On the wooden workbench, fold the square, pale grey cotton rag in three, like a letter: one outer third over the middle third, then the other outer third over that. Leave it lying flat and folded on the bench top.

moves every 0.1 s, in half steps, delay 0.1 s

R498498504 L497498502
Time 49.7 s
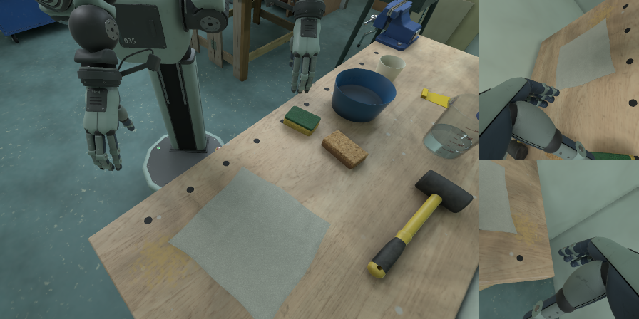C553 R444594328501600500497500400081t513490603i518589604m503590605r489590602e395537395 L534585376499600500503500600080t513510603i518411604m503411605r489410602e482512418

hold
Li501500500r500509501
L499498503m501500500r500536496
Li502500500m502500500r502554473
Lr502545457
Lr502521462
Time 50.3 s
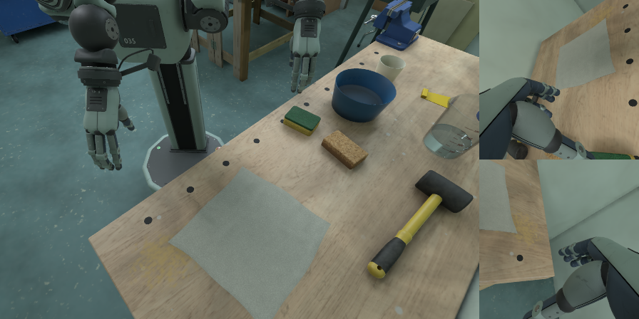C553 R444594328500600500497500400081t513490603i518589604m503590605r489590602e395537395 L534585376499600501503499600080t513510603i519411604m504411605r489446597e482512418

Lr501504480
hold
Lr500500496
Lr500499496
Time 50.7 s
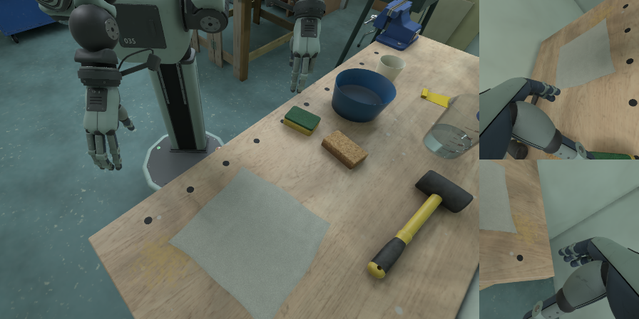C553 R444594328500600500497500400081t513490603i518589604m503590605r489590602e395537395 L534585376499600501503499600080t513511603i520411604m505411605r492467559e482512418

Ri501500500r500491501
Rm501500500r500464495
Ri502500500m502500500r502446473
Rr502456456
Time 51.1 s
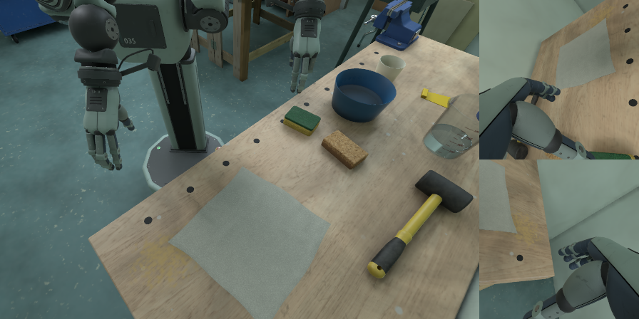C553 R444594328500600500497500400081t513490603i518589604m503590605r489577603e395537395 L534585376499600501503499600080t513511603i520411604m505411605r492466555e482512418

Rr502480460
Rr501497478
hold
Rr500500497 Li500501501
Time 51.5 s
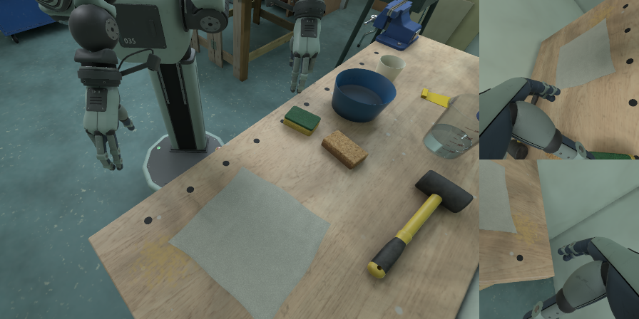C553 R444594328500600500497500400081t513489603i520589604m505590605r491534558e395537395 L534585376499600501503499600080t513511603i520411604m505411605r492466555e482512418

L491500494500504500500t500496501i500506501m500504500
L481504479500512500500t500493501i500510501m500507500
L468508459498522501500t500490501i500511500m500510500
R498500501 L457514442498530501500t500490500m500511500
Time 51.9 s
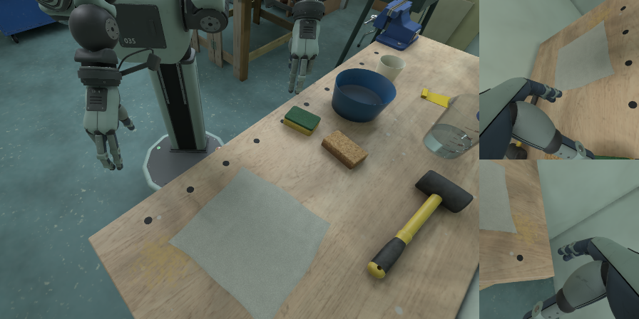C553 R444594328500600500497500400081t513489603i520589604m505590605r491534555e395537395 L532586374499600501507499600078t513507604i520418606m505414605r492466555e482513417

L450518430498534501500t500489500i500506499m500511500e516512477
L446520425498538501500t500489500i500507500m500511500e522512479
L445518423496538501500t500494500i500505500m500510500
L444520424497538502500t500494500i500505500m500505500
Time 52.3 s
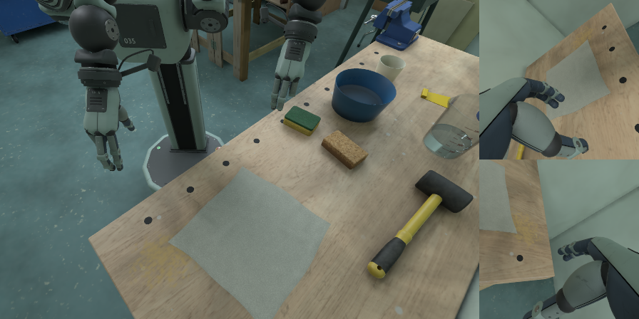C553 R444594328500600500497500400081t513489603i520589604m505590605r491534555e395537395 L523589360498600500530500595054t513494604i520428605m505427605r492466555e485515413

L444524424497540502500t500496500i500505500m500504500e534526468
L445524423498540501500t500499500i500501500m500501500e539532465
L446524425497538499500t500491499i500504500m500505499r500500499
L445528426497538502500t500499500i500501500m500501500r500501500e539548453
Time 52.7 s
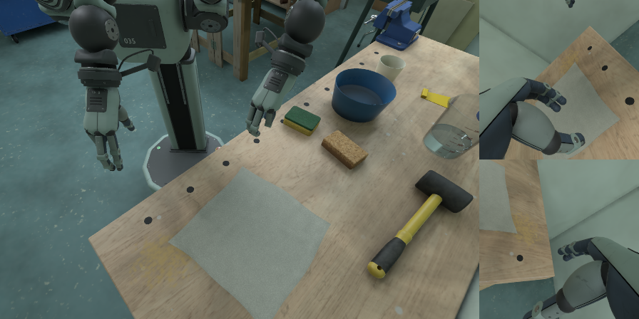C553 R444594328500600500497500400081t513489603i520589604m505590605r491534555e395537395 L512594343497600499556502583043t513489604i520433605m505434605r492466555e492520406

L445530426497540502500t500496500i500503500m500502500r500501500e549556454
L448530427497540502500t500502500i501500500m500498500r500500501
L449536428498538501500
L448540431498538501500i500499500
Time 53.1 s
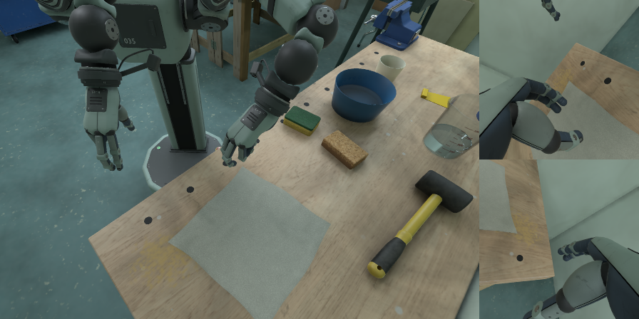C553 R444594328500600500497500400081t513489603i520589604m505590605r491534555e395537395 L501601327495600499577504563037t513485604i520435605m505436605r492467555e500532396

L454536440496534501500e547616448
L464530452496528501500e539616460
L470526462496522501500e523610469
L474526464496520501500e501606473
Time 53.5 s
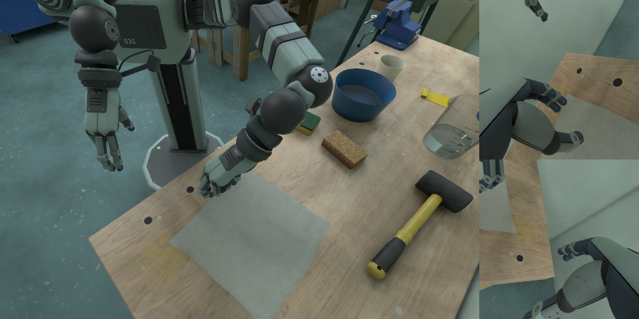C553 R444594327500600500497500400081t513489603i520589604m505590605r491534555e395537395 L492609313495600499590505542040t513487604i520434605m505434605r492466556e509554386

L472530464497522499500e479600471
L470536465498524501500
L475532476499520503500
L482522488499514503500
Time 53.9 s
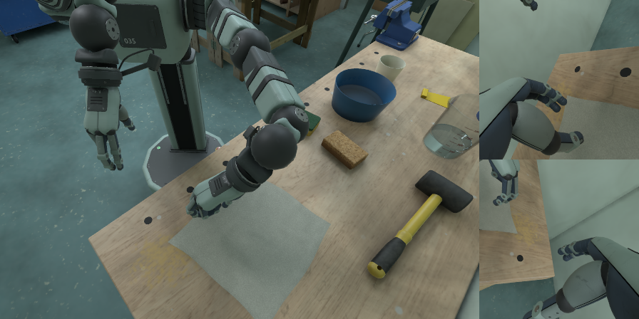C553 R444594328500600500497500400081t513489603i520589604m505590605r491534555e395537395 L488616305494600499596506527040t513487604i520434605m505434605r492466556e506574380

Re503504501 L487514494498510501500e466502491
Re504506499 L489510502e478488495
L493502507499504498500e490492499
Le494500499
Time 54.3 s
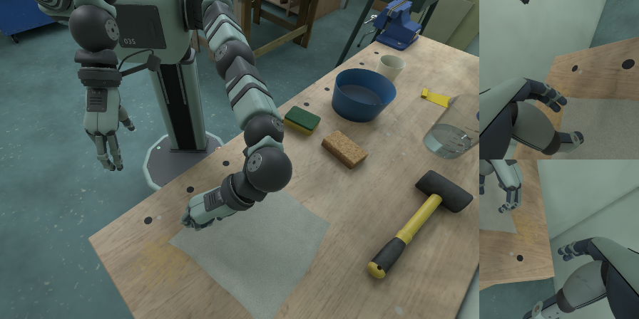C553 R444594328500600500497500400081t513489603i520589604m505590605r491534555e395537395 L485620302492600499598508520040t513487604i520434605m505434605r492466556e499577378

L497498507499500498500
hold
hold
L499508506494500499500
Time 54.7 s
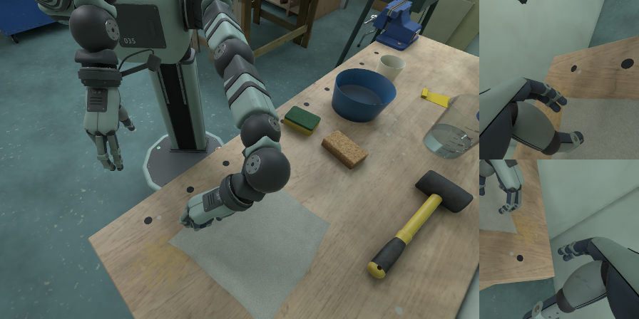C553 R444594328500600500497500400081t513489603i520589604m505590605r491534555e395537395 L485621302493600499598507519040t513487604i520434605m505434605r492466556e498576378

L499524506487498499500
L499536510483498499500
L498538511483498499500
L497536509484500498500
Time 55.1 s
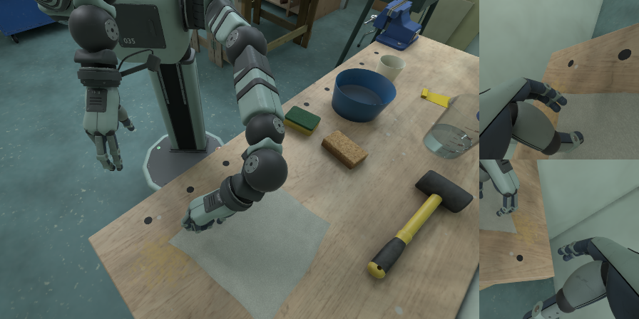C553 R444594328500600500497500400081t513489603i520589604m505590605r491534555e395537395 L485625302494599491598508520040t513487604i520434605m505434605r492466556e507569381

L495532508487500499500
L496528505490500499500
L498518504
L498516504
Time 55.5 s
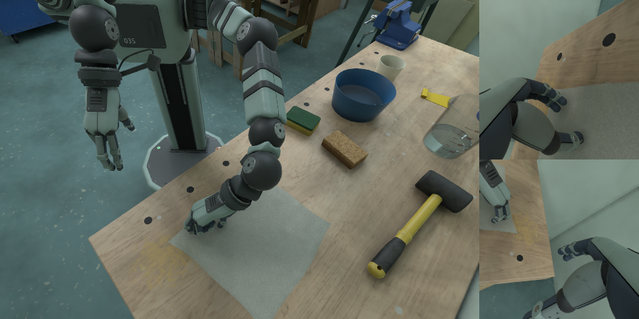C553 R444594328500600500497500400081t513489603i520589604m505590605r491534555e395537395 L485632302495598482598509519040t513487604i520434605m505434605r492466556e511567383

hold
Lt500501501
L499516503
hold
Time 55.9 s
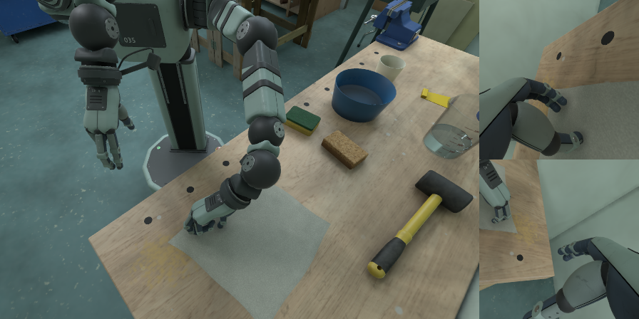C553 R444594328500600500497500400081t513489603i520589604m505590605r491534555e395537395 L485632302495598481598508519040t513487604i520434605m505434605r492466556e511567383

Rt500503501i500495501m500497500 L495514503
Rt500506501i500491501m500494500 L487508506
Rt500509501i500489501m500491500 L475502509
Rt500510500i500489500m500490500 L464502514501500502500
Rt500511500i500489500m500489500 L452502517t503497501
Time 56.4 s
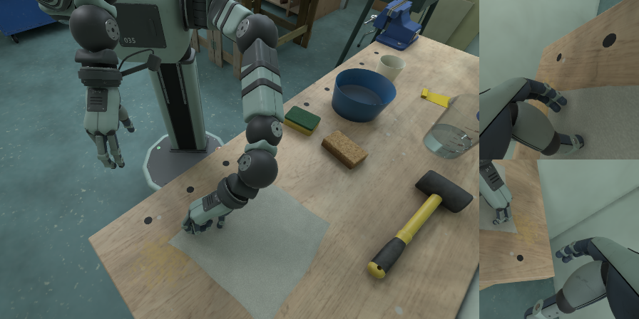C553 R444594328500600500497500400074t513495604i520580606m505584605r491534555e395537395 L483632303496598481598508519043t511490605i520434605m505434605r492466556e511566383

Rt500511500i500489500m500489500 L447502520t504496501
Rt500511500i500496500m500488500 L447502520t504495500
Rt500505500i500496500m500495500 L447504518t504495500
Rt500504500m500495500 L449504517
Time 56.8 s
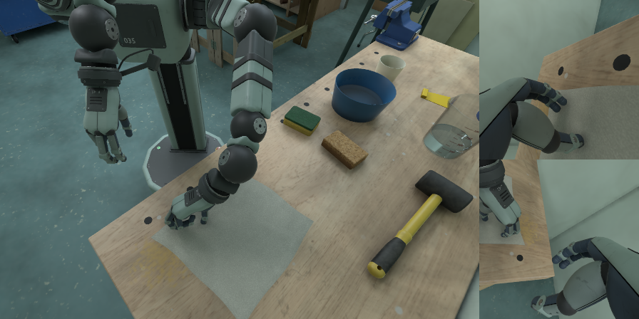C553 R444594328500600500497500400048t513508605i520568606m505570605r491534555e395537395 L473632305495598481598508519042t511489605i520434605m505434605r492466556e509561383

Rt500504500i500497500 L453504516
Rt500499500i500499500m500499500 L462504515t504497499
Rt499500500i500499500m500499500 L470504512
Rt500501500 L478498510
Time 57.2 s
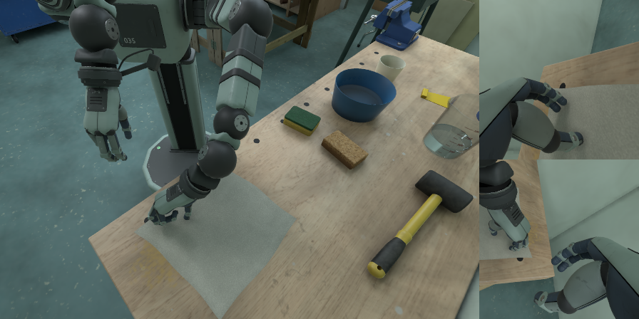C553 R444594328500600500497500400041t513512605i520566606m505566605r491534555e395537395 L465632308495598481598508519039t512486605i520434605m505434605r492466556e507558383

L487488506t503499500
L499478503
L516476502t498502500
L534476504
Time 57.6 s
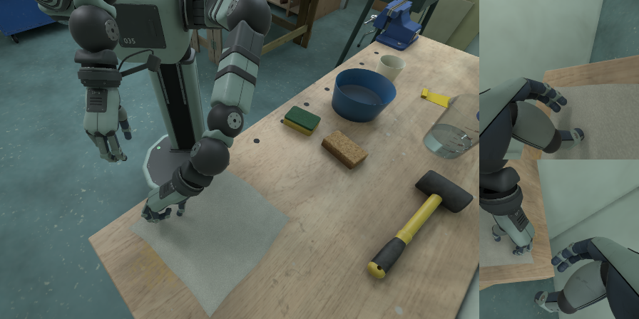C553 R444594328500600500497500400040t513513604i520565606m505565605r491534555e395537395 L462630308495598481598509519038t515485604i520434605m505434605r492466556e506556384

L553476504501500497500
L564476504
L573476502501500497500
L564482504501500497500
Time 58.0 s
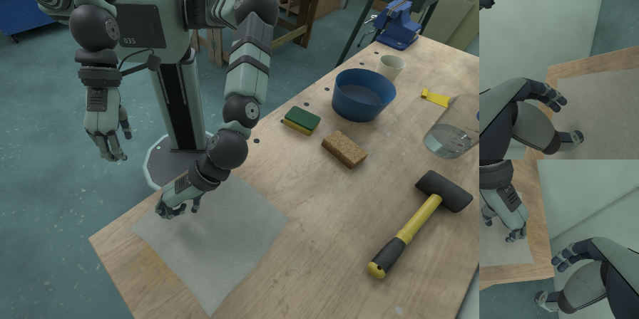C553 R444594328500600500497500400040t513513604i520565606m505565605r491534555e395537395 L472625309496598482598508519039t513486604i520434605m505434605r492466556e510554386

Re504498507 L535488503
Re508490512
R503498505499498498500 L509496503501500497500
R520500513501496497500 L540492503
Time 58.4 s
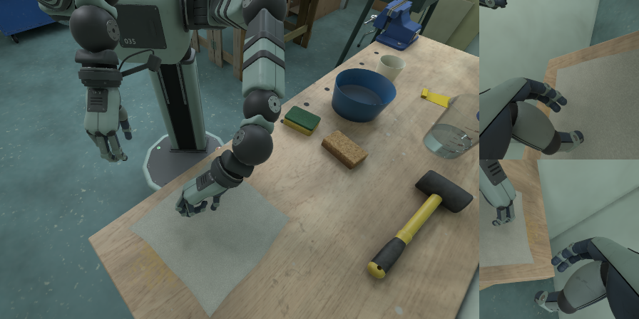C553 R444594328500600500497500400040t513513604i520565606m505565605r491534555e395536396 L481623309497598482598507519039t513486604i520434605m505434605r492466556e513554388

R546508523501490494500 L569488503501500497500
R570518531500486493500 L581490504501500497500
R583530536500482493500 L581490504499500496500
R587544539501480490500e532534491 L580492503
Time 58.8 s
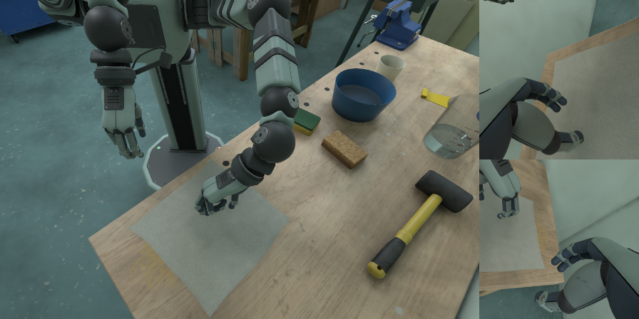C553 R453596331504600501503501400040t513513604i520565606m505565605r491534555e398536397 L494621309499598482598505519039t513486604i520434605m505434605r492466556e517555390

R584556538502480489500e526554478 L579492504499500496500
R579566537501480487500e521570467 L579496504502500496500
R571568532501480490500e520578468 L574496504502500496500
R561566527501482490500e517572475 L566498502
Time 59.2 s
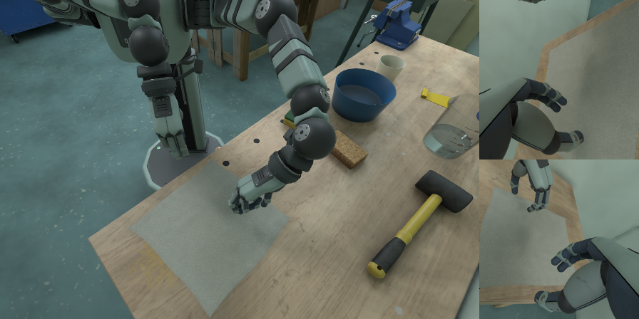C553 R472607339511599503517501401040t513513604i520565606m505565605r491534555e404546394 L511620309501598483598502519039t513486604i520434605m505434605r492466556e521560390

R549556523502486492500e513560484 L554498503501500497500
R533542517500488493500e511546488 L539500505501500497500
R520528513499492496500e507534493 L523498506
L509498506499500498500
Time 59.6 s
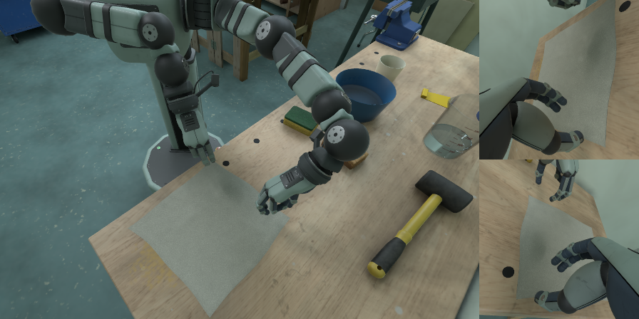C553 R483619344516599505528500404040t513513604i520565606m505565605r491534555e407558389 L524620309503599483598500519039t513486604i520434605m505434605r492466556e521569388

hold
R497498502
hold
hold
hold
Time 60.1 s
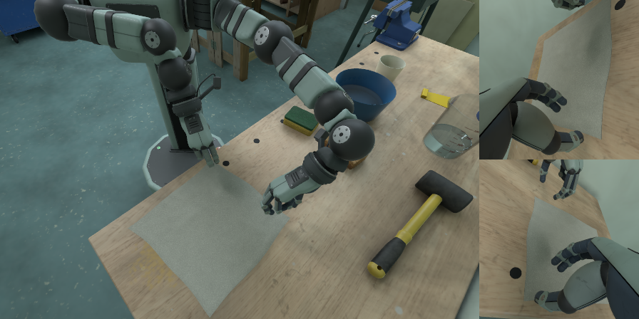C553 R484621344516598505529500404040t513513604i520565606m505565605r491534555e407560389 L526620309503599483598500519039t513486604i520434605m505434605r492466556e520571387

R496498505
R494498506
hold
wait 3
Re501516497
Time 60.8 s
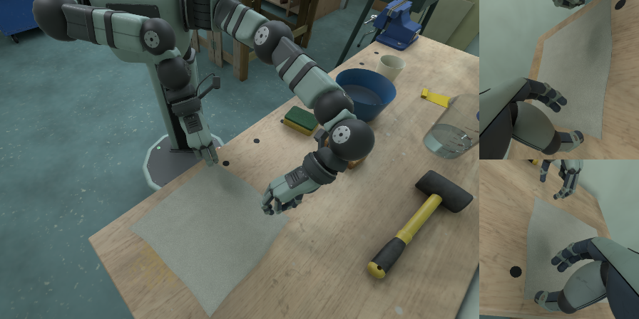C553 R484621345517598505529500404040t513513604i520565606m505565605r491534555e407560389 L525620309503599483598500519039t513486604i520434605m505434605r492466556e520571387

Re501524494
R498504501 L497504507497502499500
R501520502500502500500 L496520505493508500500
R504532502500504500500e512530500 L498534504488512500500
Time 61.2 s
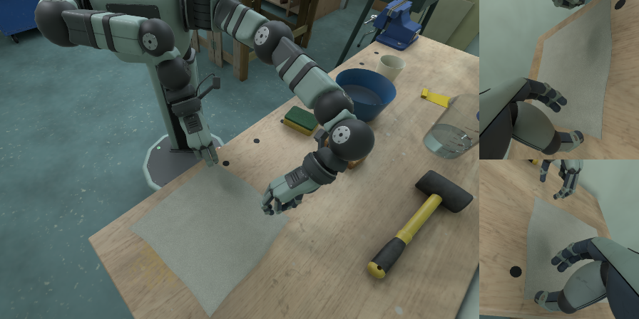C553 R484621344516599505529500404040t513513604i520565606m505565605r491534555e406563388 L525621309503598483598500519039t513486604i520434605m505434605r492466556e521571388

R503536501500504500500 L498540504488512500500
R502534499500504500500 L497536502490510499500
R501528502499504498500e504532499 L495530503493508500500
R499522503e505534497 L496522505494506499500
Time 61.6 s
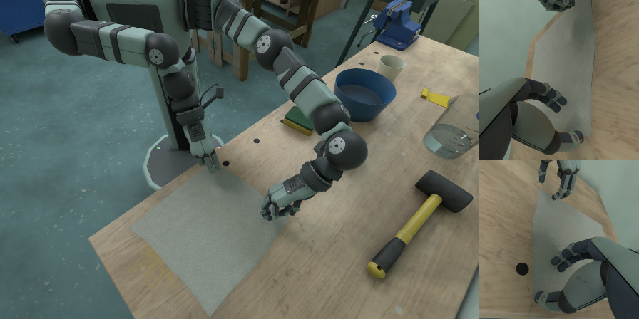C553 R485629344516599505526501404040t513513604i520565606m505565605r491534555e408568388 L526629308502597475599501511039t513486604i520434605m505434605r492466556e521576387

R497516502 L494516506
R498510504 L494508506
R498504504
L497506507
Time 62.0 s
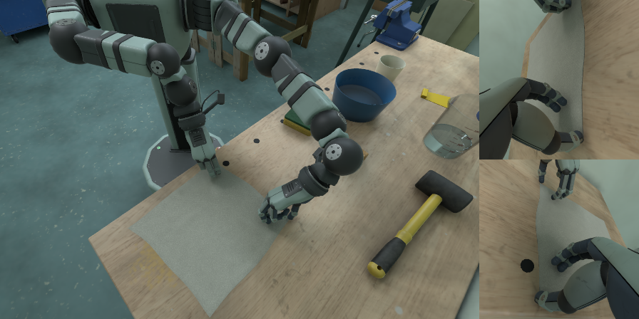C553 R485632344517598504525500403040t513513604i520565606m505566605r491534555e408572387 L525632308501596472600501508039t513486604i519435605m505434605r492466556e521579387

hold
hold
R498504501500500500500t500503500i500497500m500498500 L496506505501500502500t499498500i501502500m500502500
R499504498497500499500t500505500i500494500m500495500 L493504504501500504500t499496500i501504500m500504500
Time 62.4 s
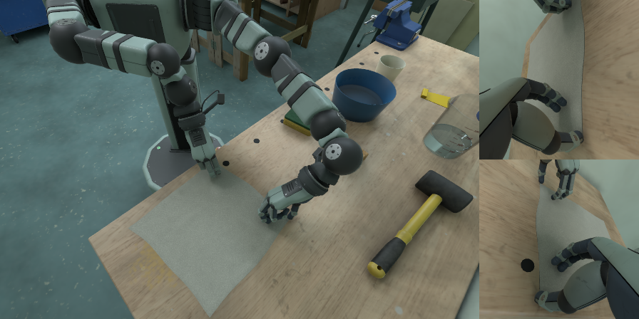C553 R485632344517598504525499403040t513513604i520565606m505566605r491534555e408572387 L525632308501596472600502508039t513486604i519435605m505434605r492466556e521579387

R499502498494500499500 L492504505500500507500m500504500
R499502498493500497500t500504500i500494500m500496501 L492504505500498507500t500496500i500504500m500504500
R501502497493500497500t500505500i500494500m500496501 L493504504502498506500t500496500i500504500m500504500
R499504496494500499500i500494500m500495500 L491504504501500504500i500504500m500504500
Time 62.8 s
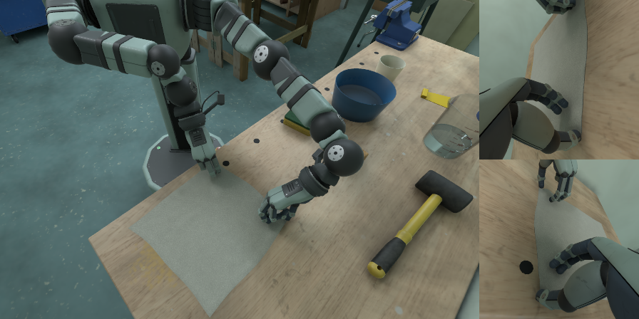C553 R485632343518598500525495403031t512516605i520558606m505561605r491534555e408573387 L525632308496596472599507508031t511484604i520440605m505439605r492466556e520582387

R498504494t500505500i500494500m500494500 L489504505t501496500i500504500m500504500
R498504494t500506500i500494500m500494500 L489504505t502496500i500504500m500504500
R500504493500500500500t500507500i500494500m500495500 L491504504502500499500t502495500i500504500m500504500
R500504493503500501500t500507500i500494500m500494500 L488504503i500504500m500504500
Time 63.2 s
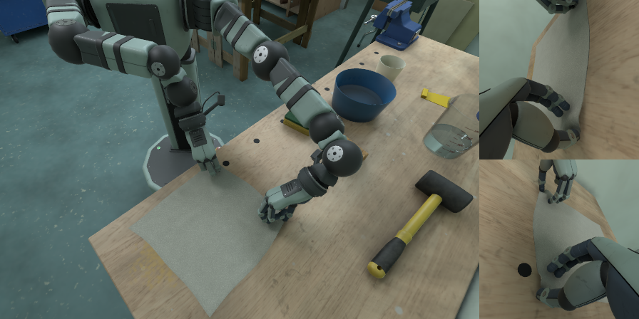C553 R486632343518598499525494403022t513518605i520551606m505554606r491534555e408573387 L523632308495596471599508508024t510482604i520445605m505444605r492466556e520582387

R499504491t500508500i500494500m500494500e507514503 L488504503501500497500t502495500i500504500m500504500
R500504493t500508499i500493499m500494499e504524499 L491504504501500497500t502495500i500503500m500504500
R499502496502500499500t499508499i500493499m500494500e502528499 L492504505i500503500m500504500
R499502496t499507499i500494498m500495500e502530499 L491504504501500497500t501496500i500503500m500504500
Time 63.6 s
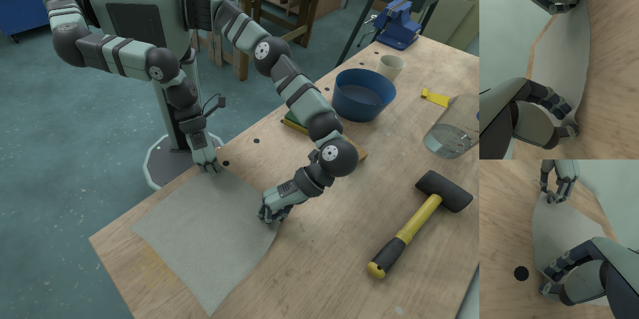C553 R486632341518598500525495403007t513525605i520543606m505547605r491534555e408575387 L522632308497596472600506508014t512476604i519450605m505449605r492466556e521580387

R499502498501500502500t500505500m500496500e506524501 Lt501496500i500502501m500504500
Rt500505500i500497499m500495500 Lt501495500i500502501m500504500
Rt500506500m500495500 Lt500495500i501503501m500504500
Rt500507500m500495500 Lt500495500i501504500m500505500
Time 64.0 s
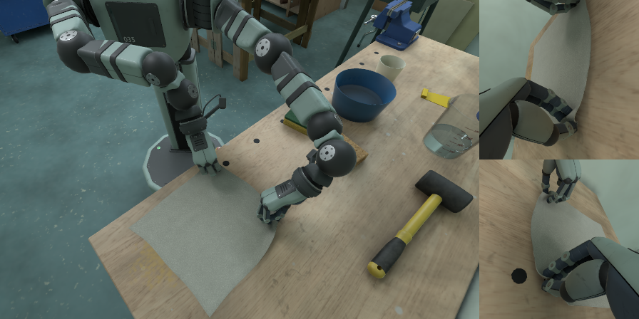C553 R486632340517598501525496403000t512529605i521541605m506543606r491534555e409579387 L521632308497596471600505508006t513472604i519454605m505453605r492466556e521578387

R498504504t500505499i499499500m500498499 Lt500495500i500505500m500505500
Rt501511497i498496499m499494498 Lt500495500i500505499m500505500
R498504504502500499500t501516495i497493497m498491496r500500497 L500504507t500495500i500501500m500505500
R498492504505500497500t502518494i497492497 L500494507504500495500t500493500
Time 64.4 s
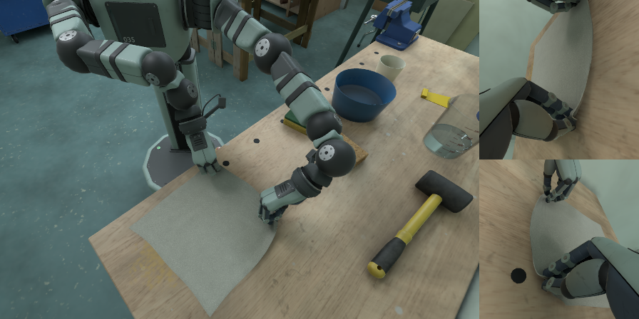C553 R486632340518598500525496403000t512530606i521541605m506542606r491534555e409579387 L521632307497596471600505508000t512469605i520458606m505457606r492466556e521578387

R499480506509500492500 L500480507506500487500i499501499m500502498
R503464508515500486500r500500498 L498462511507500478500t501490497i499505498m499506497r500500499
R502452513520500482500t501514496i497494498m501493497r500500498 L499450517508500471500t501486495i498508498m499509496r500500497
R506446520523500480500t501511497i498496498m501495497r500500498 L504444524509500466500t501484494i498509497m499511495
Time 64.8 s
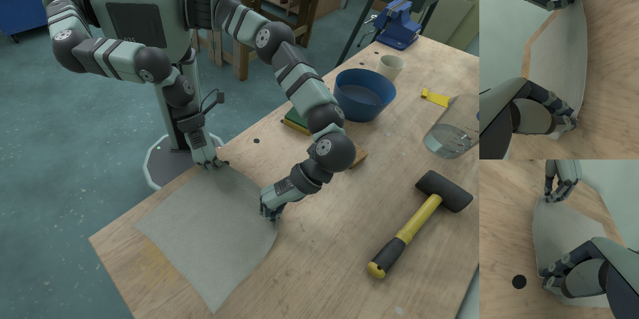C553 R487628341524597509525502403000t512531606i521540605m503541606r491534552e407577386 L522627308507597476600494507000t512468606i520458605m505457607r492466555e521571388

R511446524524500478500r500501498 L509442525509500463500
R514448525525500476500 L513444527509498463500t501483494r500500498
R512452523525500476500 L513450527511498462500t501482494i497507497m497510495r500500498
R510460520525498476500 L510460522511500462500r500500498
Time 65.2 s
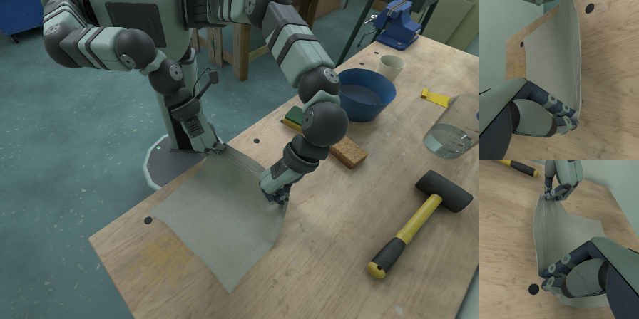C553 R490616346539589525526515405000t512530606i521540605m505541606r491535550e405574385 L525616313532593483595468507000t513469606i521460605m507458607r492466552e515552389

R505476516525498476500 L504474517511500462500r500500498
R500508507526500478500 L499506510511500462500r500500498
R495536503526500478500 L497534502511500462500r500500498
R490550499525500476500 L496552498511500462500r500499498
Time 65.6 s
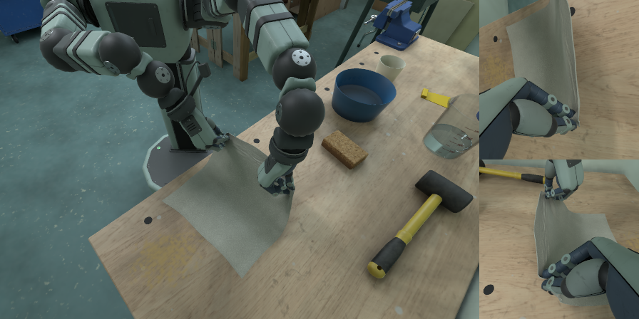C553 R492614348552575541530528409000t512530606i521540605m505541606r491535549e403576384 L527614316557582490582443503000t513469606i521460605m507458607r492466550e503544388

R486550497525500476500 L497552495509500463500
R480538491520500480500m500494497 L492538491508500468500r500499499
R475526488516500485500t501513496i497495498m500493497 L487524487505500475500r500499499
R473516484511500491500t501514495r500501499 L484516482504500483500
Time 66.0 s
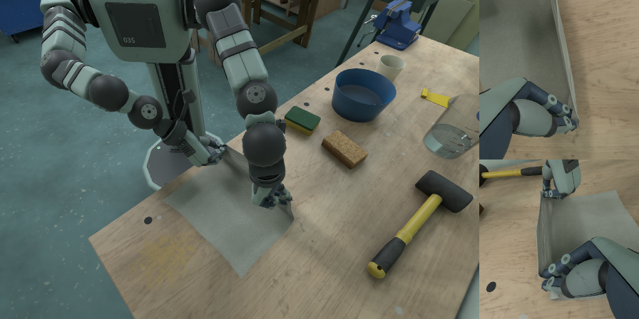C553 R489623346563558551535538414000t512530606i521540605m505542607r491535549e397587383 L527623314575566496566425498000t513469606i521460605m507458607r492465548e491550382

R473512484506500494500t501515495i497494498m499492496 L482512480502500489500r500499499
R476510485503500498500t502516494m499491495r500501498 L484510482
R478510488502498499500t502517494i497493497 L489510486
R483510492m498490495 L493508490
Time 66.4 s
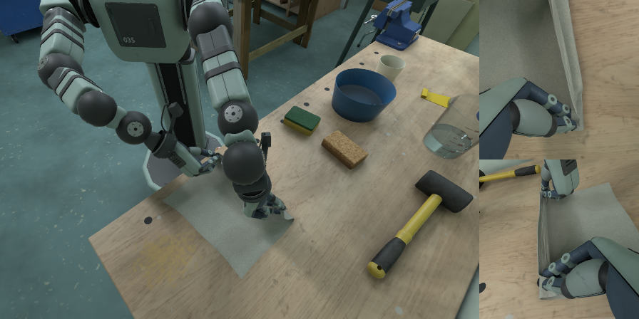C553 R485626342565553554536541416000t513531606i521541605m507543607r491536548e394589382 L523626310579561497561421497000t513469606i521460605m507458607r492464547e487559378

R485510495 L495508496
L497504499
hold
hold
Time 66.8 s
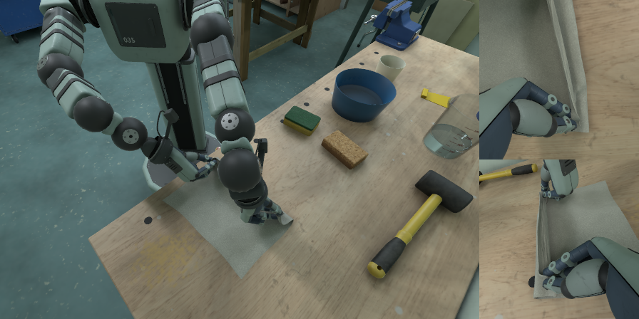C553 R483627341565553554537540416000t512532605i521542606m502542607r491536547e394589382 L522627308579561497561421497000t513469606i521460605m507458607r492464547e487563377

Ri496490496
Rm502493496
R495498503 L502498503
R490500499 L496500498497502499500
R484504494 L490504492495502496500
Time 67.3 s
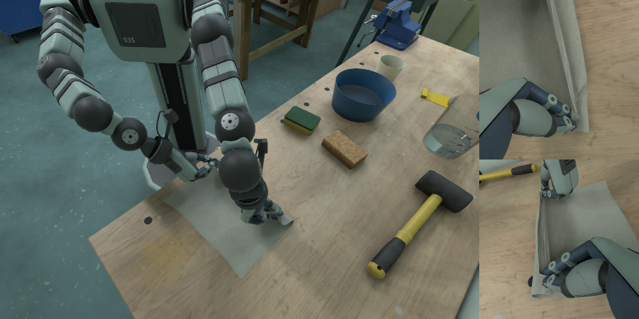C553 R483628341565553554537541416000t514534605i522543606m504540607r491536547e394589382 L522627308579561497561421497000t513469606i521460605m507458607r492464547e487563377

R480504491 L488504489494500494500
R481502493 L489504490495500496500
R487502499 L495500496
hold
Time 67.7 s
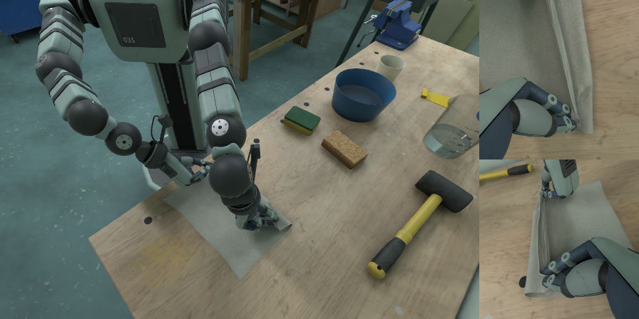C553 R480629338565553554537540416000t514534605i522543606m505541607r491536547e394588382 L520629305581558495558419499000t513469606i521460605m507458607r492464547e486567376

hold
hold
R502496513505500497500 L509496511502500492500
R507494522511500491500 L516496518504500483500
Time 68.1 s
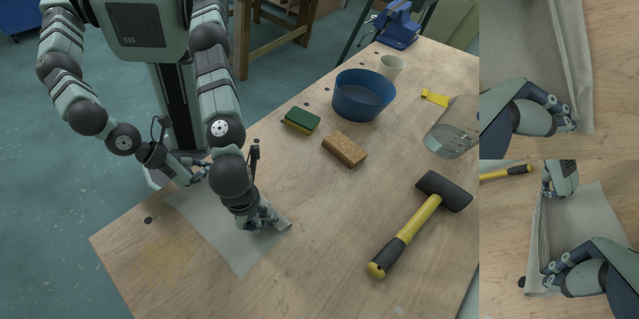C553 R480629338565553554537541416000t514534605i522543606m505541607r491536547e394588382 L520629305581558495558419499000t513469606i521460605m507458607r492464547e486567376

R509494525512498490500 L519496521504500481500
R507494522511498491500 L518496520504500483500
R504496517 L513496513503500491500
hold
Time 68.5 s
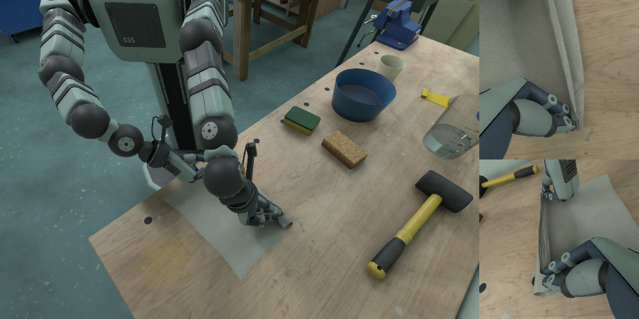C553 R483627341569543558540544420000t514534605i522543606m505541607r491536547e394590382 L523628308588548497548412496000t513469606i521460605m507458607r492464547e481565376

hold
hold
R493498507i496490496 Lt501482494
R492498505t499506498i498497499m501500498r500499501 L501498502t500490496i499498500m499502497r500501502
R491498504t499491500i501510501m501512499r500498505 L500496500t500506499i500486502m500488499r500502505
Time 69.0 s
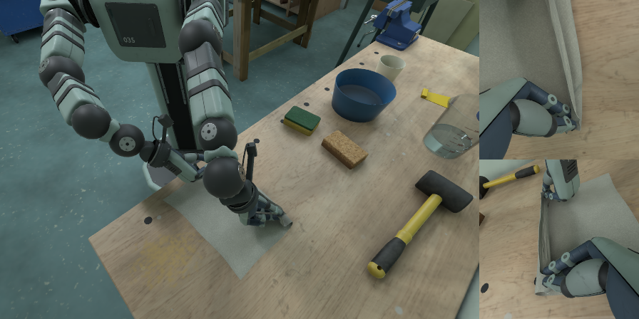C553 R483627342569543558540544420000t514534605i522544606m505541607r491536547e394591382 L523628308588547497547412495000t513469606i521460605m507458607r492464547e481566376

R490496499498498501500t498480500i499518499m501520499r500499506 L499494498498498501500t500517499i500478502m500479499r500501506
R488490496488490503500t498477500i499518499m500522499r500500506 L497490495492488505500t500520499i499476500m499482499r500500506
R490484495477482505500t499485499i499513499m500515499r500499504 L491486494484478513500t500515499i500484498m499486499r500501504
R493484497471476507500i498507499 L492486495481470515500t500506499i499491498
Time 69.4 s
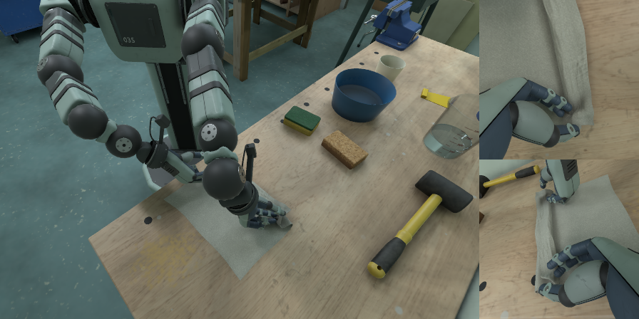C553 R482627341567545559542542420027t513519605i521559606m506559606r491535553e394589382 L523627307588548499548412499026t513481605i521443607m506441606r492465553e483568376

R496490501469474508500e527460504 L494490499481468515500i500497499
R496492501469476508500e516468502 L496494501481470515500
R493492500469476508500e508470502 L493490497481470515500
R490490499469476508500e508470505 L491486497479468516500
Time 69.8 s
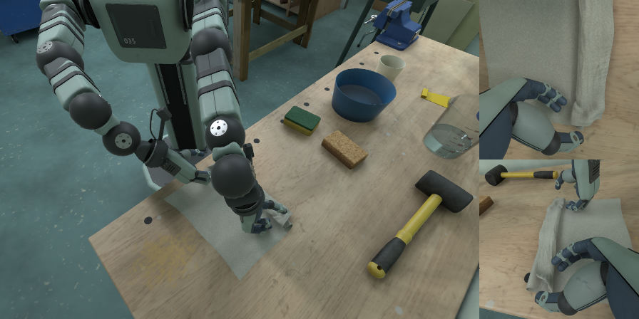C553 R481625339554561558554528421041t512513604i520566605m506566605r492533555e398581382 L522626305581558510555419522040t513487604i520434605m506434605r492467555e487570376

R490490499471476507500e510474505 L491490497481470515500
R491490497471476507500e510474505 L490488495481470515500
R490490495469476508500e509476503 L490492495481470515500
R487492494469476508500e510482505 L488490493479470516500
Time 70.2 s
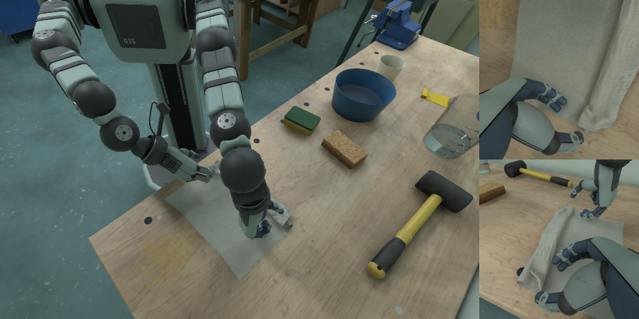C553 R479624337540576552567514427041t512513604i519566605m506566605r492533555e398575383 L520624303571568519556430545040t513487604i520434605m506434605r492467555e489570376

R485492495471476507500e510486505 L487488492481470515500e507514500
R484490494471476507500e508484505 L487488492481470515500e504514499
R487490494471474507500e505482504 L486492493481468515500
R486492493471476507500e504486502 L485490491481470515500
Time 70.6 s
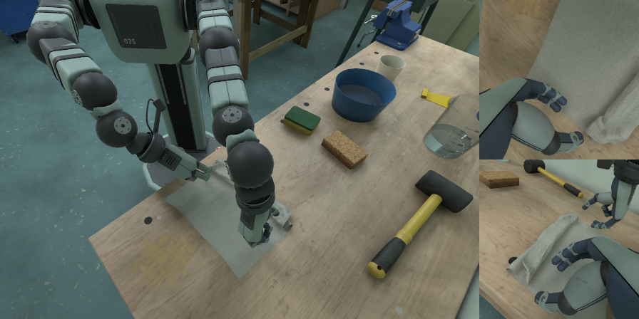C553 R476622335528587540579503438041t512513604i519566605m506566605r491533555e399571383 L517623300558578523550444566040t513487604i520434605m506434605r492467555e491569377

R483492492471476507500 L485490491481470515500
R483494492471476507500 L485492491479470516500
R483494492469476508500 L485492491479470516500
R482496490471476507500 L485492488481470515500
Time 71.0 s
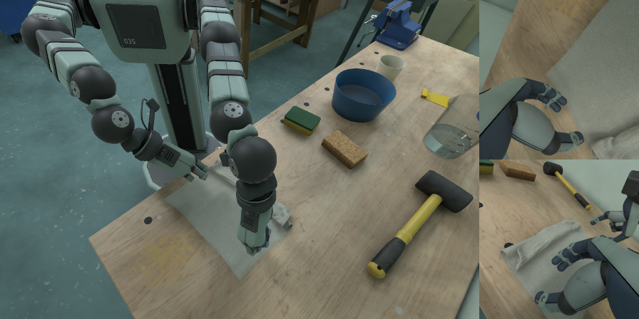C553 R474621332517596524589496454041t512513604i519566605m506566605r491533555e398568383 L514622297544587523538459583040t513487604i520434605m506434605r492467555e491566377

R482496490471476507500 L482494488481470515500
R482498490471476507500 L482496488481468515500
R479500490469476508500 L482496488481468515500
R479500490468474506500 L482498488481470515500
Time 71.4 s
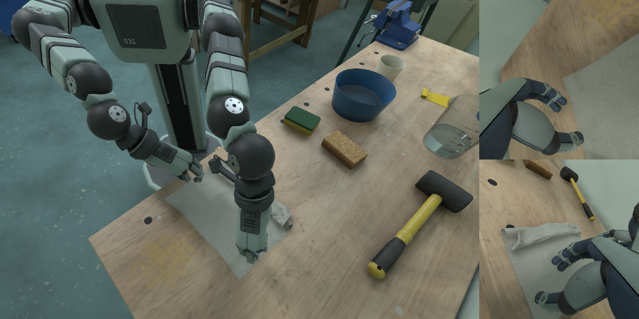C553 R470621328509599506595493471041t512513604i519566605m506566605r491533555e396565383 L511621293529594518522475594040t513487604i520434605m506434605r492467555e492563378

R479502490470474505500 L481498486481470515500
R478502488471476507500 L481500486481470515500
R480504487471476507500 L481504486479470516500
R481506489471476507500 L484502487479470516500
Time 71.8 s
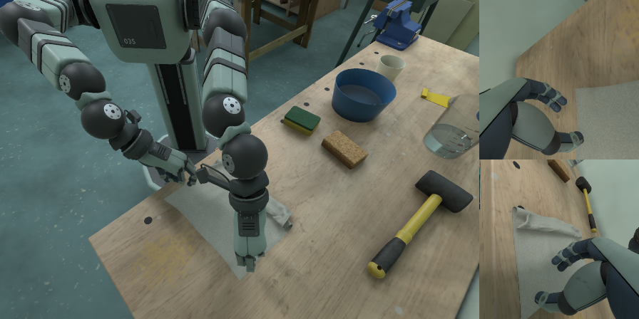C553 R466621325505599485599493491041t512513604i519566605m506566605r491533555e391562383 L507622288516598510502489599040t513487604i520434605m506434605r492467555e494561379

R483506492473478506500 L485502488481470515500
R487504494480484506500 L486502493483472514500
R488502496489492502500 L489504498486478511500
R493500500 L496500501493488507500
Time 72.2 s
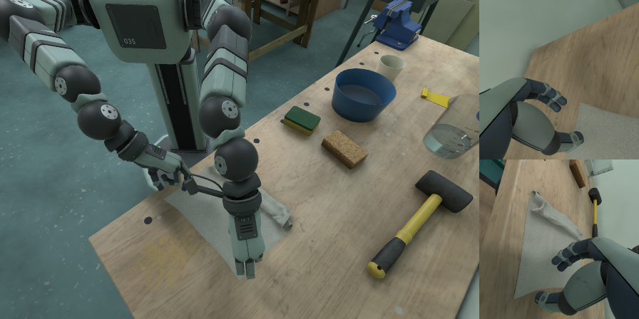C553 R463623321504594467600498507041t512513604i519566605m506566605r492533555e388560382 L503623284504600498481502598040t513487604i520434605m506434605r492467555e496560380

R496500501500500500500
hold
L496498505
L497498507t500498500i500502500m500502500
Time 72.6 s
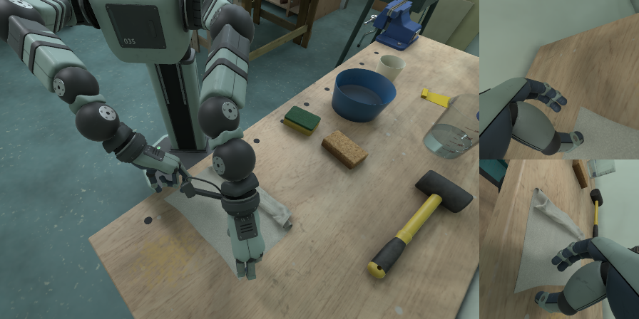C553 R462623321504594466600498508041t512513604i519566605m506566605r492533555e388560382 L503623284501600495475505597040t513487604i520434605m506434605r492467555e497560380

R491496501 L496496517497506499500t500495500i500505500m500505500
R484496498 L496494531497512499500
R478494495 L496490548498522501500t500496500i500505500m500505500
R474494493 L494490561498530501500t500497500i500504500m500505500
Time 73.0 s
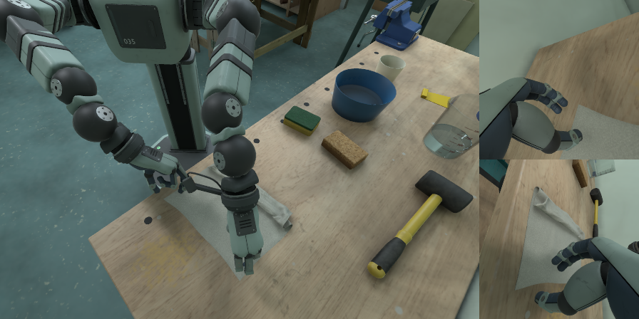C553 R461623320504594466600498508041t512513604i519566605m506566605r492533555e387560382 L502623286501600494479506598032t513483604i520438605m506438605r492467555e502557382

R467492490 L493490569496534501500t500497500i500504500m500505500e579472549
R467492490 L492492572496536501500t500497500i500504500m500505500
R470494491 L490492573497536502500t500497500i500504500m500505500
R473494491 L490494573498536501500t500496500i500504500m500505500
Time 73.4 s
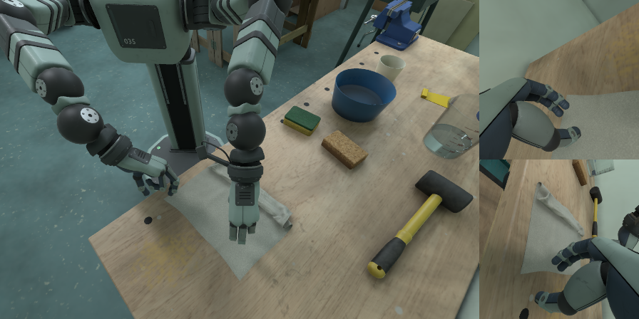C553 R456622318504594466600498508041t512513604i519566605m506566605r492533555e384559382 L501621300499600491503509600024t513480604i520443605m506444605r492467555e518549393

R480496494 L490498573498536501500i500504500m500505500
R486496497 L490500573497536502500t499496500i500505500m500505500
R491498501 L492500572497536502500t499496500i500505500m500504500
L492500572496536501500t500496500i500505500
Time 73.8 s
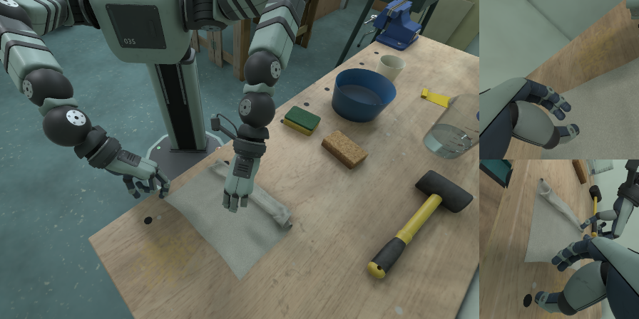C553 R452621316504594466600498508041t512513604i519566605m506566605r491533555e382559382 L499620314496599490528511595015t513476604i520448605m506450605r492467555e531548405

R497498502 L489504571497536499500t500496500
L489506571497536499500t500496500e540522543
L491506563498532501500t500496500
L494504554498526501500t500497499i499502499m500502499
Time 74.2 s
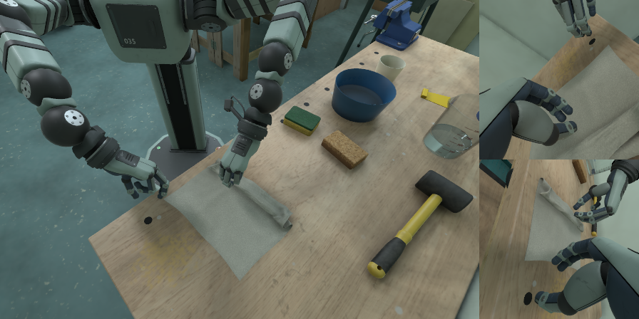C553 R451621316504594466600498508041t512513604i519566605m506566605r491533555e382559382 L497621329493599488552514584006t513472604i520453605m506452605r492467555e540550415

L496504541498520501500t500499500i499500500m500501500
L494504530498516501500
L496502517t500496499i500502500m499502500r500499499
Lt501491497i500505498m499504498r500500498
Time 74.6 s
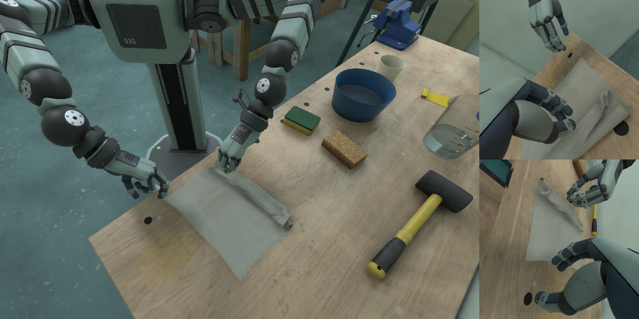C553 R451621316504594466600498508041t512513604i519566605m506566605r492533555e382559382 L496622338490599488564516575003t513469604i519453605m506453605r492467555e544554421

Lt500501500i501500500m500499500r500500501
Lt500503502r500500501
Lt500504502i500497501
Lt500501501
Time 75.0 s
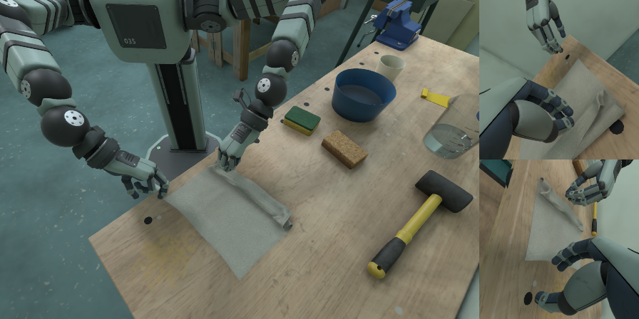C553 R451621316504594466600498508041t512513604i519566605m506566605r492533555e382559382 L496622338489599488565516574001t513467604i520454605m505454605r492466555e545554422

L498496504
L499496506
hold
hold
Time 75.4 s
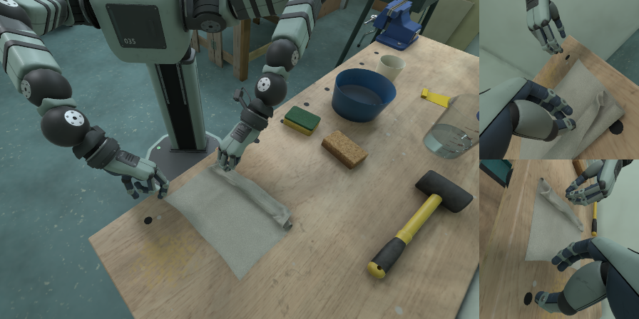C553 R451621316504594466600498508041t512513604i519566605m506566605r492533555e382559382 L496622339489599488565516574003t513468605i520453605m505453605r492466555e545554422

hold
L490514514
L485530524
L488536522
L492532513
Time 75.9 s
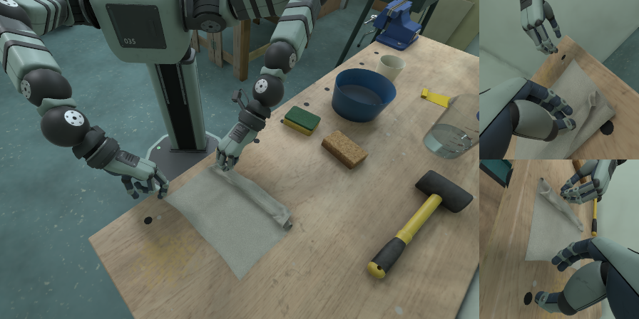C553 R451621316504594466600498508041t512513604i519566605m506566605r492533555e382559382 L494625341489599488565516574003t513468605i520453605m505453605r492466555e545555423

L495526508
L498518504
L498508501
hold
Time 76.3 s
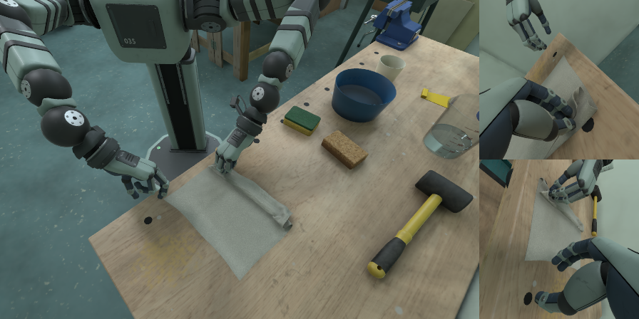C553 R451621316504594466600498508041t512513604i519566605m506566605r492533555e382559382 L493631342489599488565516574003t513468605i520453605m505453605r492466555e546557422

hold
hold
L497502499503500498500t500503500i500498500m500498500
L494502499506500494500t500507500i500495500m500495500
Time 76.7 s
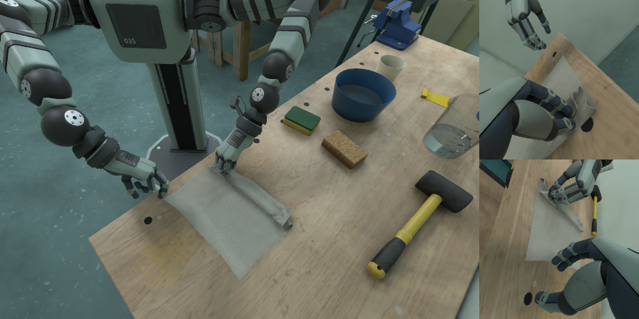C553 R451621316504594466600498508041t512513604i519566605m506566605r491533555e382559382 L493631342489599488565516574002t513468605i520453605m505453605r492466555e546557421

L493500497506500494500t499512499i500492500m500492500
L493500497504500495500t499516499i500490500m500490500
L493500497505500497500t500519499i500489500m500489500
L493500497t500521499i500488500m500488500
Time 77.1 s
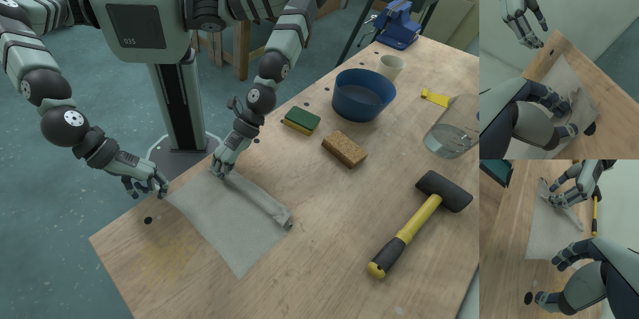C553 R451621315504594466600498508041t512513604i519566605m506566605r491533555e382559382 L492632341493599492566511575021t512478603i520444605m505444605r492466555e543555418

L493500497503500498500t501522498i500487500m500488500
L496500498t501522498i500488500m500487500
L493502497501500497500t501520498i500489500m500488500
L493500497t501518498i500489500m500489500
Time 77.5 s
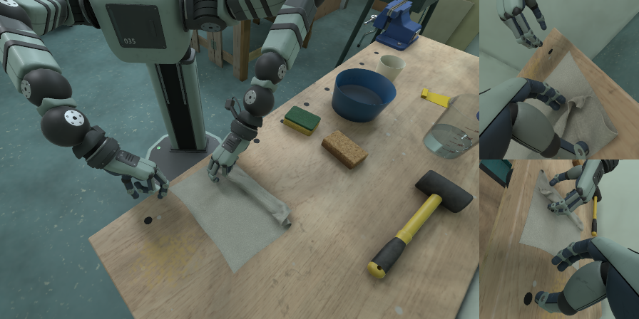C553 R451621316504594466600498508041t512513604i519566605m506566605r492533555e382559382 L492632340494600494566508575061t513502602i520429605m505429605r492466555e541553416

L493500497502500499500t500514498i500490500m500490500
L495498496t500508499i500493500m500493500
L493498497t500502500
L493498497t500497501
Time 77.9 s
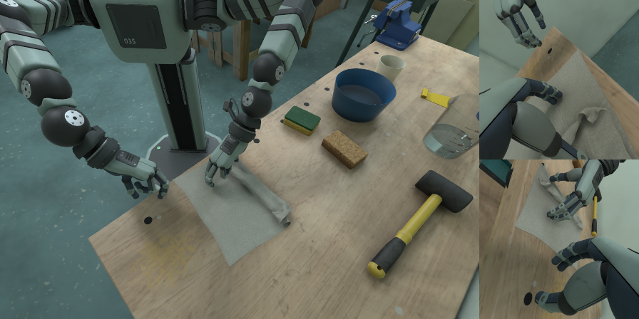C553 R451621316504594466600498508041t512513604i519566605m506566605r491533555e382559382 L491632339495600495566507575080t513518600i520417605m506417605r492466555e540552414

L493498497499500498500t499490503
L493498497t499488504
L493498497502500499500t501488504
L493500497t502490503
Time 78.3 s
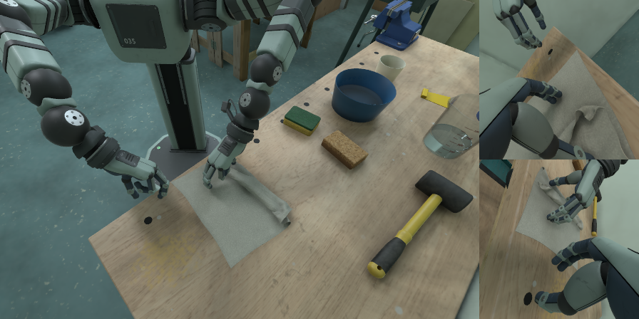C553 R451621316504594466600498508041t512513604i519566605m506566605r492533555e382559382 L490632338496600495566506575080t512510603i520417605m506417605r492466555e539552413

L493500497t501491502
L493500497
L495502496
L495502496t500495501
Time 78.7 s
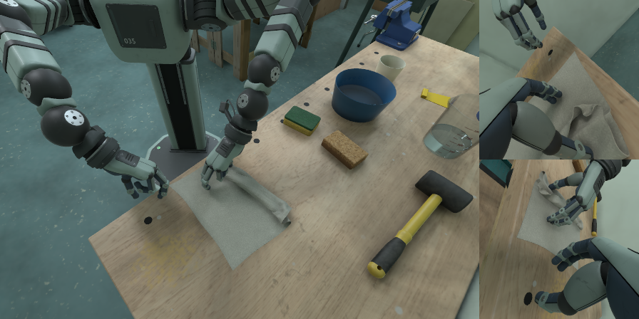C553 R451621316504594466600498508041t512513604i519566605m506566605r491533555e382559382 L489632337496600496566505575075t513504605i520417605m506417605r492466555e537551411

L493502497
L493502497500500500500t499496501
L493502497
L493500497
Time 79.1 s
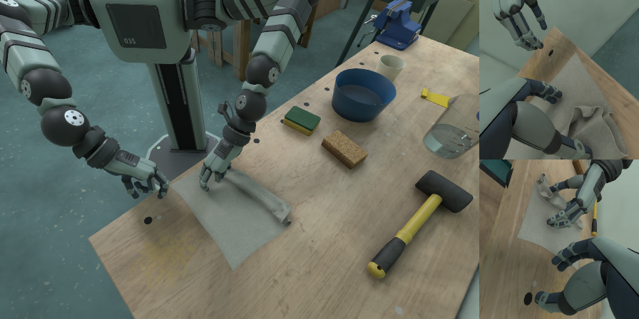C553 R451621316504594466600498508041t512513604i519566605m506566605r492533555e382559382 L488632336496600496566505575074t513504605i520417605m506417605r492466555e536550410

L496492498t500497500
L498480501
L498462501t501500500
L498452504t500503500
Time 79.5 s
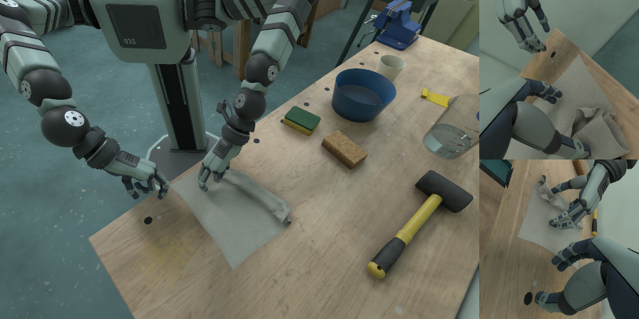C553 R451621315504594466600498508041t512513604i519566605m506566605r492533555e382559382 L487629335496600496566505575071t512501605i520417605m506416605r492466555e536550410

L498464504t500504500
L499484503
hold
hold
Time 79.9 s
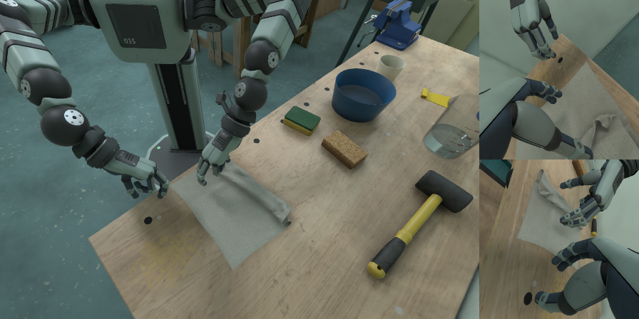C553 R451621316504594466600498508041t512513604i519566605m506566605r492533555e382559382 L487623335496600496566505575075t512505605i520417605m506416605r492466555e536547412

L501498502i500502500m500502500
L504498502t500497500i500505500m500505500
L507496503m500505500
L511496502i500505500m500505500
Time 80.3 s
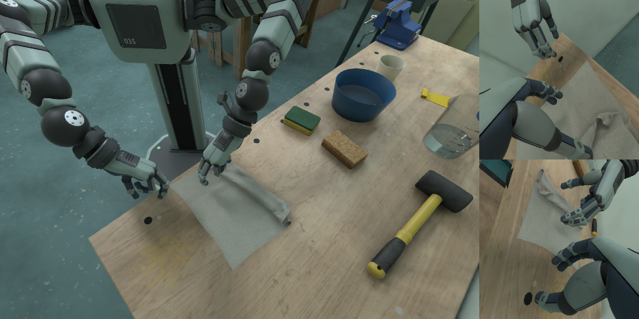C553 R451621316504594466600498508041t512513604i519566605m506566605r491533555e382559382 L488624335496600496566505575070t513503605i520420605m506420605r492466555e536547412

L513496501500502500500t500498499i500505500m500505500
L514498503t500497499i500505500m500505500
L514496503t500497500i500505500m500505500
L514496503t500495500i500505500m500505500
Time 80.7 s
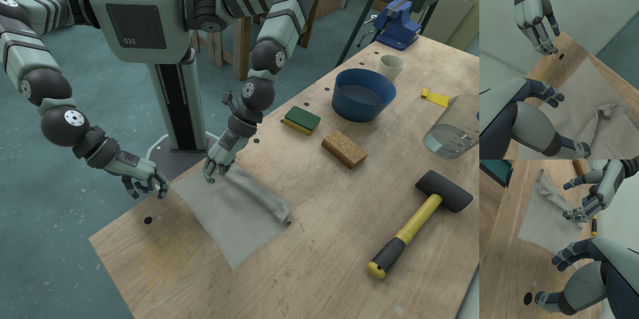C553 R451621316504594466600498508041t512513604i519566605m506566605r491533555e382559382 L491623335496600496567505574061t513500604i520426605m505425605r492466555e537547413

L514498503t500494500i500505500m500505500
L514498503499502498500i500505500m500505500
L514498500t500495500i500505500m500505500
L514496500t500495500i500505500m500505500
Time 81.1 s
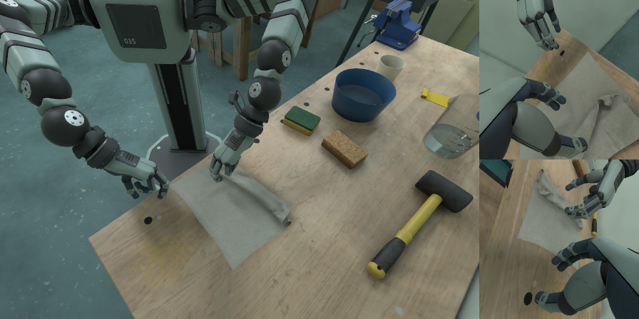C553 R451621316504594466600498508041t512513604i519566605m506566605r492533555e382559382 L495623335497600496567505574049t513494604i520432605m505431605r492466555e538548415

L514498503t500495500i500505500m500505500
L514498503t500495500i500505500m500505500
L514500503500502500500t500495500i500505500m500505500
L514498503t500495500i500505500m500505500
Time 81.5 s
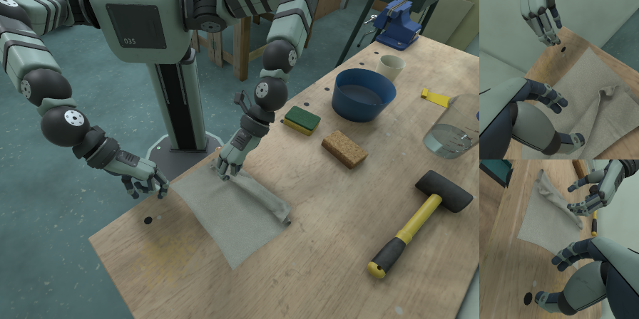C553 R451621316504594466600498508041t512513604i519566605m506566605r492533555e382559382 L498623335497600496568505574038t513488604i520438605m505438605r492466555e539548416

L514498503t500495500i500505500m500505500
L513498501t500496500i500505500m500505500e504510499
L513500501t500495500i500505500m500505500
L514500503500502500500t500495500i500505500m500505500
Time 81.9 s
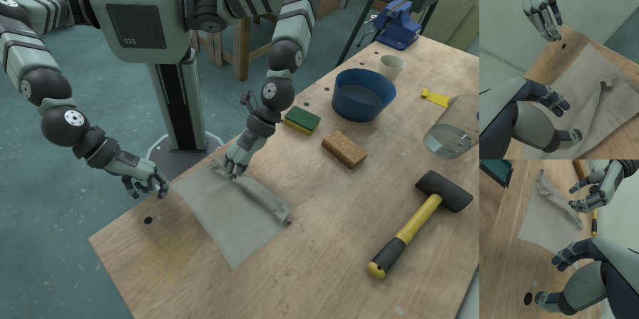C553 R451621316504594466600498508041t512513604i519566605m506566605r492533555e382559382 L501623335496600496568506573026t513483604i520444605m505444605r492466555e540549417

L514500503t500495500i500505500m500505500
L514500503t500495500i500506500m500505500
L511500502t500495500i500505500m500505500
L510498501t500495500m500504500
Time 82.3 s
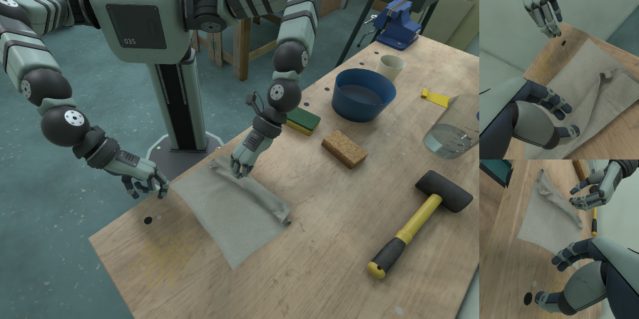C553 R451621316504594466600498508041t512513604i519566605m506566605r492533555e382559382 L504624335496600496569505572014t513477605i520451606m505450605r492466555e541550417

L508498502t500495500
Lt500495500
Lt500495500
L499498503t500497499i500502499m500502499
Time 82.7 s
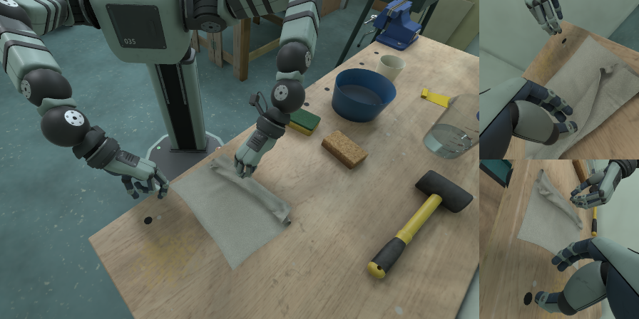C553 R451621316504594466600498508041t512513604i519566605m506566605r492533555e382559382 L506624335496600496569505572006t513472605i520453606m505453605r492466555e541551418

Lt500493498i499504499m500504499r500500498
Lt500499500i500499500m500499500r500500501
L498498504500498500500m500498501r500500501
L490500511500488500500r500500501
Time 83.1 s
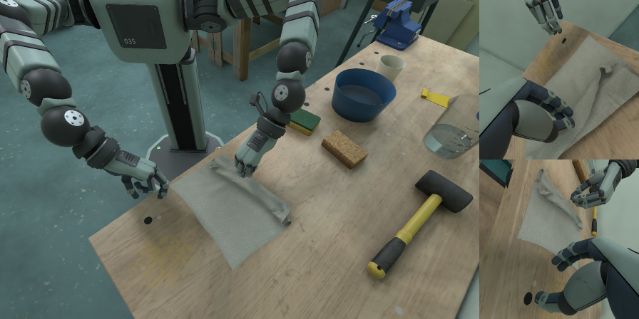C553 R451621316504594466600498508041t512513604i519566605m506566605r492533555e382559382 L506624335496600496569505573000t513467604i519454605m505454605r492466555e541551418

L483504518500474500500i500499500
L481506522500468500500
L481504522500466500500
L483504521500466500500
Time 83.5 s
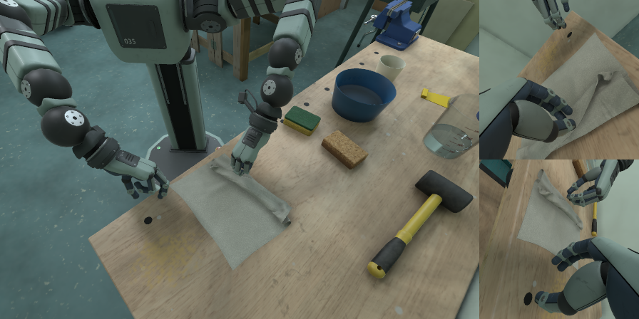C553 R451621316504594466600498508041t512513604i519566605m506566605r492533555e382559382 L503625338497600496554505584003t513469604i519453605m505453605r492466556e543551421

L484504520500466500500
L485506517500466500500
L485506517499466498500
L487516516499468498500
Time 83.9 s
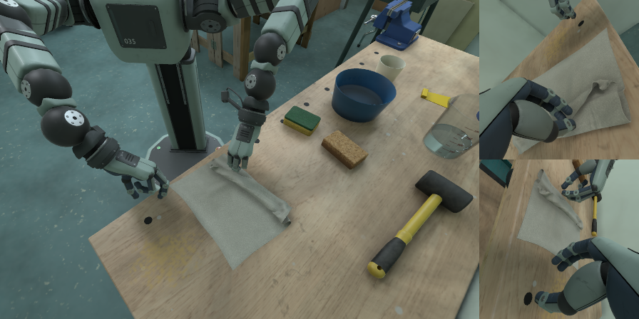C553 R451621316504594466600498508041t512513604i519566605m506566605r492533555e382559382 L500626342498600495532505595003t513469604i519453605m505453605r492466556e543550422

L489526512500470500500
L493528507500480500500
L496522505
L498512504
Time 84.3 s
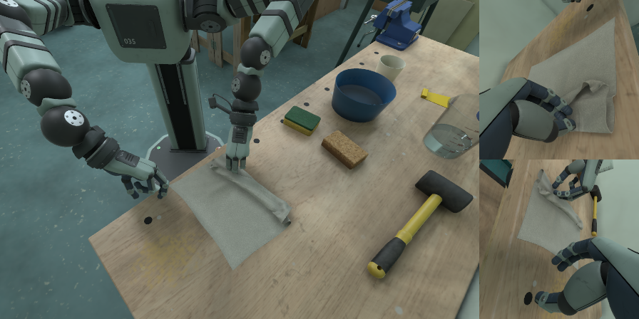C553 R451621316504594466600498508041t512513604i519566605m506566605r491533555e382559382 L499631343499600495514505599003t513469604i519453605m505453605r492466556e541549419

hold
hold
hold
L499504496496500501500t500503500i500498500m500498499
L499504491489500502500t500507500i500495500m500494499
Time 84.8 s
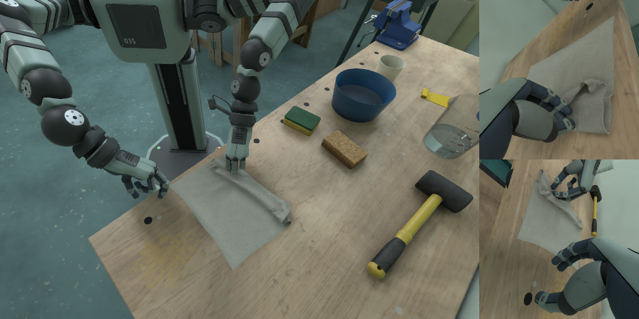C553 R451621316504594466600498508041t512513604i519566605m506566605r492533555e382559382 L498632344499600494514506599003t512468604i519453605m505453605r492466556e541549418

L498504489t501512500i500491500m500490500
L497504488502502499500t501515500i500489500m500489500
Lt501516500
Lt501514500m500496500
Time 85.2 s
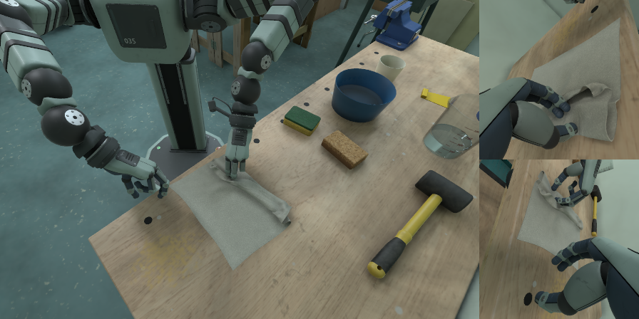C553 R451621316504594466600498508041t512513604i519566605m506566605r492533555e382559382 L498632341498600490514510598019t513476604i519445605m505444605r492466556e541550417

hold
L501504504500500500500t501509501
L501504504t500503501
Lt500494501i500502500m500502500r500500499
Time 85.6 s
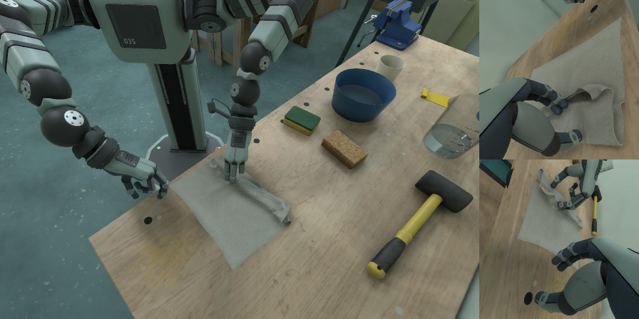C553 R451621316504594466600498508041t512513604i519566605m506566605r491533555e382559382 L498632340499600491515509599032t513485603i519440605m505440605r492466556e540549416

Lt500488499i500504499m500504499r500500497
Lt500487499i500505499m500504499
Lt501489498m500504499
Lt500496500i500502500m500502500r500500498
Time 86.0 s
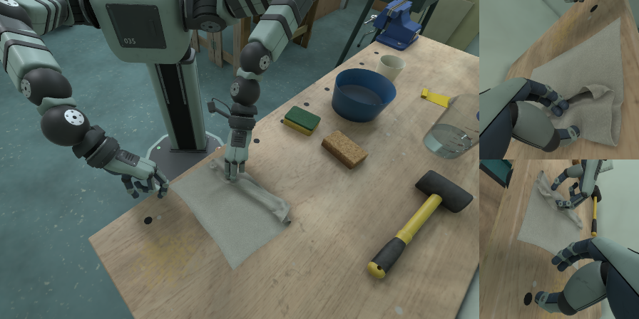C553 R451621316504594466600498508041t512513604i519566605m506566605r491533555e382559382 L498632340499600491515509599021t513477603i519444604m505443604r492466553e540549416

L499502503t500501501r500500498
Lt500503502m500500501r500500498
Lt500504502i500500501r500499498
L498502501r500499499
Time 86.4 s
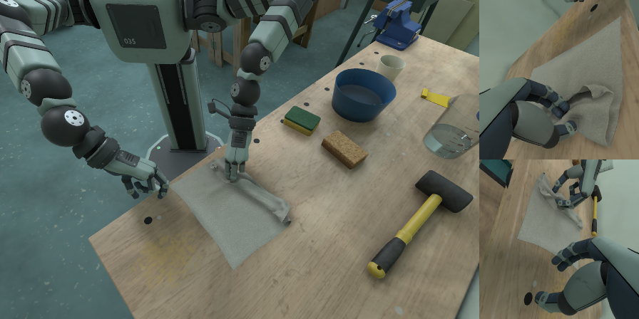C553 R451621316504594466600498508041t512513604i519566605m506566605r491533555e382559382 L498632340499600491515509599014t513472603i519445604m505445604r492466551e540550417

L498502497502500499500t499512503i501492503m500492502r500500501
L496504491504500499500t499525502i501478502m500478502r500501504
L496504486t500533500i500470499m500472501r500501505
L498506487t501532498i500476497m500477499
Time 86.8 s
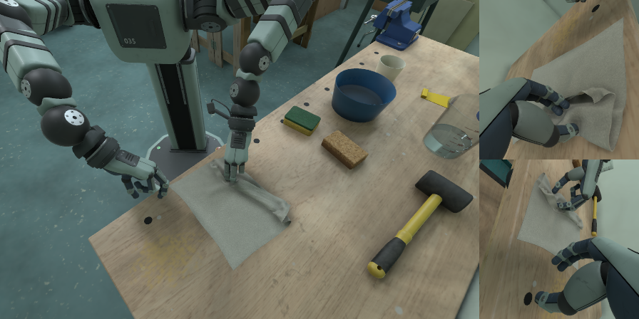C553 R451621316504594466600498508041t512513604i519566605m506566605r492533555e382559382 L498631339499600492514508599029t512478605i520436607m505436607r492466552e539549415

L498508489t501529495m500486498
L498508489502500499500t501522494i500495499
L498506489t501515494
L498502489502502499500
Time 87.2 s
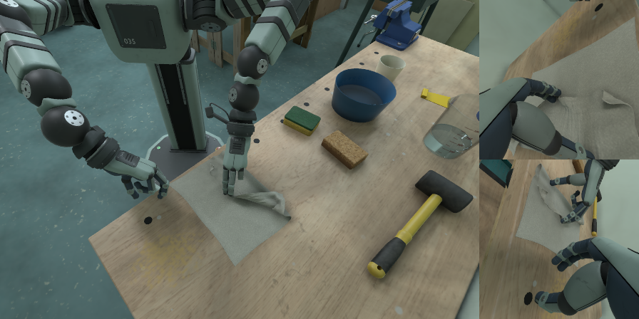C553 R451621316504594466600498508041t512513604i519566605m506566605r491533555e382559382 L497632335499600494514506599080t513512602i520413605m506413605r492466555e536548412

L497500495t500502498
Lt500498501
Lt500491504
Lt500490505
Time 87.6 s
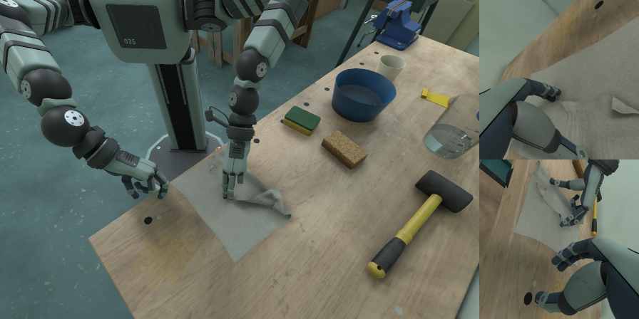C553 R451621316504594466600498508041t512513604i519566605m506566605r492533555e382559382 L497633334499600495515505599080t513520599i520412605m506412605r492466555e535548410

Lt500490504
Lt500491504
Lt500491503
Lt500492503
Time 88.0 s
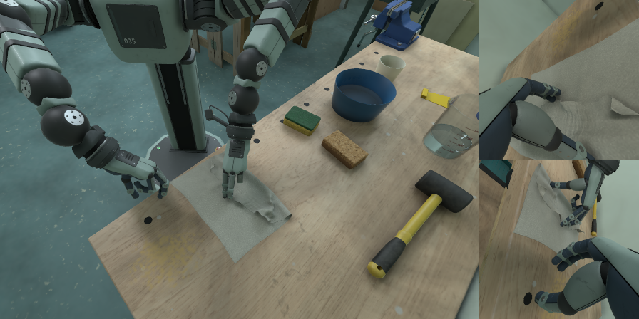C553 R451621316504594466600498508041t512513604i519566605m506566605r491533555e382559382 L497632334499600495515505599080t513513602i520412605m506412605r492466555e535547410

Lt500492502
hold
Lt500493502
L500504500503500501500e500508493
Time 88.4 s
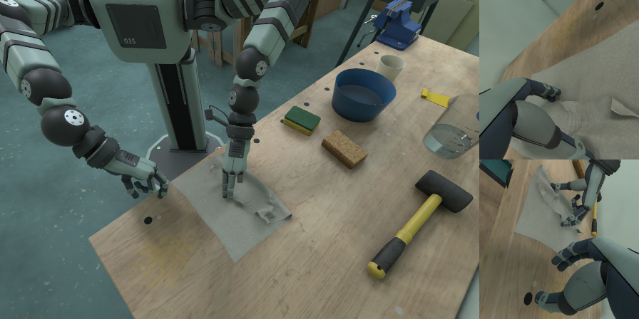C553 R451621316504594466600498508041t512513604i519566605m506566605r491533555e382559382 L497632334499600495515505599080t513510603i520412605m506412605r492466555e535547410

L500504500506498498500
L498504497
L495504492502496499500t500495500
L493504485500492500500t500496500
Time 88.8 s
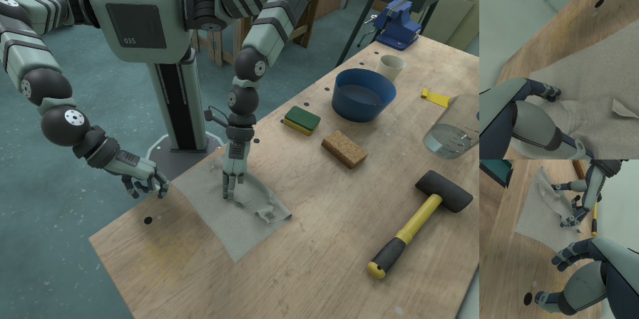C553 R451621316504594466600498508041t512513604i519566605m506566605r491533555e382559382 L497632333500600498514502599080t512508604i520412605m506412605r492466555e534547409

L492504481498488501500
L491502479498488501500t501498501
L491502482500490500500
L494502487499494498500
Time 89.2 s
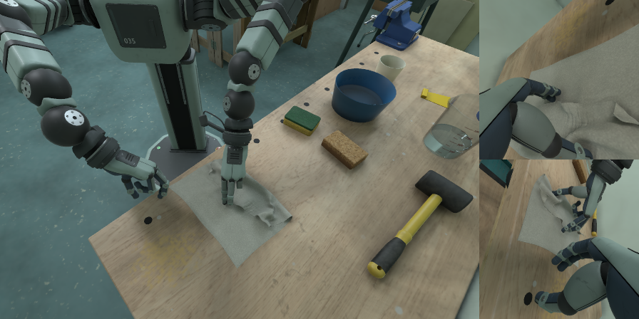C553 R451621316504594466600498508041t512513604i519566605m506566605r492533555e382559382 L496632330500600499507501600080t511507604i520412605m506412605r492466555e530546405

L496502493497496499500t502498501
L497496499496498501500
L497490507493498500500t503497501
L498480511493500500500
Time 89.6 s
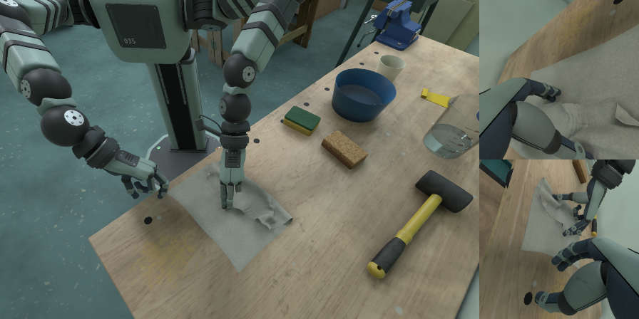C553 R451621316504594466600498508041t512513604i519566605m506566605r492533555e382559382 L495632327500600498504502600080t512509604i520412605m506412605r492466555e528546403

L499470513496500501500t501500500
L498462508t499503499
L498458501
L498470497
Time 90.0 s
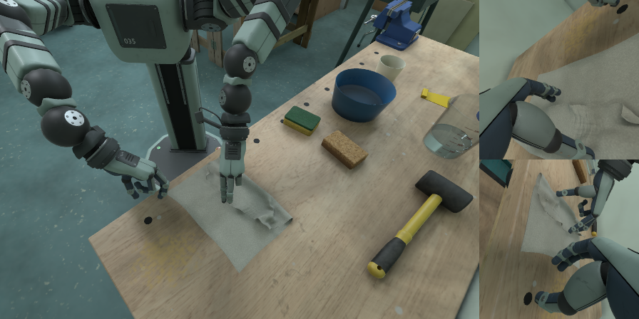C553 R451621316504594466600498508041t512513604i519566605m506566605r492533555e382559382 L495627329500600495503505600080t514507604i520412605m506412605r492466555e530544407

L498486497
hold
hold
R502498506502502499500t500501500i500499500m500499500 L499496491500498500500t500496501i500501500m500501500
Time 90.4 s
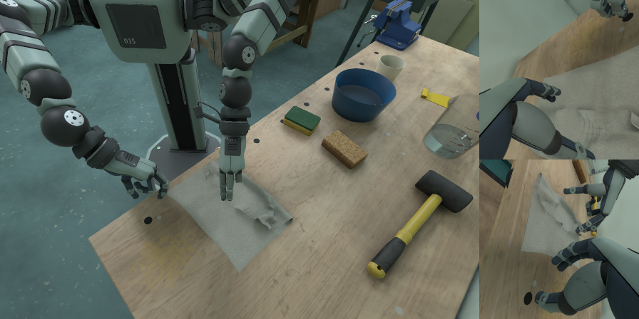C553 R451621315504594466600498508041t512513604i519566605m506566605r492533555e382559382 L495623328500600495503505600080t513509604i520412605m506412605r492466555e529542408

R504498507503504501500t500502500 L500496478499496498500t500492501i500504501m500505500
R507500507506508501500t501506500i500497500m500498500r500500499 L499496462499494498500t500489501i500507500m500508500
R509502511507510500500t500502500r500501500 L502496451501490497500t500489500i500510500m500510500
R513502513509512499500t500503500m500498500 L502494444501490497500t500489500i500511500m500511500
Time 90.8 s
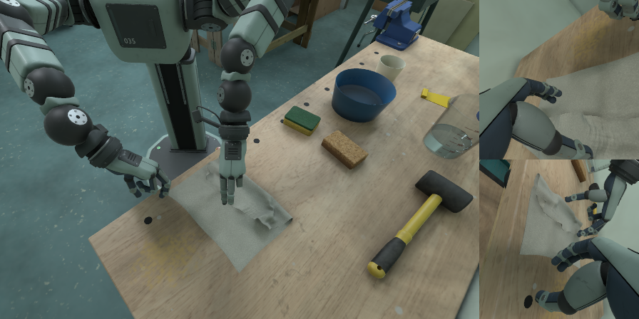C553 R452621316503595468600499505038t513515604i519565605m506565605r492533555e383559382 L496623323501600494501506600072t513502605i520417606m505417605r492466555e526542404

R513502513509512499500t500499500m500499500r500500501 L502494441499490496500t500490500i500510500m500511500
R513500513507512500500 L504494440498490497500i500511500m500511500
R513500513508512502500 L504496440498488497500t500494500i500510500m500507500
R513500513508512502500 L504496440498488497500i500504500m500505500
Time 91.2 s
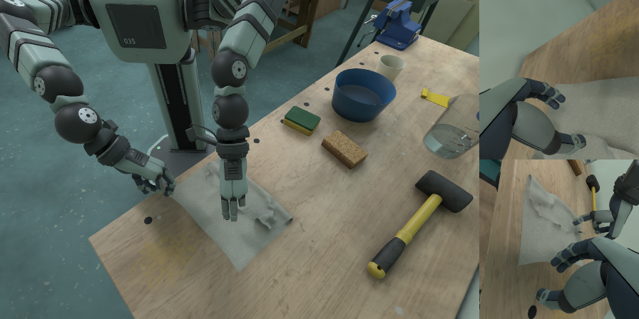C553 R455622318501597474600498496035t513516604i519563605m506563605r492534556e385559382 L497622311503600495493505600047t513490605i520430605m505430605r492466555e518543396

R513500513510512501500 L504498440499488496500t500497500i500503500m500504500
R510502512509512499500 L503498438501490497500i500502500m500502500
R513502513509510499500e519516500 L501498440499490498500t500494499i500505499m500504499r500500499
R510502512507510500500 L502498448498490497500t500499500i500501500m500501500r500500501
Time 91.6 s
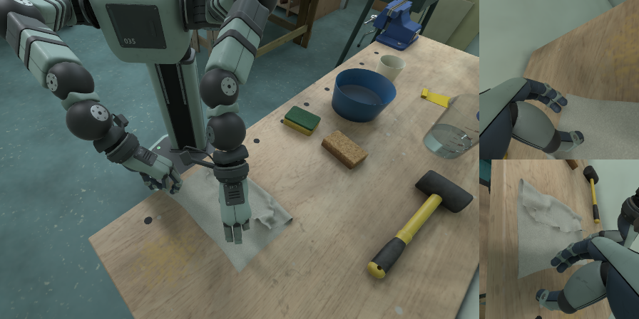C553 R458622321498598481599499488035t513516604i519563605m506564605r492534556e389559383 L499622298506600496485505599038t513486605i520436605m505436605r492466555e507548388

R509500511506510501500 L503498457498492497500
R505498508506508501500 L503498467499494498500r500500501
R504498507 L500498478499496498500i500499500
R502500506 L498498489
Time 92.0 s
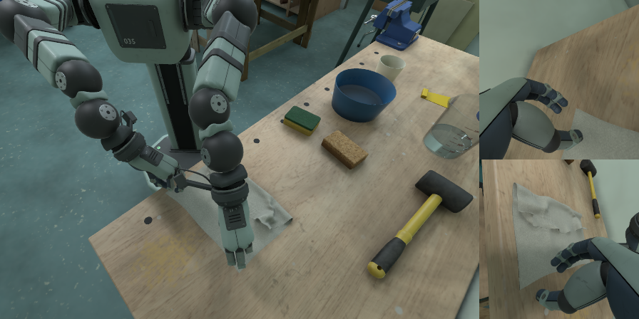C553 R461623322497599486598501481035t513516604i519563605m506564605r492534556e392561383 L500623287507600496479506598035t513485605i520437605m505437605r492466556e498555381

hold
hold
hold
hold
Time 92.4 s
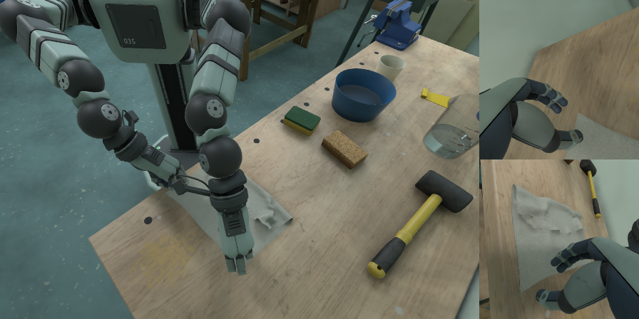C553 R461623323497599487598501481035t513516604i519563605m506564605r492534556e392561383 L500623286508600496479506597035t513485605i520437605m505437605r492466556e496557380

R498518504500502500500 L499518503
R501536504 L501536502
R502542503 L501542502
R502534503 L501534502
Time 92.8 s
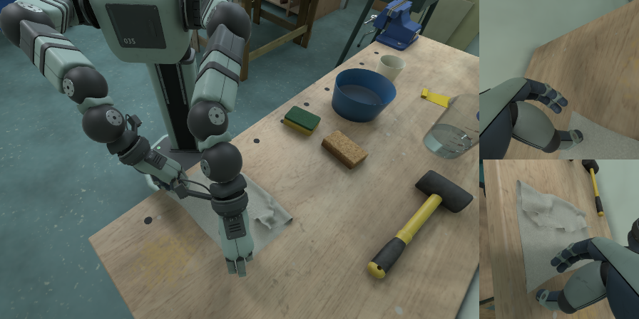C553 R462628323496599487598501480035t513516604i519563605m506564605r492534556e392563383 L500628285508600496479506598035t513485605i520437605m505437605r492466556e496559380

R501524504 L499524503
R499516506 L498516504
R498508504
Ri501501500
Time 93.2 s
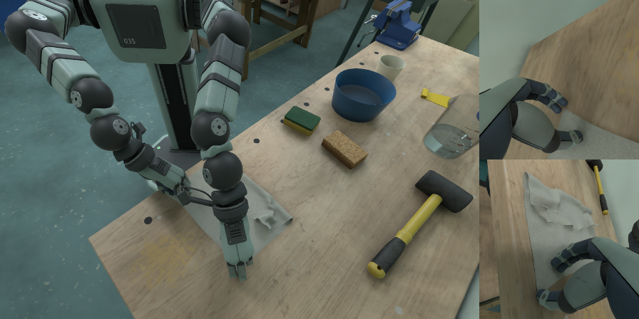C553 R462632323496599487598501480035t513516604i519563605m506564605r492534556e393566382 L500632285508600495478506597035t513485605i520437605m505437605r492466556e496562379

hold
Lt500501500
Rt500501500i500499500m500499500 Lt500498500i500502500m500502500
R499504503501500497500t500504500i500496500m500496500 L499504506503500501500t500495500i500505500m500505500
R499502503499500496500m500496500 L498504508506500501500i500505500
R499502503498500494500m500496500 L498504508507500500500t500495500i500505500m500505500
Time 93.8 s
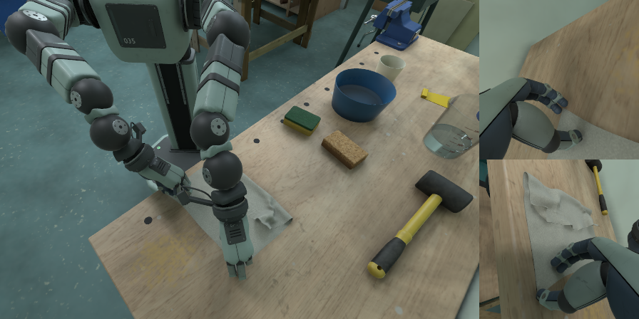C553 R462633323498599486598500480033t513516604i520562605m506562605r492534556e392567382 L500632285508600496479505598032t512484605i520438605m505439605r492466556e495563379

R501502502498500494500t500503500i500496500m500496500 L497502507507500500500t500495500i500505500m500505500
R501502502498500494500t500503500m500496500 L497502507507500500500t500495500i500505500m500505500
R504502502498500494500i500496500m500496500 L500502507506500501500t500495500i500505500m500505500
R504502502t500503500i500496500m500496500 L498500508t501495500i500505500m500505500
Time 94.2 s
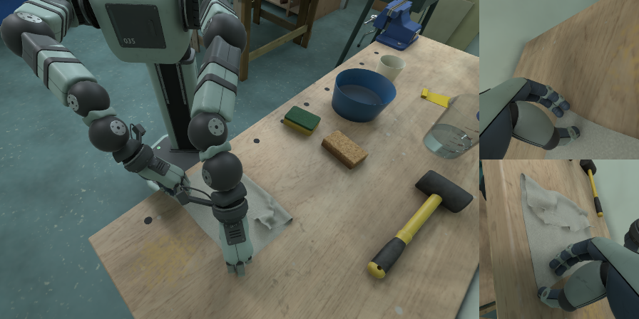C553 R463633323502599485598495480026t512519604i520558605m506557605r492534556e390567381 L500632286507600501478500598021t512479605i520445605m505445605r492466556e494564378

R504502502t501504500m500496500 L499500510t500495500i500506500m500505500
R504504502501500502500i500496500m500496500 L499502510497500499500t500495500i500506500m500505500
R504502502502500503500t501504500i500496500m500496500 L499502510t500495500i500506500m500505500
R507502503t501504500i500496500m500496500 L498502511497500499500t500494500i500507500m500505500
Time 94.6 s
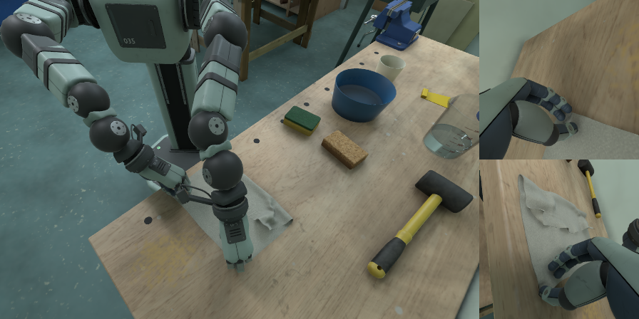C553 R464632323503599485598494479019t512521604i520554605m506552605r492534556e390568381 L500632287507600502478500598010t512473605i520450606m505451605r492466556e495563378

R506502501501500502500t501505500i500496500m500495500 L498502508497500499500t500494500i500507500m500505500
R504502502499500503500i500496500m500495500 L498502508t500494500i499508499m500505500
R504502502t501505500i500496500m500495500 L498502508t500494500i499507498m500506500
Rt500505500i500496500m500495500 Lt501493499m500506499
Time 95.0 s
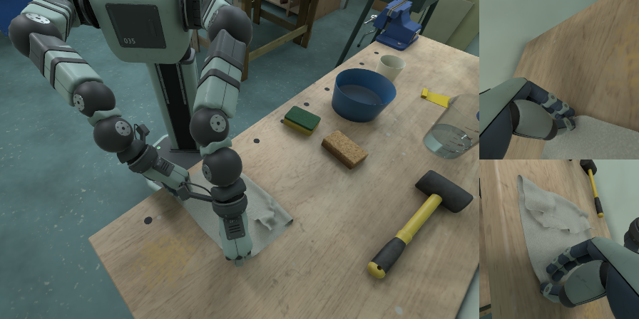C553 R465633323501599486598496480010t512525604i520548605m506547605r492534556e394568382 L499632288507600500479502598000t512468605i521457606m506456606r492466556e497561379

Ri500496500m500495500 L499502506t501493499i499503499m500504499
Rt500505500i500496500m500495500 Lt501490497i498504498m499505497r500500499
Rt500505500i500496500m500495500 Lt502486495i497506497m499507496r500500497
Rt500505500i500496500 Lt502483494i497508497m498508495
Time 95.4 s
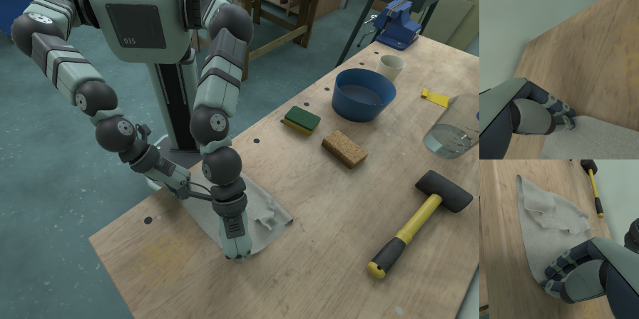C553 R466632322501599485598496480000t512530604i520544605m506541605r492534556e394568382 L499632289507600500479502598000t512467606i521458605m506458607r492466556e497560380

Rt500507500i500495499
Lr500500498
Rt501508498i499497499m499495498r500500499e507520500 Lm500505498r500500498
Rt501513495i498496498m498493496r500500498 Lr500500498
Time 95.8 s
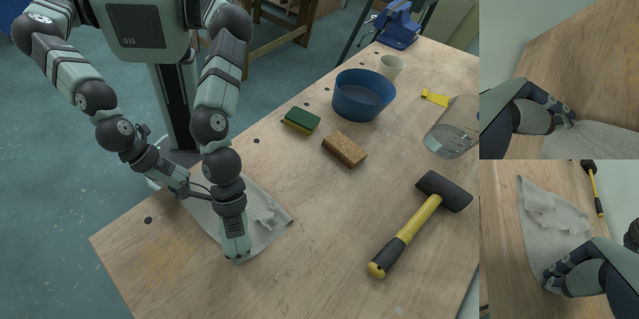C553 R466632322501599485598496480000t513531606i520539605m506541607r492534556e394568382 L499632289507600500479502598000t511464605i520461605m504461604r492466553e497560380

Rt501516494i498495498m498491495r500500497e513532501 Lr500500498
R499502503 Lr500500498
Rr500500498e518526502 Lr500500498
Rr500500498e524526504 Lr500499498
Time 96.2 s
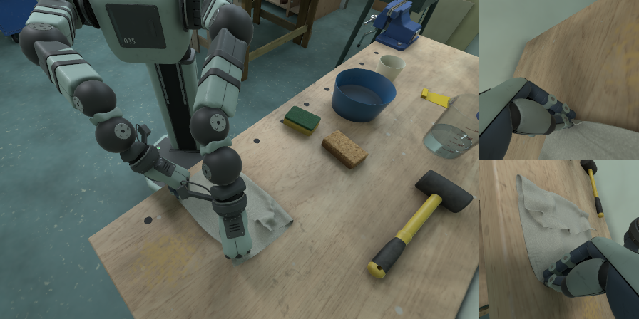C553 R466633322500599486598497479000t513535605i520540605m506537605r492534553e396572382 L499632289507600500479502598000t511464605i520461605m504461605r492466550e497560380

Rt500511496m499496498r500500498e523522506
R498500504t500512496r500500498e525514510 Lr500499499
Rm498495497r500500498e531512511 Lr500499499
Rt500510496m499496498r500500498e532508513
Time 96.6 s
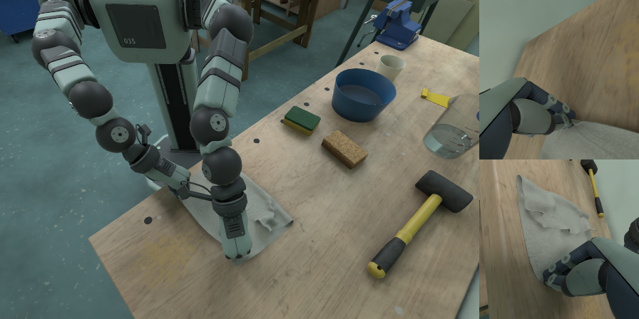C553 R466633322500599486598497479000t514536605i520539605m506537605r492534551e399576383 L499632289507600500479502598000t511464605i520460605m504461605r492465548e497560380

R498498504t500506498i499496499m500498499r500501498e532500513 Lr500499499
R501500509498498501500t501505498i499497499e516502506 L501498504497500502500
R504494514492498503500r500501500e482522490 L502490506493500507500
R499478510482500505500e450540482 L505480508489500512500e545492514
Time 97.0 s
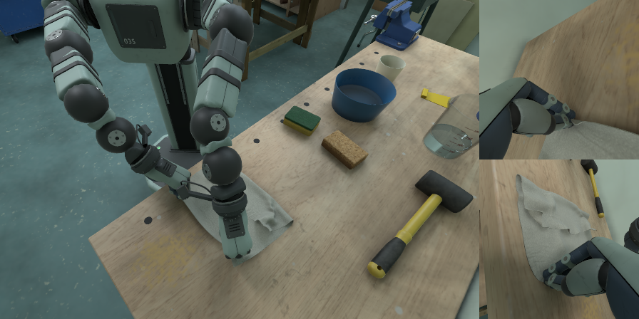C553 R466633322499599486598498480000t513536605i521539605m505537605r492535549e404577385 L499632289507600499479502598000t511464605i520460605m504461605r492464547e498560380

R497470509474502507500e443540482 L509474511485500517500e560490523
R504472517468500509500 L515474516481500522500
R515478526467500512500t500507497i498496498 L520476520477500527500
R520482530465500513500t500508497i498495498m499497498 L525480524476500530500
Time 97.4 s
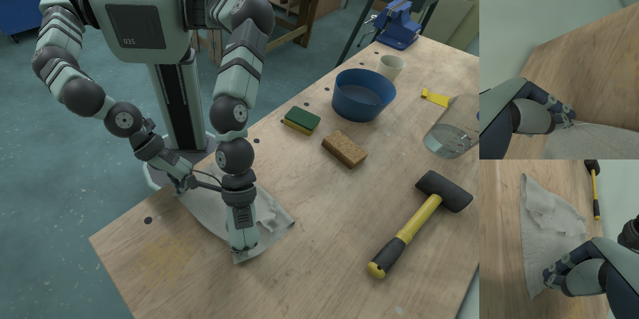C553 R467629324494595470598500480000t514536604i521540605m505537605r492535549e394585381 L501628290495599489478510597000t512463605i520461605m504461605r492464547e510557385

R522484534464500511500t500510497r500501499 L529486526476500530500
R524490537463500512500t499505498i499499499m500503499r500500501 L533488529476502530500
R528494539463500512500t499499500i499501500m500505500r500499503 L535492532476502530500
R532500541463500512500t499502499i498500500m500503500r500499504e522508507 L537498535477500527500
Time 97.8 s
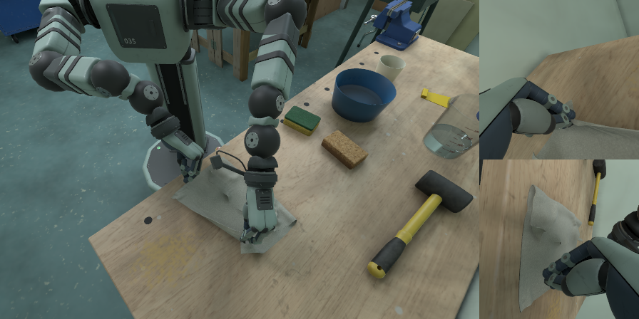C553 R471625329486583446598503480000t514537604i521541605m505537604r491535549e391587381 L507625295475593472475522594000t512463605i520461605m504461605r492464547e528558396

R532504541465500513500t499503499i498498499e527510509 L540504536477500527500
R528510539467500512500r500500501 L536508534477500527500
R526512536467500512500t500503499r500500499 L532512531479500526500
R522514531469500511500t500502499e526510511 L527514527480500525500
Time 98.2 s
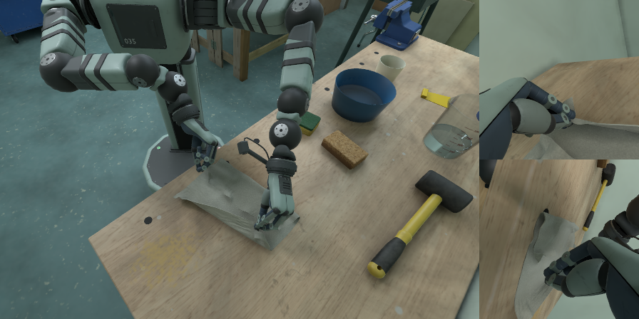C553 R478625337479565427597507478000t513537604i520543605m505540604r492534552e396589382 L514625301457580457469532590000t512462605i520461605m504462605r492464547e541567408

R519514526472500509500i500497499 L524514522481502522500
R515516523477500508500 L519512519484500520500
R512512518478500507500m500501500 L514512515487500516500
R506510513484500505500 L510508512490500511500
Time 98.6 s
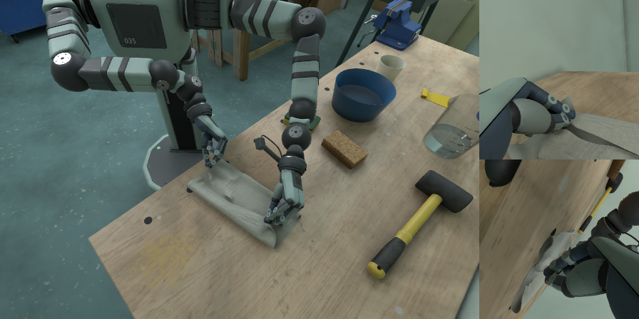C553 R483628342475548416597509477000t514537604i521543605m505540604r492534551e401590384 L519628305446565447464538585000t512462605i520461605m504462605r492464547e545574414

R502504506m499501500 L503504508
hold
hold
hold
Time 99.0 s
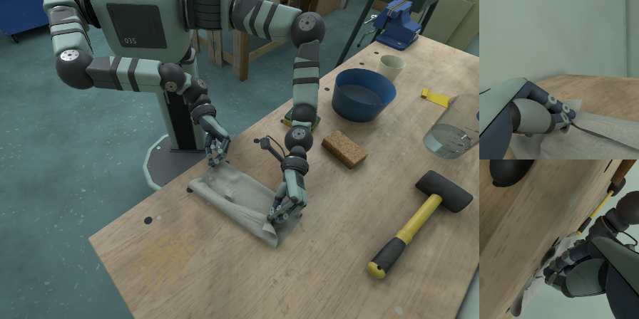C553 R484629343474541412597510476000t513538603i521543605m504540604r492534551e403589385 L521629307443560445462540583000t512462605i520460605m504462605r492464547e546577414

hold
L499498503498500501500
Re507488500
Rt500501499e515472505 L497498502500500500500
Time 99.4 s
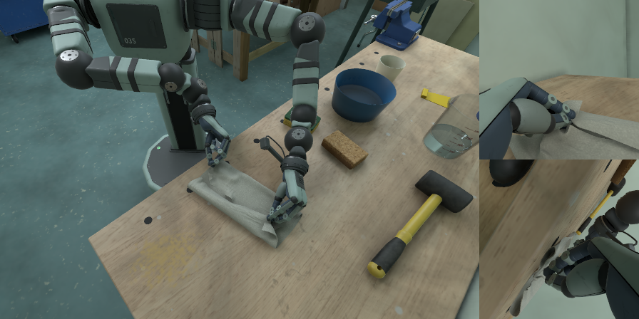C553 R484629343474541413597510476000t513538603i521543605m504540604r492534551e403589385 L521629307442560444461540583000t512462605i520460605m504462605r492464547e546577414

R498498504i499498500e520462506
R498498504e519466507
R497488502505504497500t500497500i500502500m500504501e514478503
R494476499510508493500t500488501i501509501m501512502r500500502e505492504
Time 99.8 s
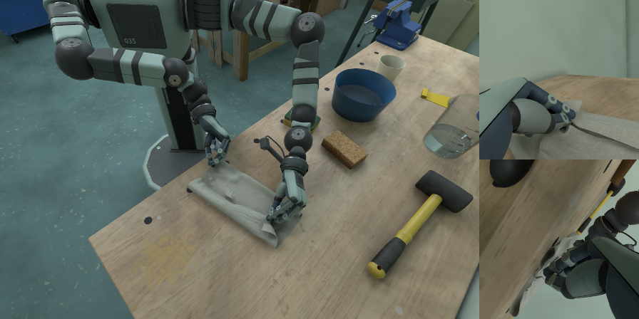C553 R484629343474541413597509476000t513537603i521543606m504540604r492534551e406582386 L521629307442560444461540583000t512462605i520460605m504462605r492464547e546577414

R495470496516512487500t500482501i500516500m500515501r500499504e500506500
R493472493522516483500t500484501m501516501
R489474490526518481500i499510499m501510500 L499498503
R488476489527518480500t500496500
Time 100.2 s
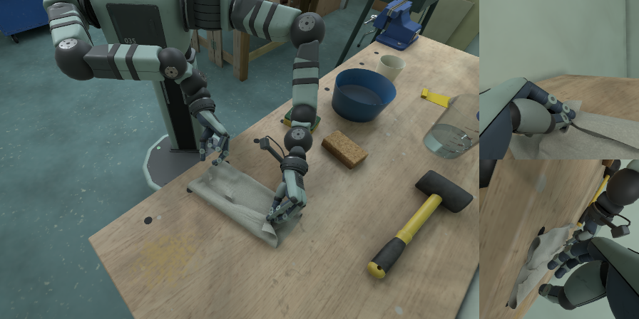C553 R483624342471555422595504468024t513521604i521557606m504557606r492533555e406583386 L521629306442560444461540583000t512462605i520460605m504462605r492464547e546577414

R487478487527520480500t500499500i499502500
R485482484527520480500t499501500i499500500m500500499
R485486484526520481500m500499500
R485488484527520480500i500499500
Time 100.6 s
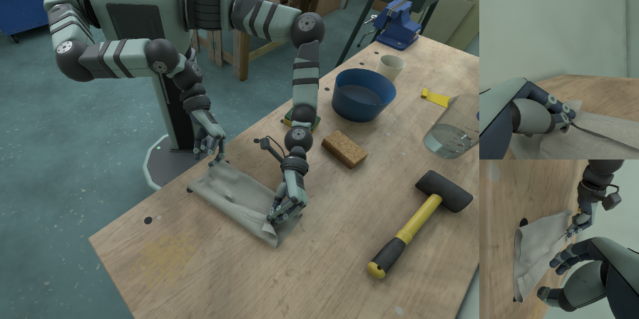C553 R480621339470574439589498455028t513519604i520560606m505560605r492533555e406584386 L521629307442560444461540583000t512462605i520460605m504462605r492464547e546577414

R485490484527520480500
R485494484527520480500
R485496484526520481500
R486498485526520481500
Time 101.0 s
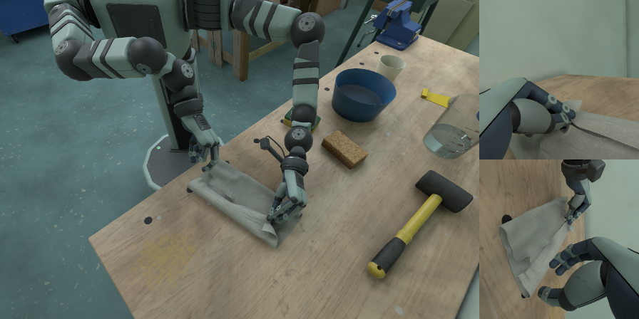C553 R478620336474588460581497441027t512520604i520559606m505559605r492533555e406583386 L521629307442560444461540583000t512462605i520460605m504462605r492464547e546577414

R487500487526520478500
R485504488527520480500
R486506490527520480500e501482502
R490506492526520481500e506480501
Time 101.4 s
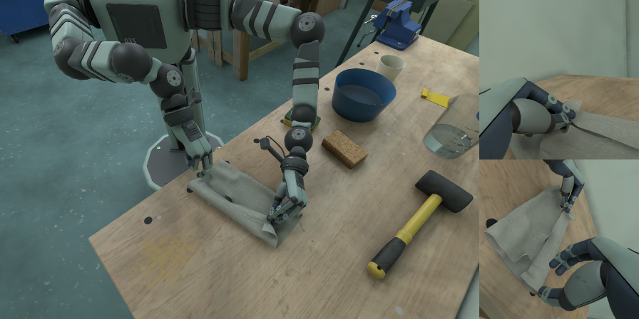C553 R475621333483597482571499430027t512520604i520559606m505559605r492533555e406582386 L521629307442560444461540583000t512462605i520460605m504462605r492464547e546577414

R491506494524518482500e506484501
R493506497521514484500e504490502
R492506498516512487500
R493504500511508491500
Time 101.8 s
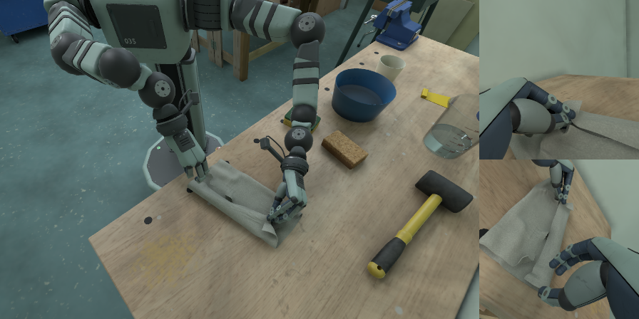C553 R475623332494600499562503422027t512520604i520559606m505559605r492533555e406579386 L521629307442560444461540583000t512462605i520460605m504462605r492464547e546577414

R497504502507504496500
R498500504503502498500
hold
hold
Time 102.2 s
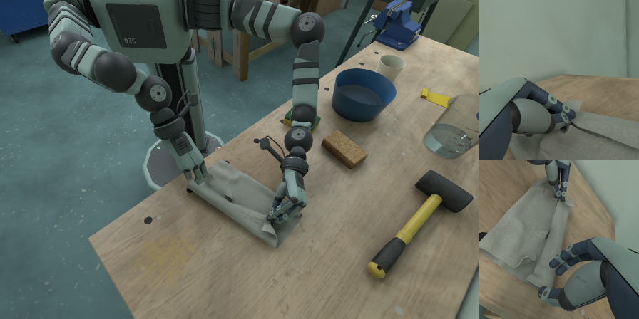C553 R475624332498600504560505420027t512520604i520559606m505559605r492533555e406579386 L521629307442560444461540583000t512462605i520460605m504462605r492464547e546577414

R498516504496500498500
R499532506492500495500
R499536506
R499528506
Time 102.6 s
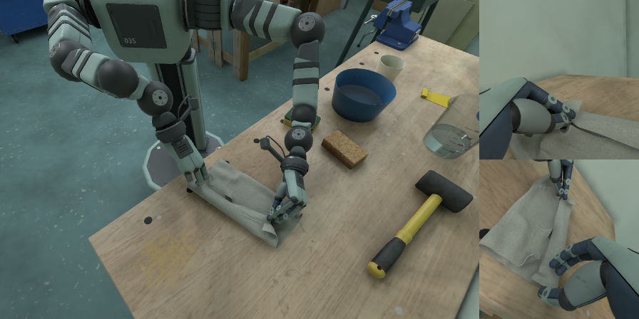C553 R475628332499600501560501420027t512520604i520559606m505559605r492533555e403583385 L521629307442560444461540583000t512462605i520460605m504462605r492464547e546577414

R498522504
R498516504
hold
hold
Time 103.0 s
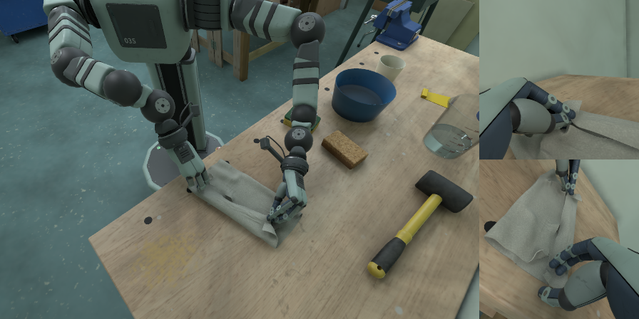C553 R475633332499600501560501420027t512520604i520559606m505559605r492533555e402587384 L521629307442560444461540583000t512462605i520460605m504462605r492464547e546577414

hold
R501500502501516502500t500503500i500496500m500496500
R504502499503530501500t500504500i500494500m500495500
R504502499503532501500t500504500m500495500
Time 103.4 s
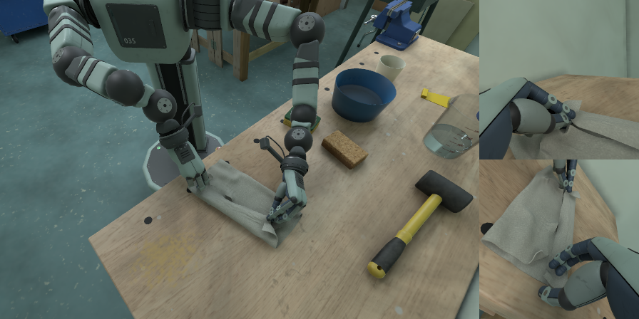C553 R475633332499600501554502416023t512521604i520557605m505557606r492533555e403586385 L521629307442560444461540583000t512462605i520460605m504462605r492464547e546577414

R501502502503520501500t500504500i500494500m500494500
R497502502t500503500i500495500m500495500
Rt500503500i500495500m500495500
Rt500504500i500494500m500494500
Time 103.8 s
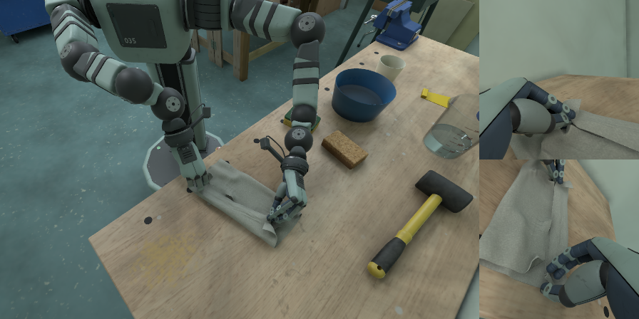C553 R476633332499600503543503410013t512525604i520550606m505551606r492533555e407585387 L521629307442560444461540583000t512462605i520460605m504462605r492464547e546577414

R494502502t500504500i500494500m500494500
R494502502503500501500t500504500i500494499m500494499
R492504503t500504500i500493499m500494499
Rt500504500i500493498m500494499
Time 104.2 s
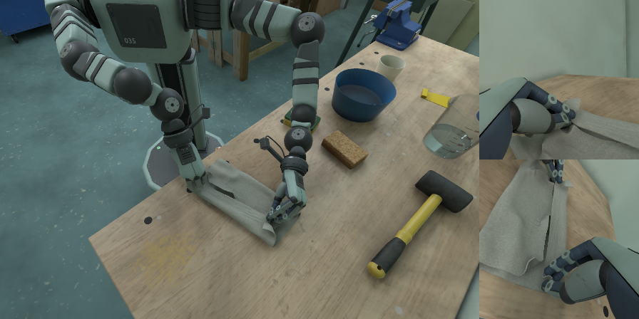C553 R476633331499600504543504410004t513529604i521545606m505546606r492533555e408584387 L521629307442560445462540583000t512462605i520460605m504462605r492464547e546577414

Rt500505500m500494500
Rt500505500m500498500
Rt500506499m500500499
R496504505t500508499
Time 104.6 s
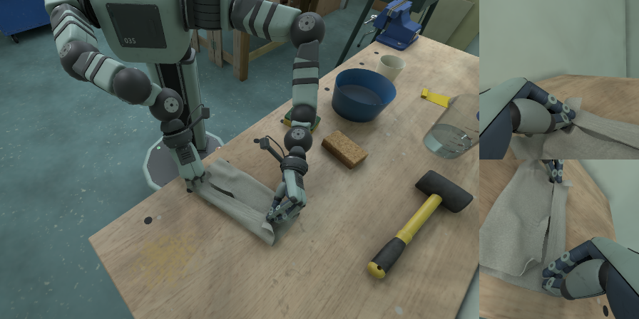C553 R476633331499600504543504410000t513531605i522541605m506544606r492533555e408584387 L521629307442560445462540583000t512462605i520460605m504462605r492464547e546577414

Rm499498499
Rt501507498i498498500m499495499
R498500504499500498500t501512496i497496499m499492498r500501498 L500496500
R495488503498500487500t502515494i496494497m499491496r500500497 L500492500
R493476504496500476500i497493497m499491496 L499488503
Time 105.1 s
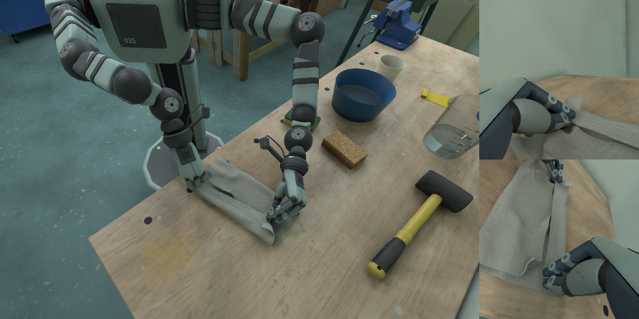C553 R476633331500600503543503410000t512533605i521541605m506544606r492534555e407584386 L521629307442560445461540583000t512462605i520460605m504462605r492464547e546577414

R493468507495500470500r500500498 L500482507
R497468514495500470500r500500498 L504480509
R500478512497498481500m499491496r500500498 L504484509
Rr500500498 L502494506
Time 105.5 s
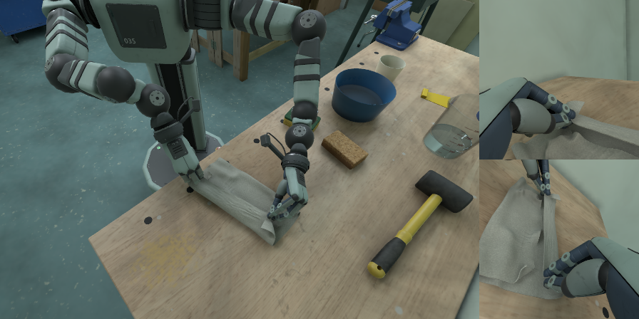C553 R476627332519598500542492410000t512534605i520541605m505544606r492534552e396591383 L521626307442560444461540583000t512462605i520460605m504462605r492464547e547576416

R499498503r500500498
Rt502515495r500501498
Rr500501498
hold
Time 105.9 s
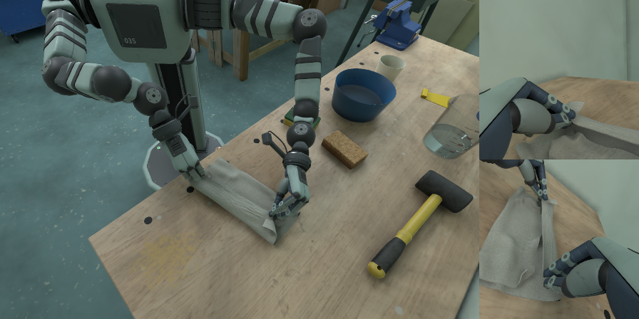C553 R476626332522598500543491410000t512533605i520541605m505543607r492534549e395592382 L522626308442560445461540583000t512462605i520460605m504462605r492464547e547576416

R502494511499500496500r500501499 L503492508
R511486521498500489500r500501499e497520502 L513486516
R520486530497500485500 L521486525
R526490536498500487500r500501499 L525488531
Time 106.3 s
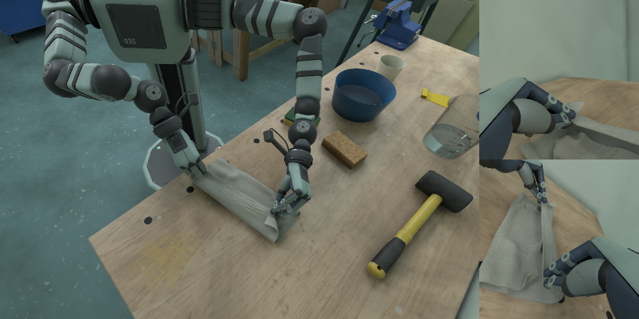C553 R478625335526596499542488410000t512534605i520541605m505544607r492535547e394593383 L523625309442560444462540583000t512462605i520460605m504462605r492464547e548576418

R527498535 L523496532
R528508532 L524506530
R523516528499500498500 L521514525
R518522524 L516516521
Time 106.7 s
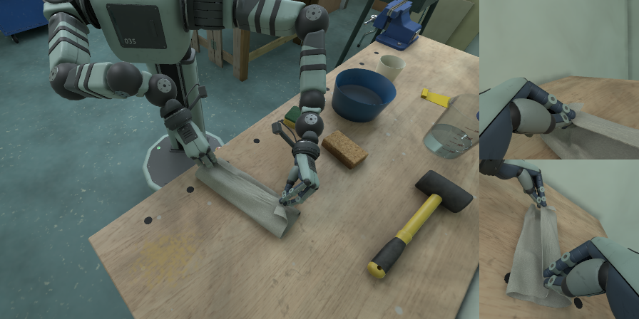C553 R485625341531595499541486410000t512534605i520541605m505543607r492536547e395597384 L529625315442560444461540583000t512462605i520460605m504462605r492464547e551577425

R510518515 L507512515
R503508508
L498500504
hold
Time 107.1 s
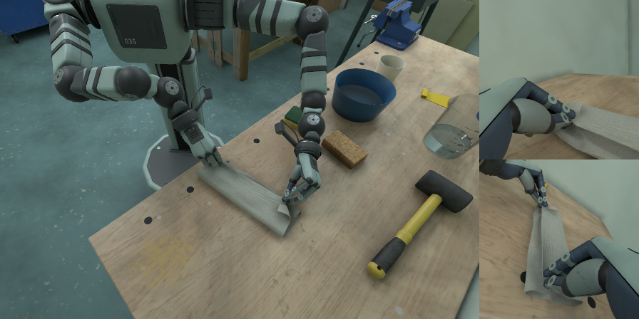C553 R487629344531595499541485410000t512534605i520541605m505543607r492536547e396599385 L530627317442560444461540583000t512462605i520460605m504462605r492464547e551578427

hold
R494494506t502512495i498495498m500493496r500500501 L502496506t501491497i498504499m500503498
R488492510t501503498i500503500m500502498r500499504 L505496508t501501499i500495501m501494500r500501503
R482490516t501491499i500512501m500512499r500500505 L508494512t501511500i501485502m501487501r500501504
R477488520t501487500i500512500m500514500r500498507 L510490515501500497500t501515500i500482501m501485501r500503506
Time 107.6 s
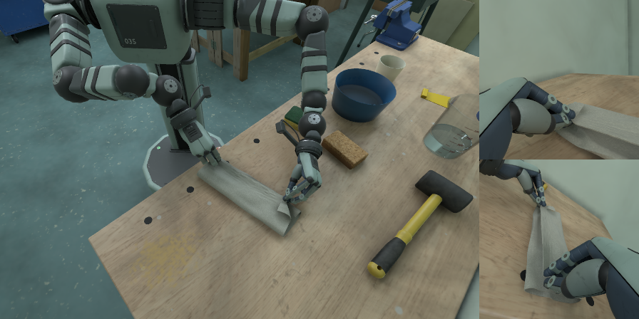C553 R486628345531595499541485410000t512534605i520543605m505545606r492536549e396599384 L531627318442560445462540583000t512462604i520459605m504459605r492465548e552578428

R478482521t500487500i500514500m500512500r500498506 L510480515507506486500t499516500i500485500m500489500r500502506
R478474521t500493500i500508499m500505499r500499503e491484494 L509470513514510474500m500491500r500501504
R480462520m500501499r500500501e493462490 L504458509518512469500
R480452518i500501500e495452489 L499454506518512469500r500499501
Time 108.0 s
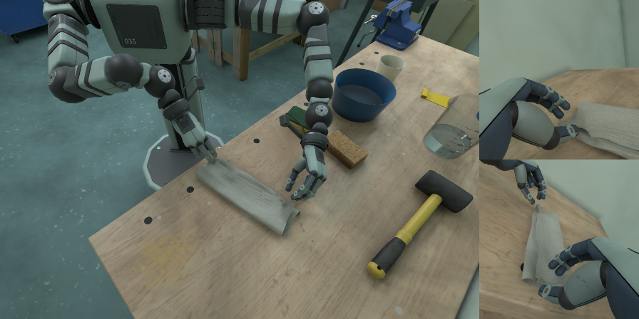C553 R481624349531595498541485410024t513521604i520557605m505558605r492534555e393599384 L534624321448570451470538587021t512478604i520443606m505444605r492467555e553578433

R482446516e495438489 L494452499517512467500
R482446516501500502500e491432487 L492456495519512466500
R483448514e495438492 L487458492519512466500
R484454513e494448494 L482464488519512466500
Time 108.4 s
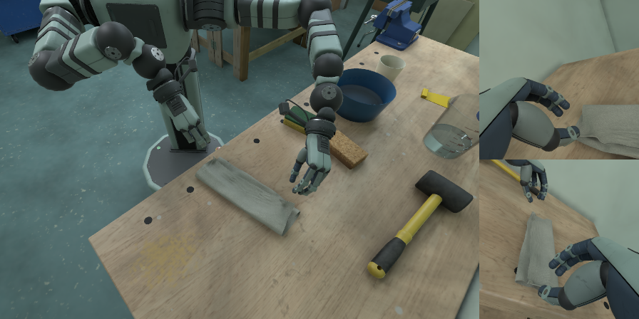C553 R478613352531595499541485410024t513521604i520558605m505558605r492534555e391587381 L533615321462586466487532594024t512479604i520443606m505442605r492466556e552572431

R487464513e493456497 L481470486519514466500e471446448
R489472512e493462497 L482476488518512469500
R491482508e494474499 L487484492516510473500
R494486506e497480499 L491488494512508478500
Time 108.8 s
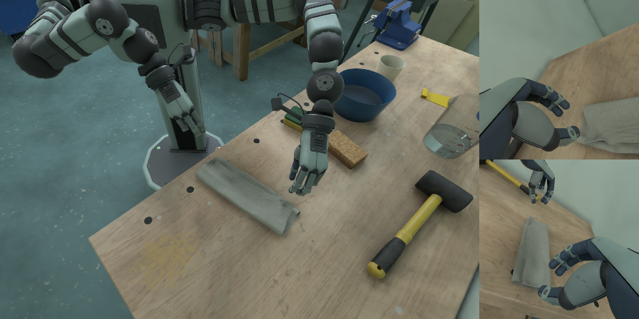C553 R476606353531595499541485410024t513521604i520558605m505558605r492534555e389578380 L531610318481596481501520598024t512479604i520443606m505442605r492466556e547561422

R496492505 L493494497506504487500
hold
hold
hold
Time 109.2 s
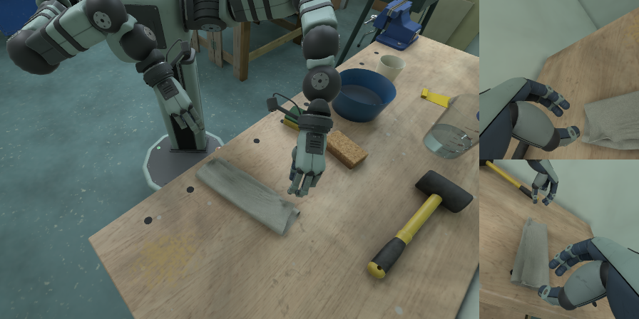C553 R475605354531595499541485410024t513521604i520558605m505558605r492534555e388575380 L530609317488598485506516599024t512479604i520443606m505442605r492466556e544556418

hold
hold
R497498502500502500500 L495498503
hold
hold
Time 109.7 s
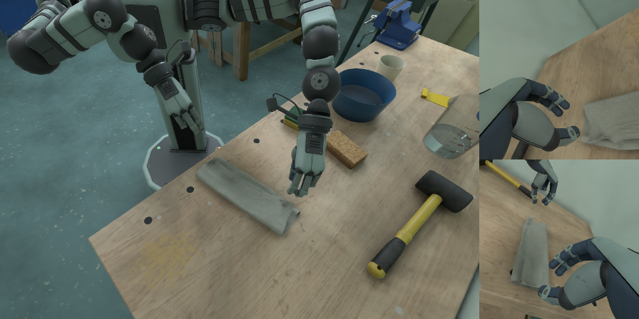C553 R475604354531595499541485410024t513521604i520558605m505558605r492534555e388575380 L530609317488598485505516599024t512479604i520443606m505442605r492466556e544556418

hold
R492496505t500496500i500504500m500504500 L499492510t500503501i500496500m500497500
R482490509t500493500i500507500m500507500e483490499 L501484521t500507501i500493500m500493500
R470484512t500490500i500510500m500510500e475476497 L505478533t500510500i500490500m500490500
R463482517t500489500i500511500m500511500e466468499 L507472541t500511500i500489500m500489500
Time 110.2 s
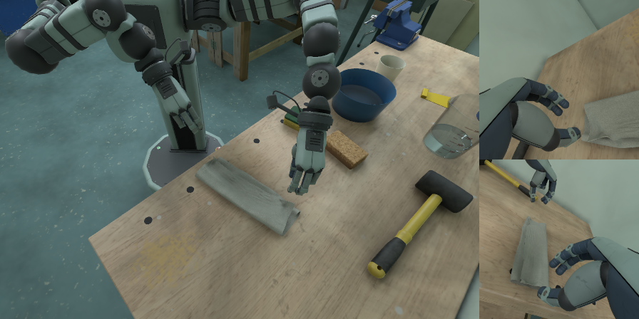C553 R474604354531595499541485410030t513518604i520561605m505561605r492534555e387574380 L530608319488598485505516599030t512482605i520439606m505439605r492466556e544556420

R459480517t500488500i500511500m500512500e460466500 L511468546t500512500i500489500m500489500
R457480518t500488500i500511500m500512500e459462503 L511468546t500512500i500489500m500489500
R460482516t500488500i500511500m500511500e463464505 L510472541t500512500i500489500m500489500
R465484513t500488500i500510500m500511500e468466506 L508474535t500512499i499491500m500488500
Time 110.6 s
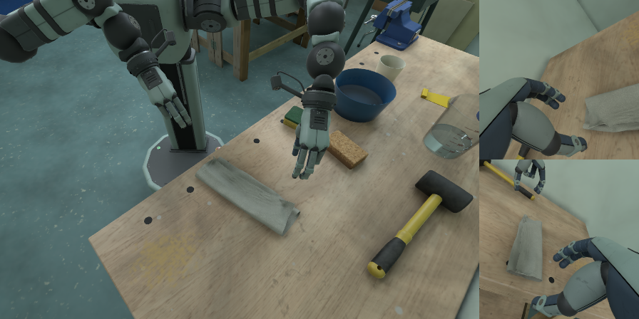C553 R466600357531595498541485410058t513504605i520574605m505575605r492534555e379567380 L532602327488598484505516599057t512496605i520426606m505426606r492466556e548558427

R475486509t500489499i500508500m500511500e476472506 L506478527t500511499i500489499m500488500
R481490508i500505500e484480505 L501486521
Ri500505499 L500492512i500495499
R495496503
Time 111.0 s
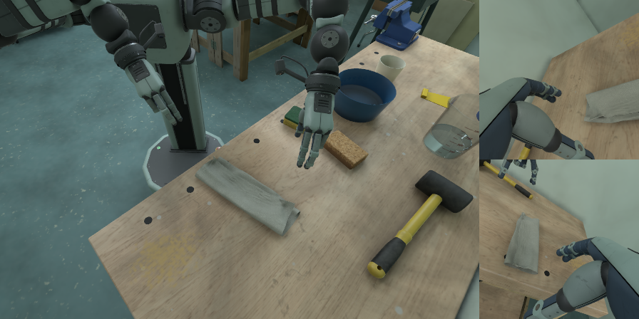C553 R461597359531595499541485410081t513491604i520586605m505588605r492534555e373561381 L534598333488598485505516599080t512510603i520413605m505412606r492466556e550560432

hold
hold
hold
L498498504
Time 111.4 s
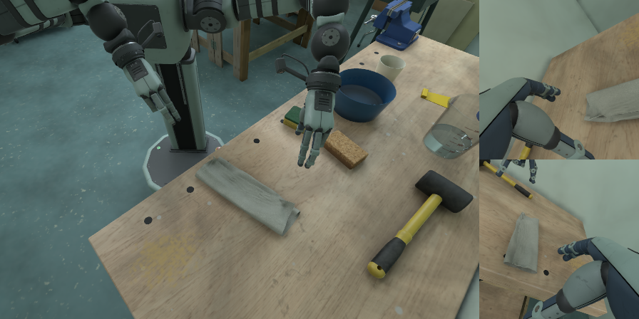C553 R461597359531595499541485410081t512490603i520589604m505589605r492534555e372560381 L534598333488598485505516599080t512510603i520412605m505410606r492466556e550560432

hold
hold
hold
hold
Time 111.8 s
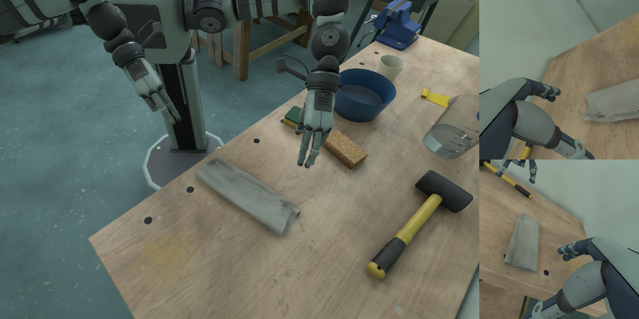C553 R461597359531595499541485410081t512490603i520589604m505589605r492534555e372560381 L534598333488598485506516599080t512510603i520412605m505410606r492466556e550560432

hold
hold
hold
hold
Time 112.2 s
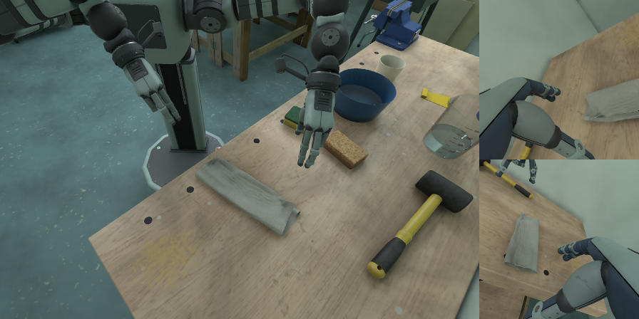C553 R461597359531595499541485410081t512490603i520589604m505589605r492534555e372560381 L534598333488598485506516599080t512510603i520412605m505410606r492466556e550560432

done
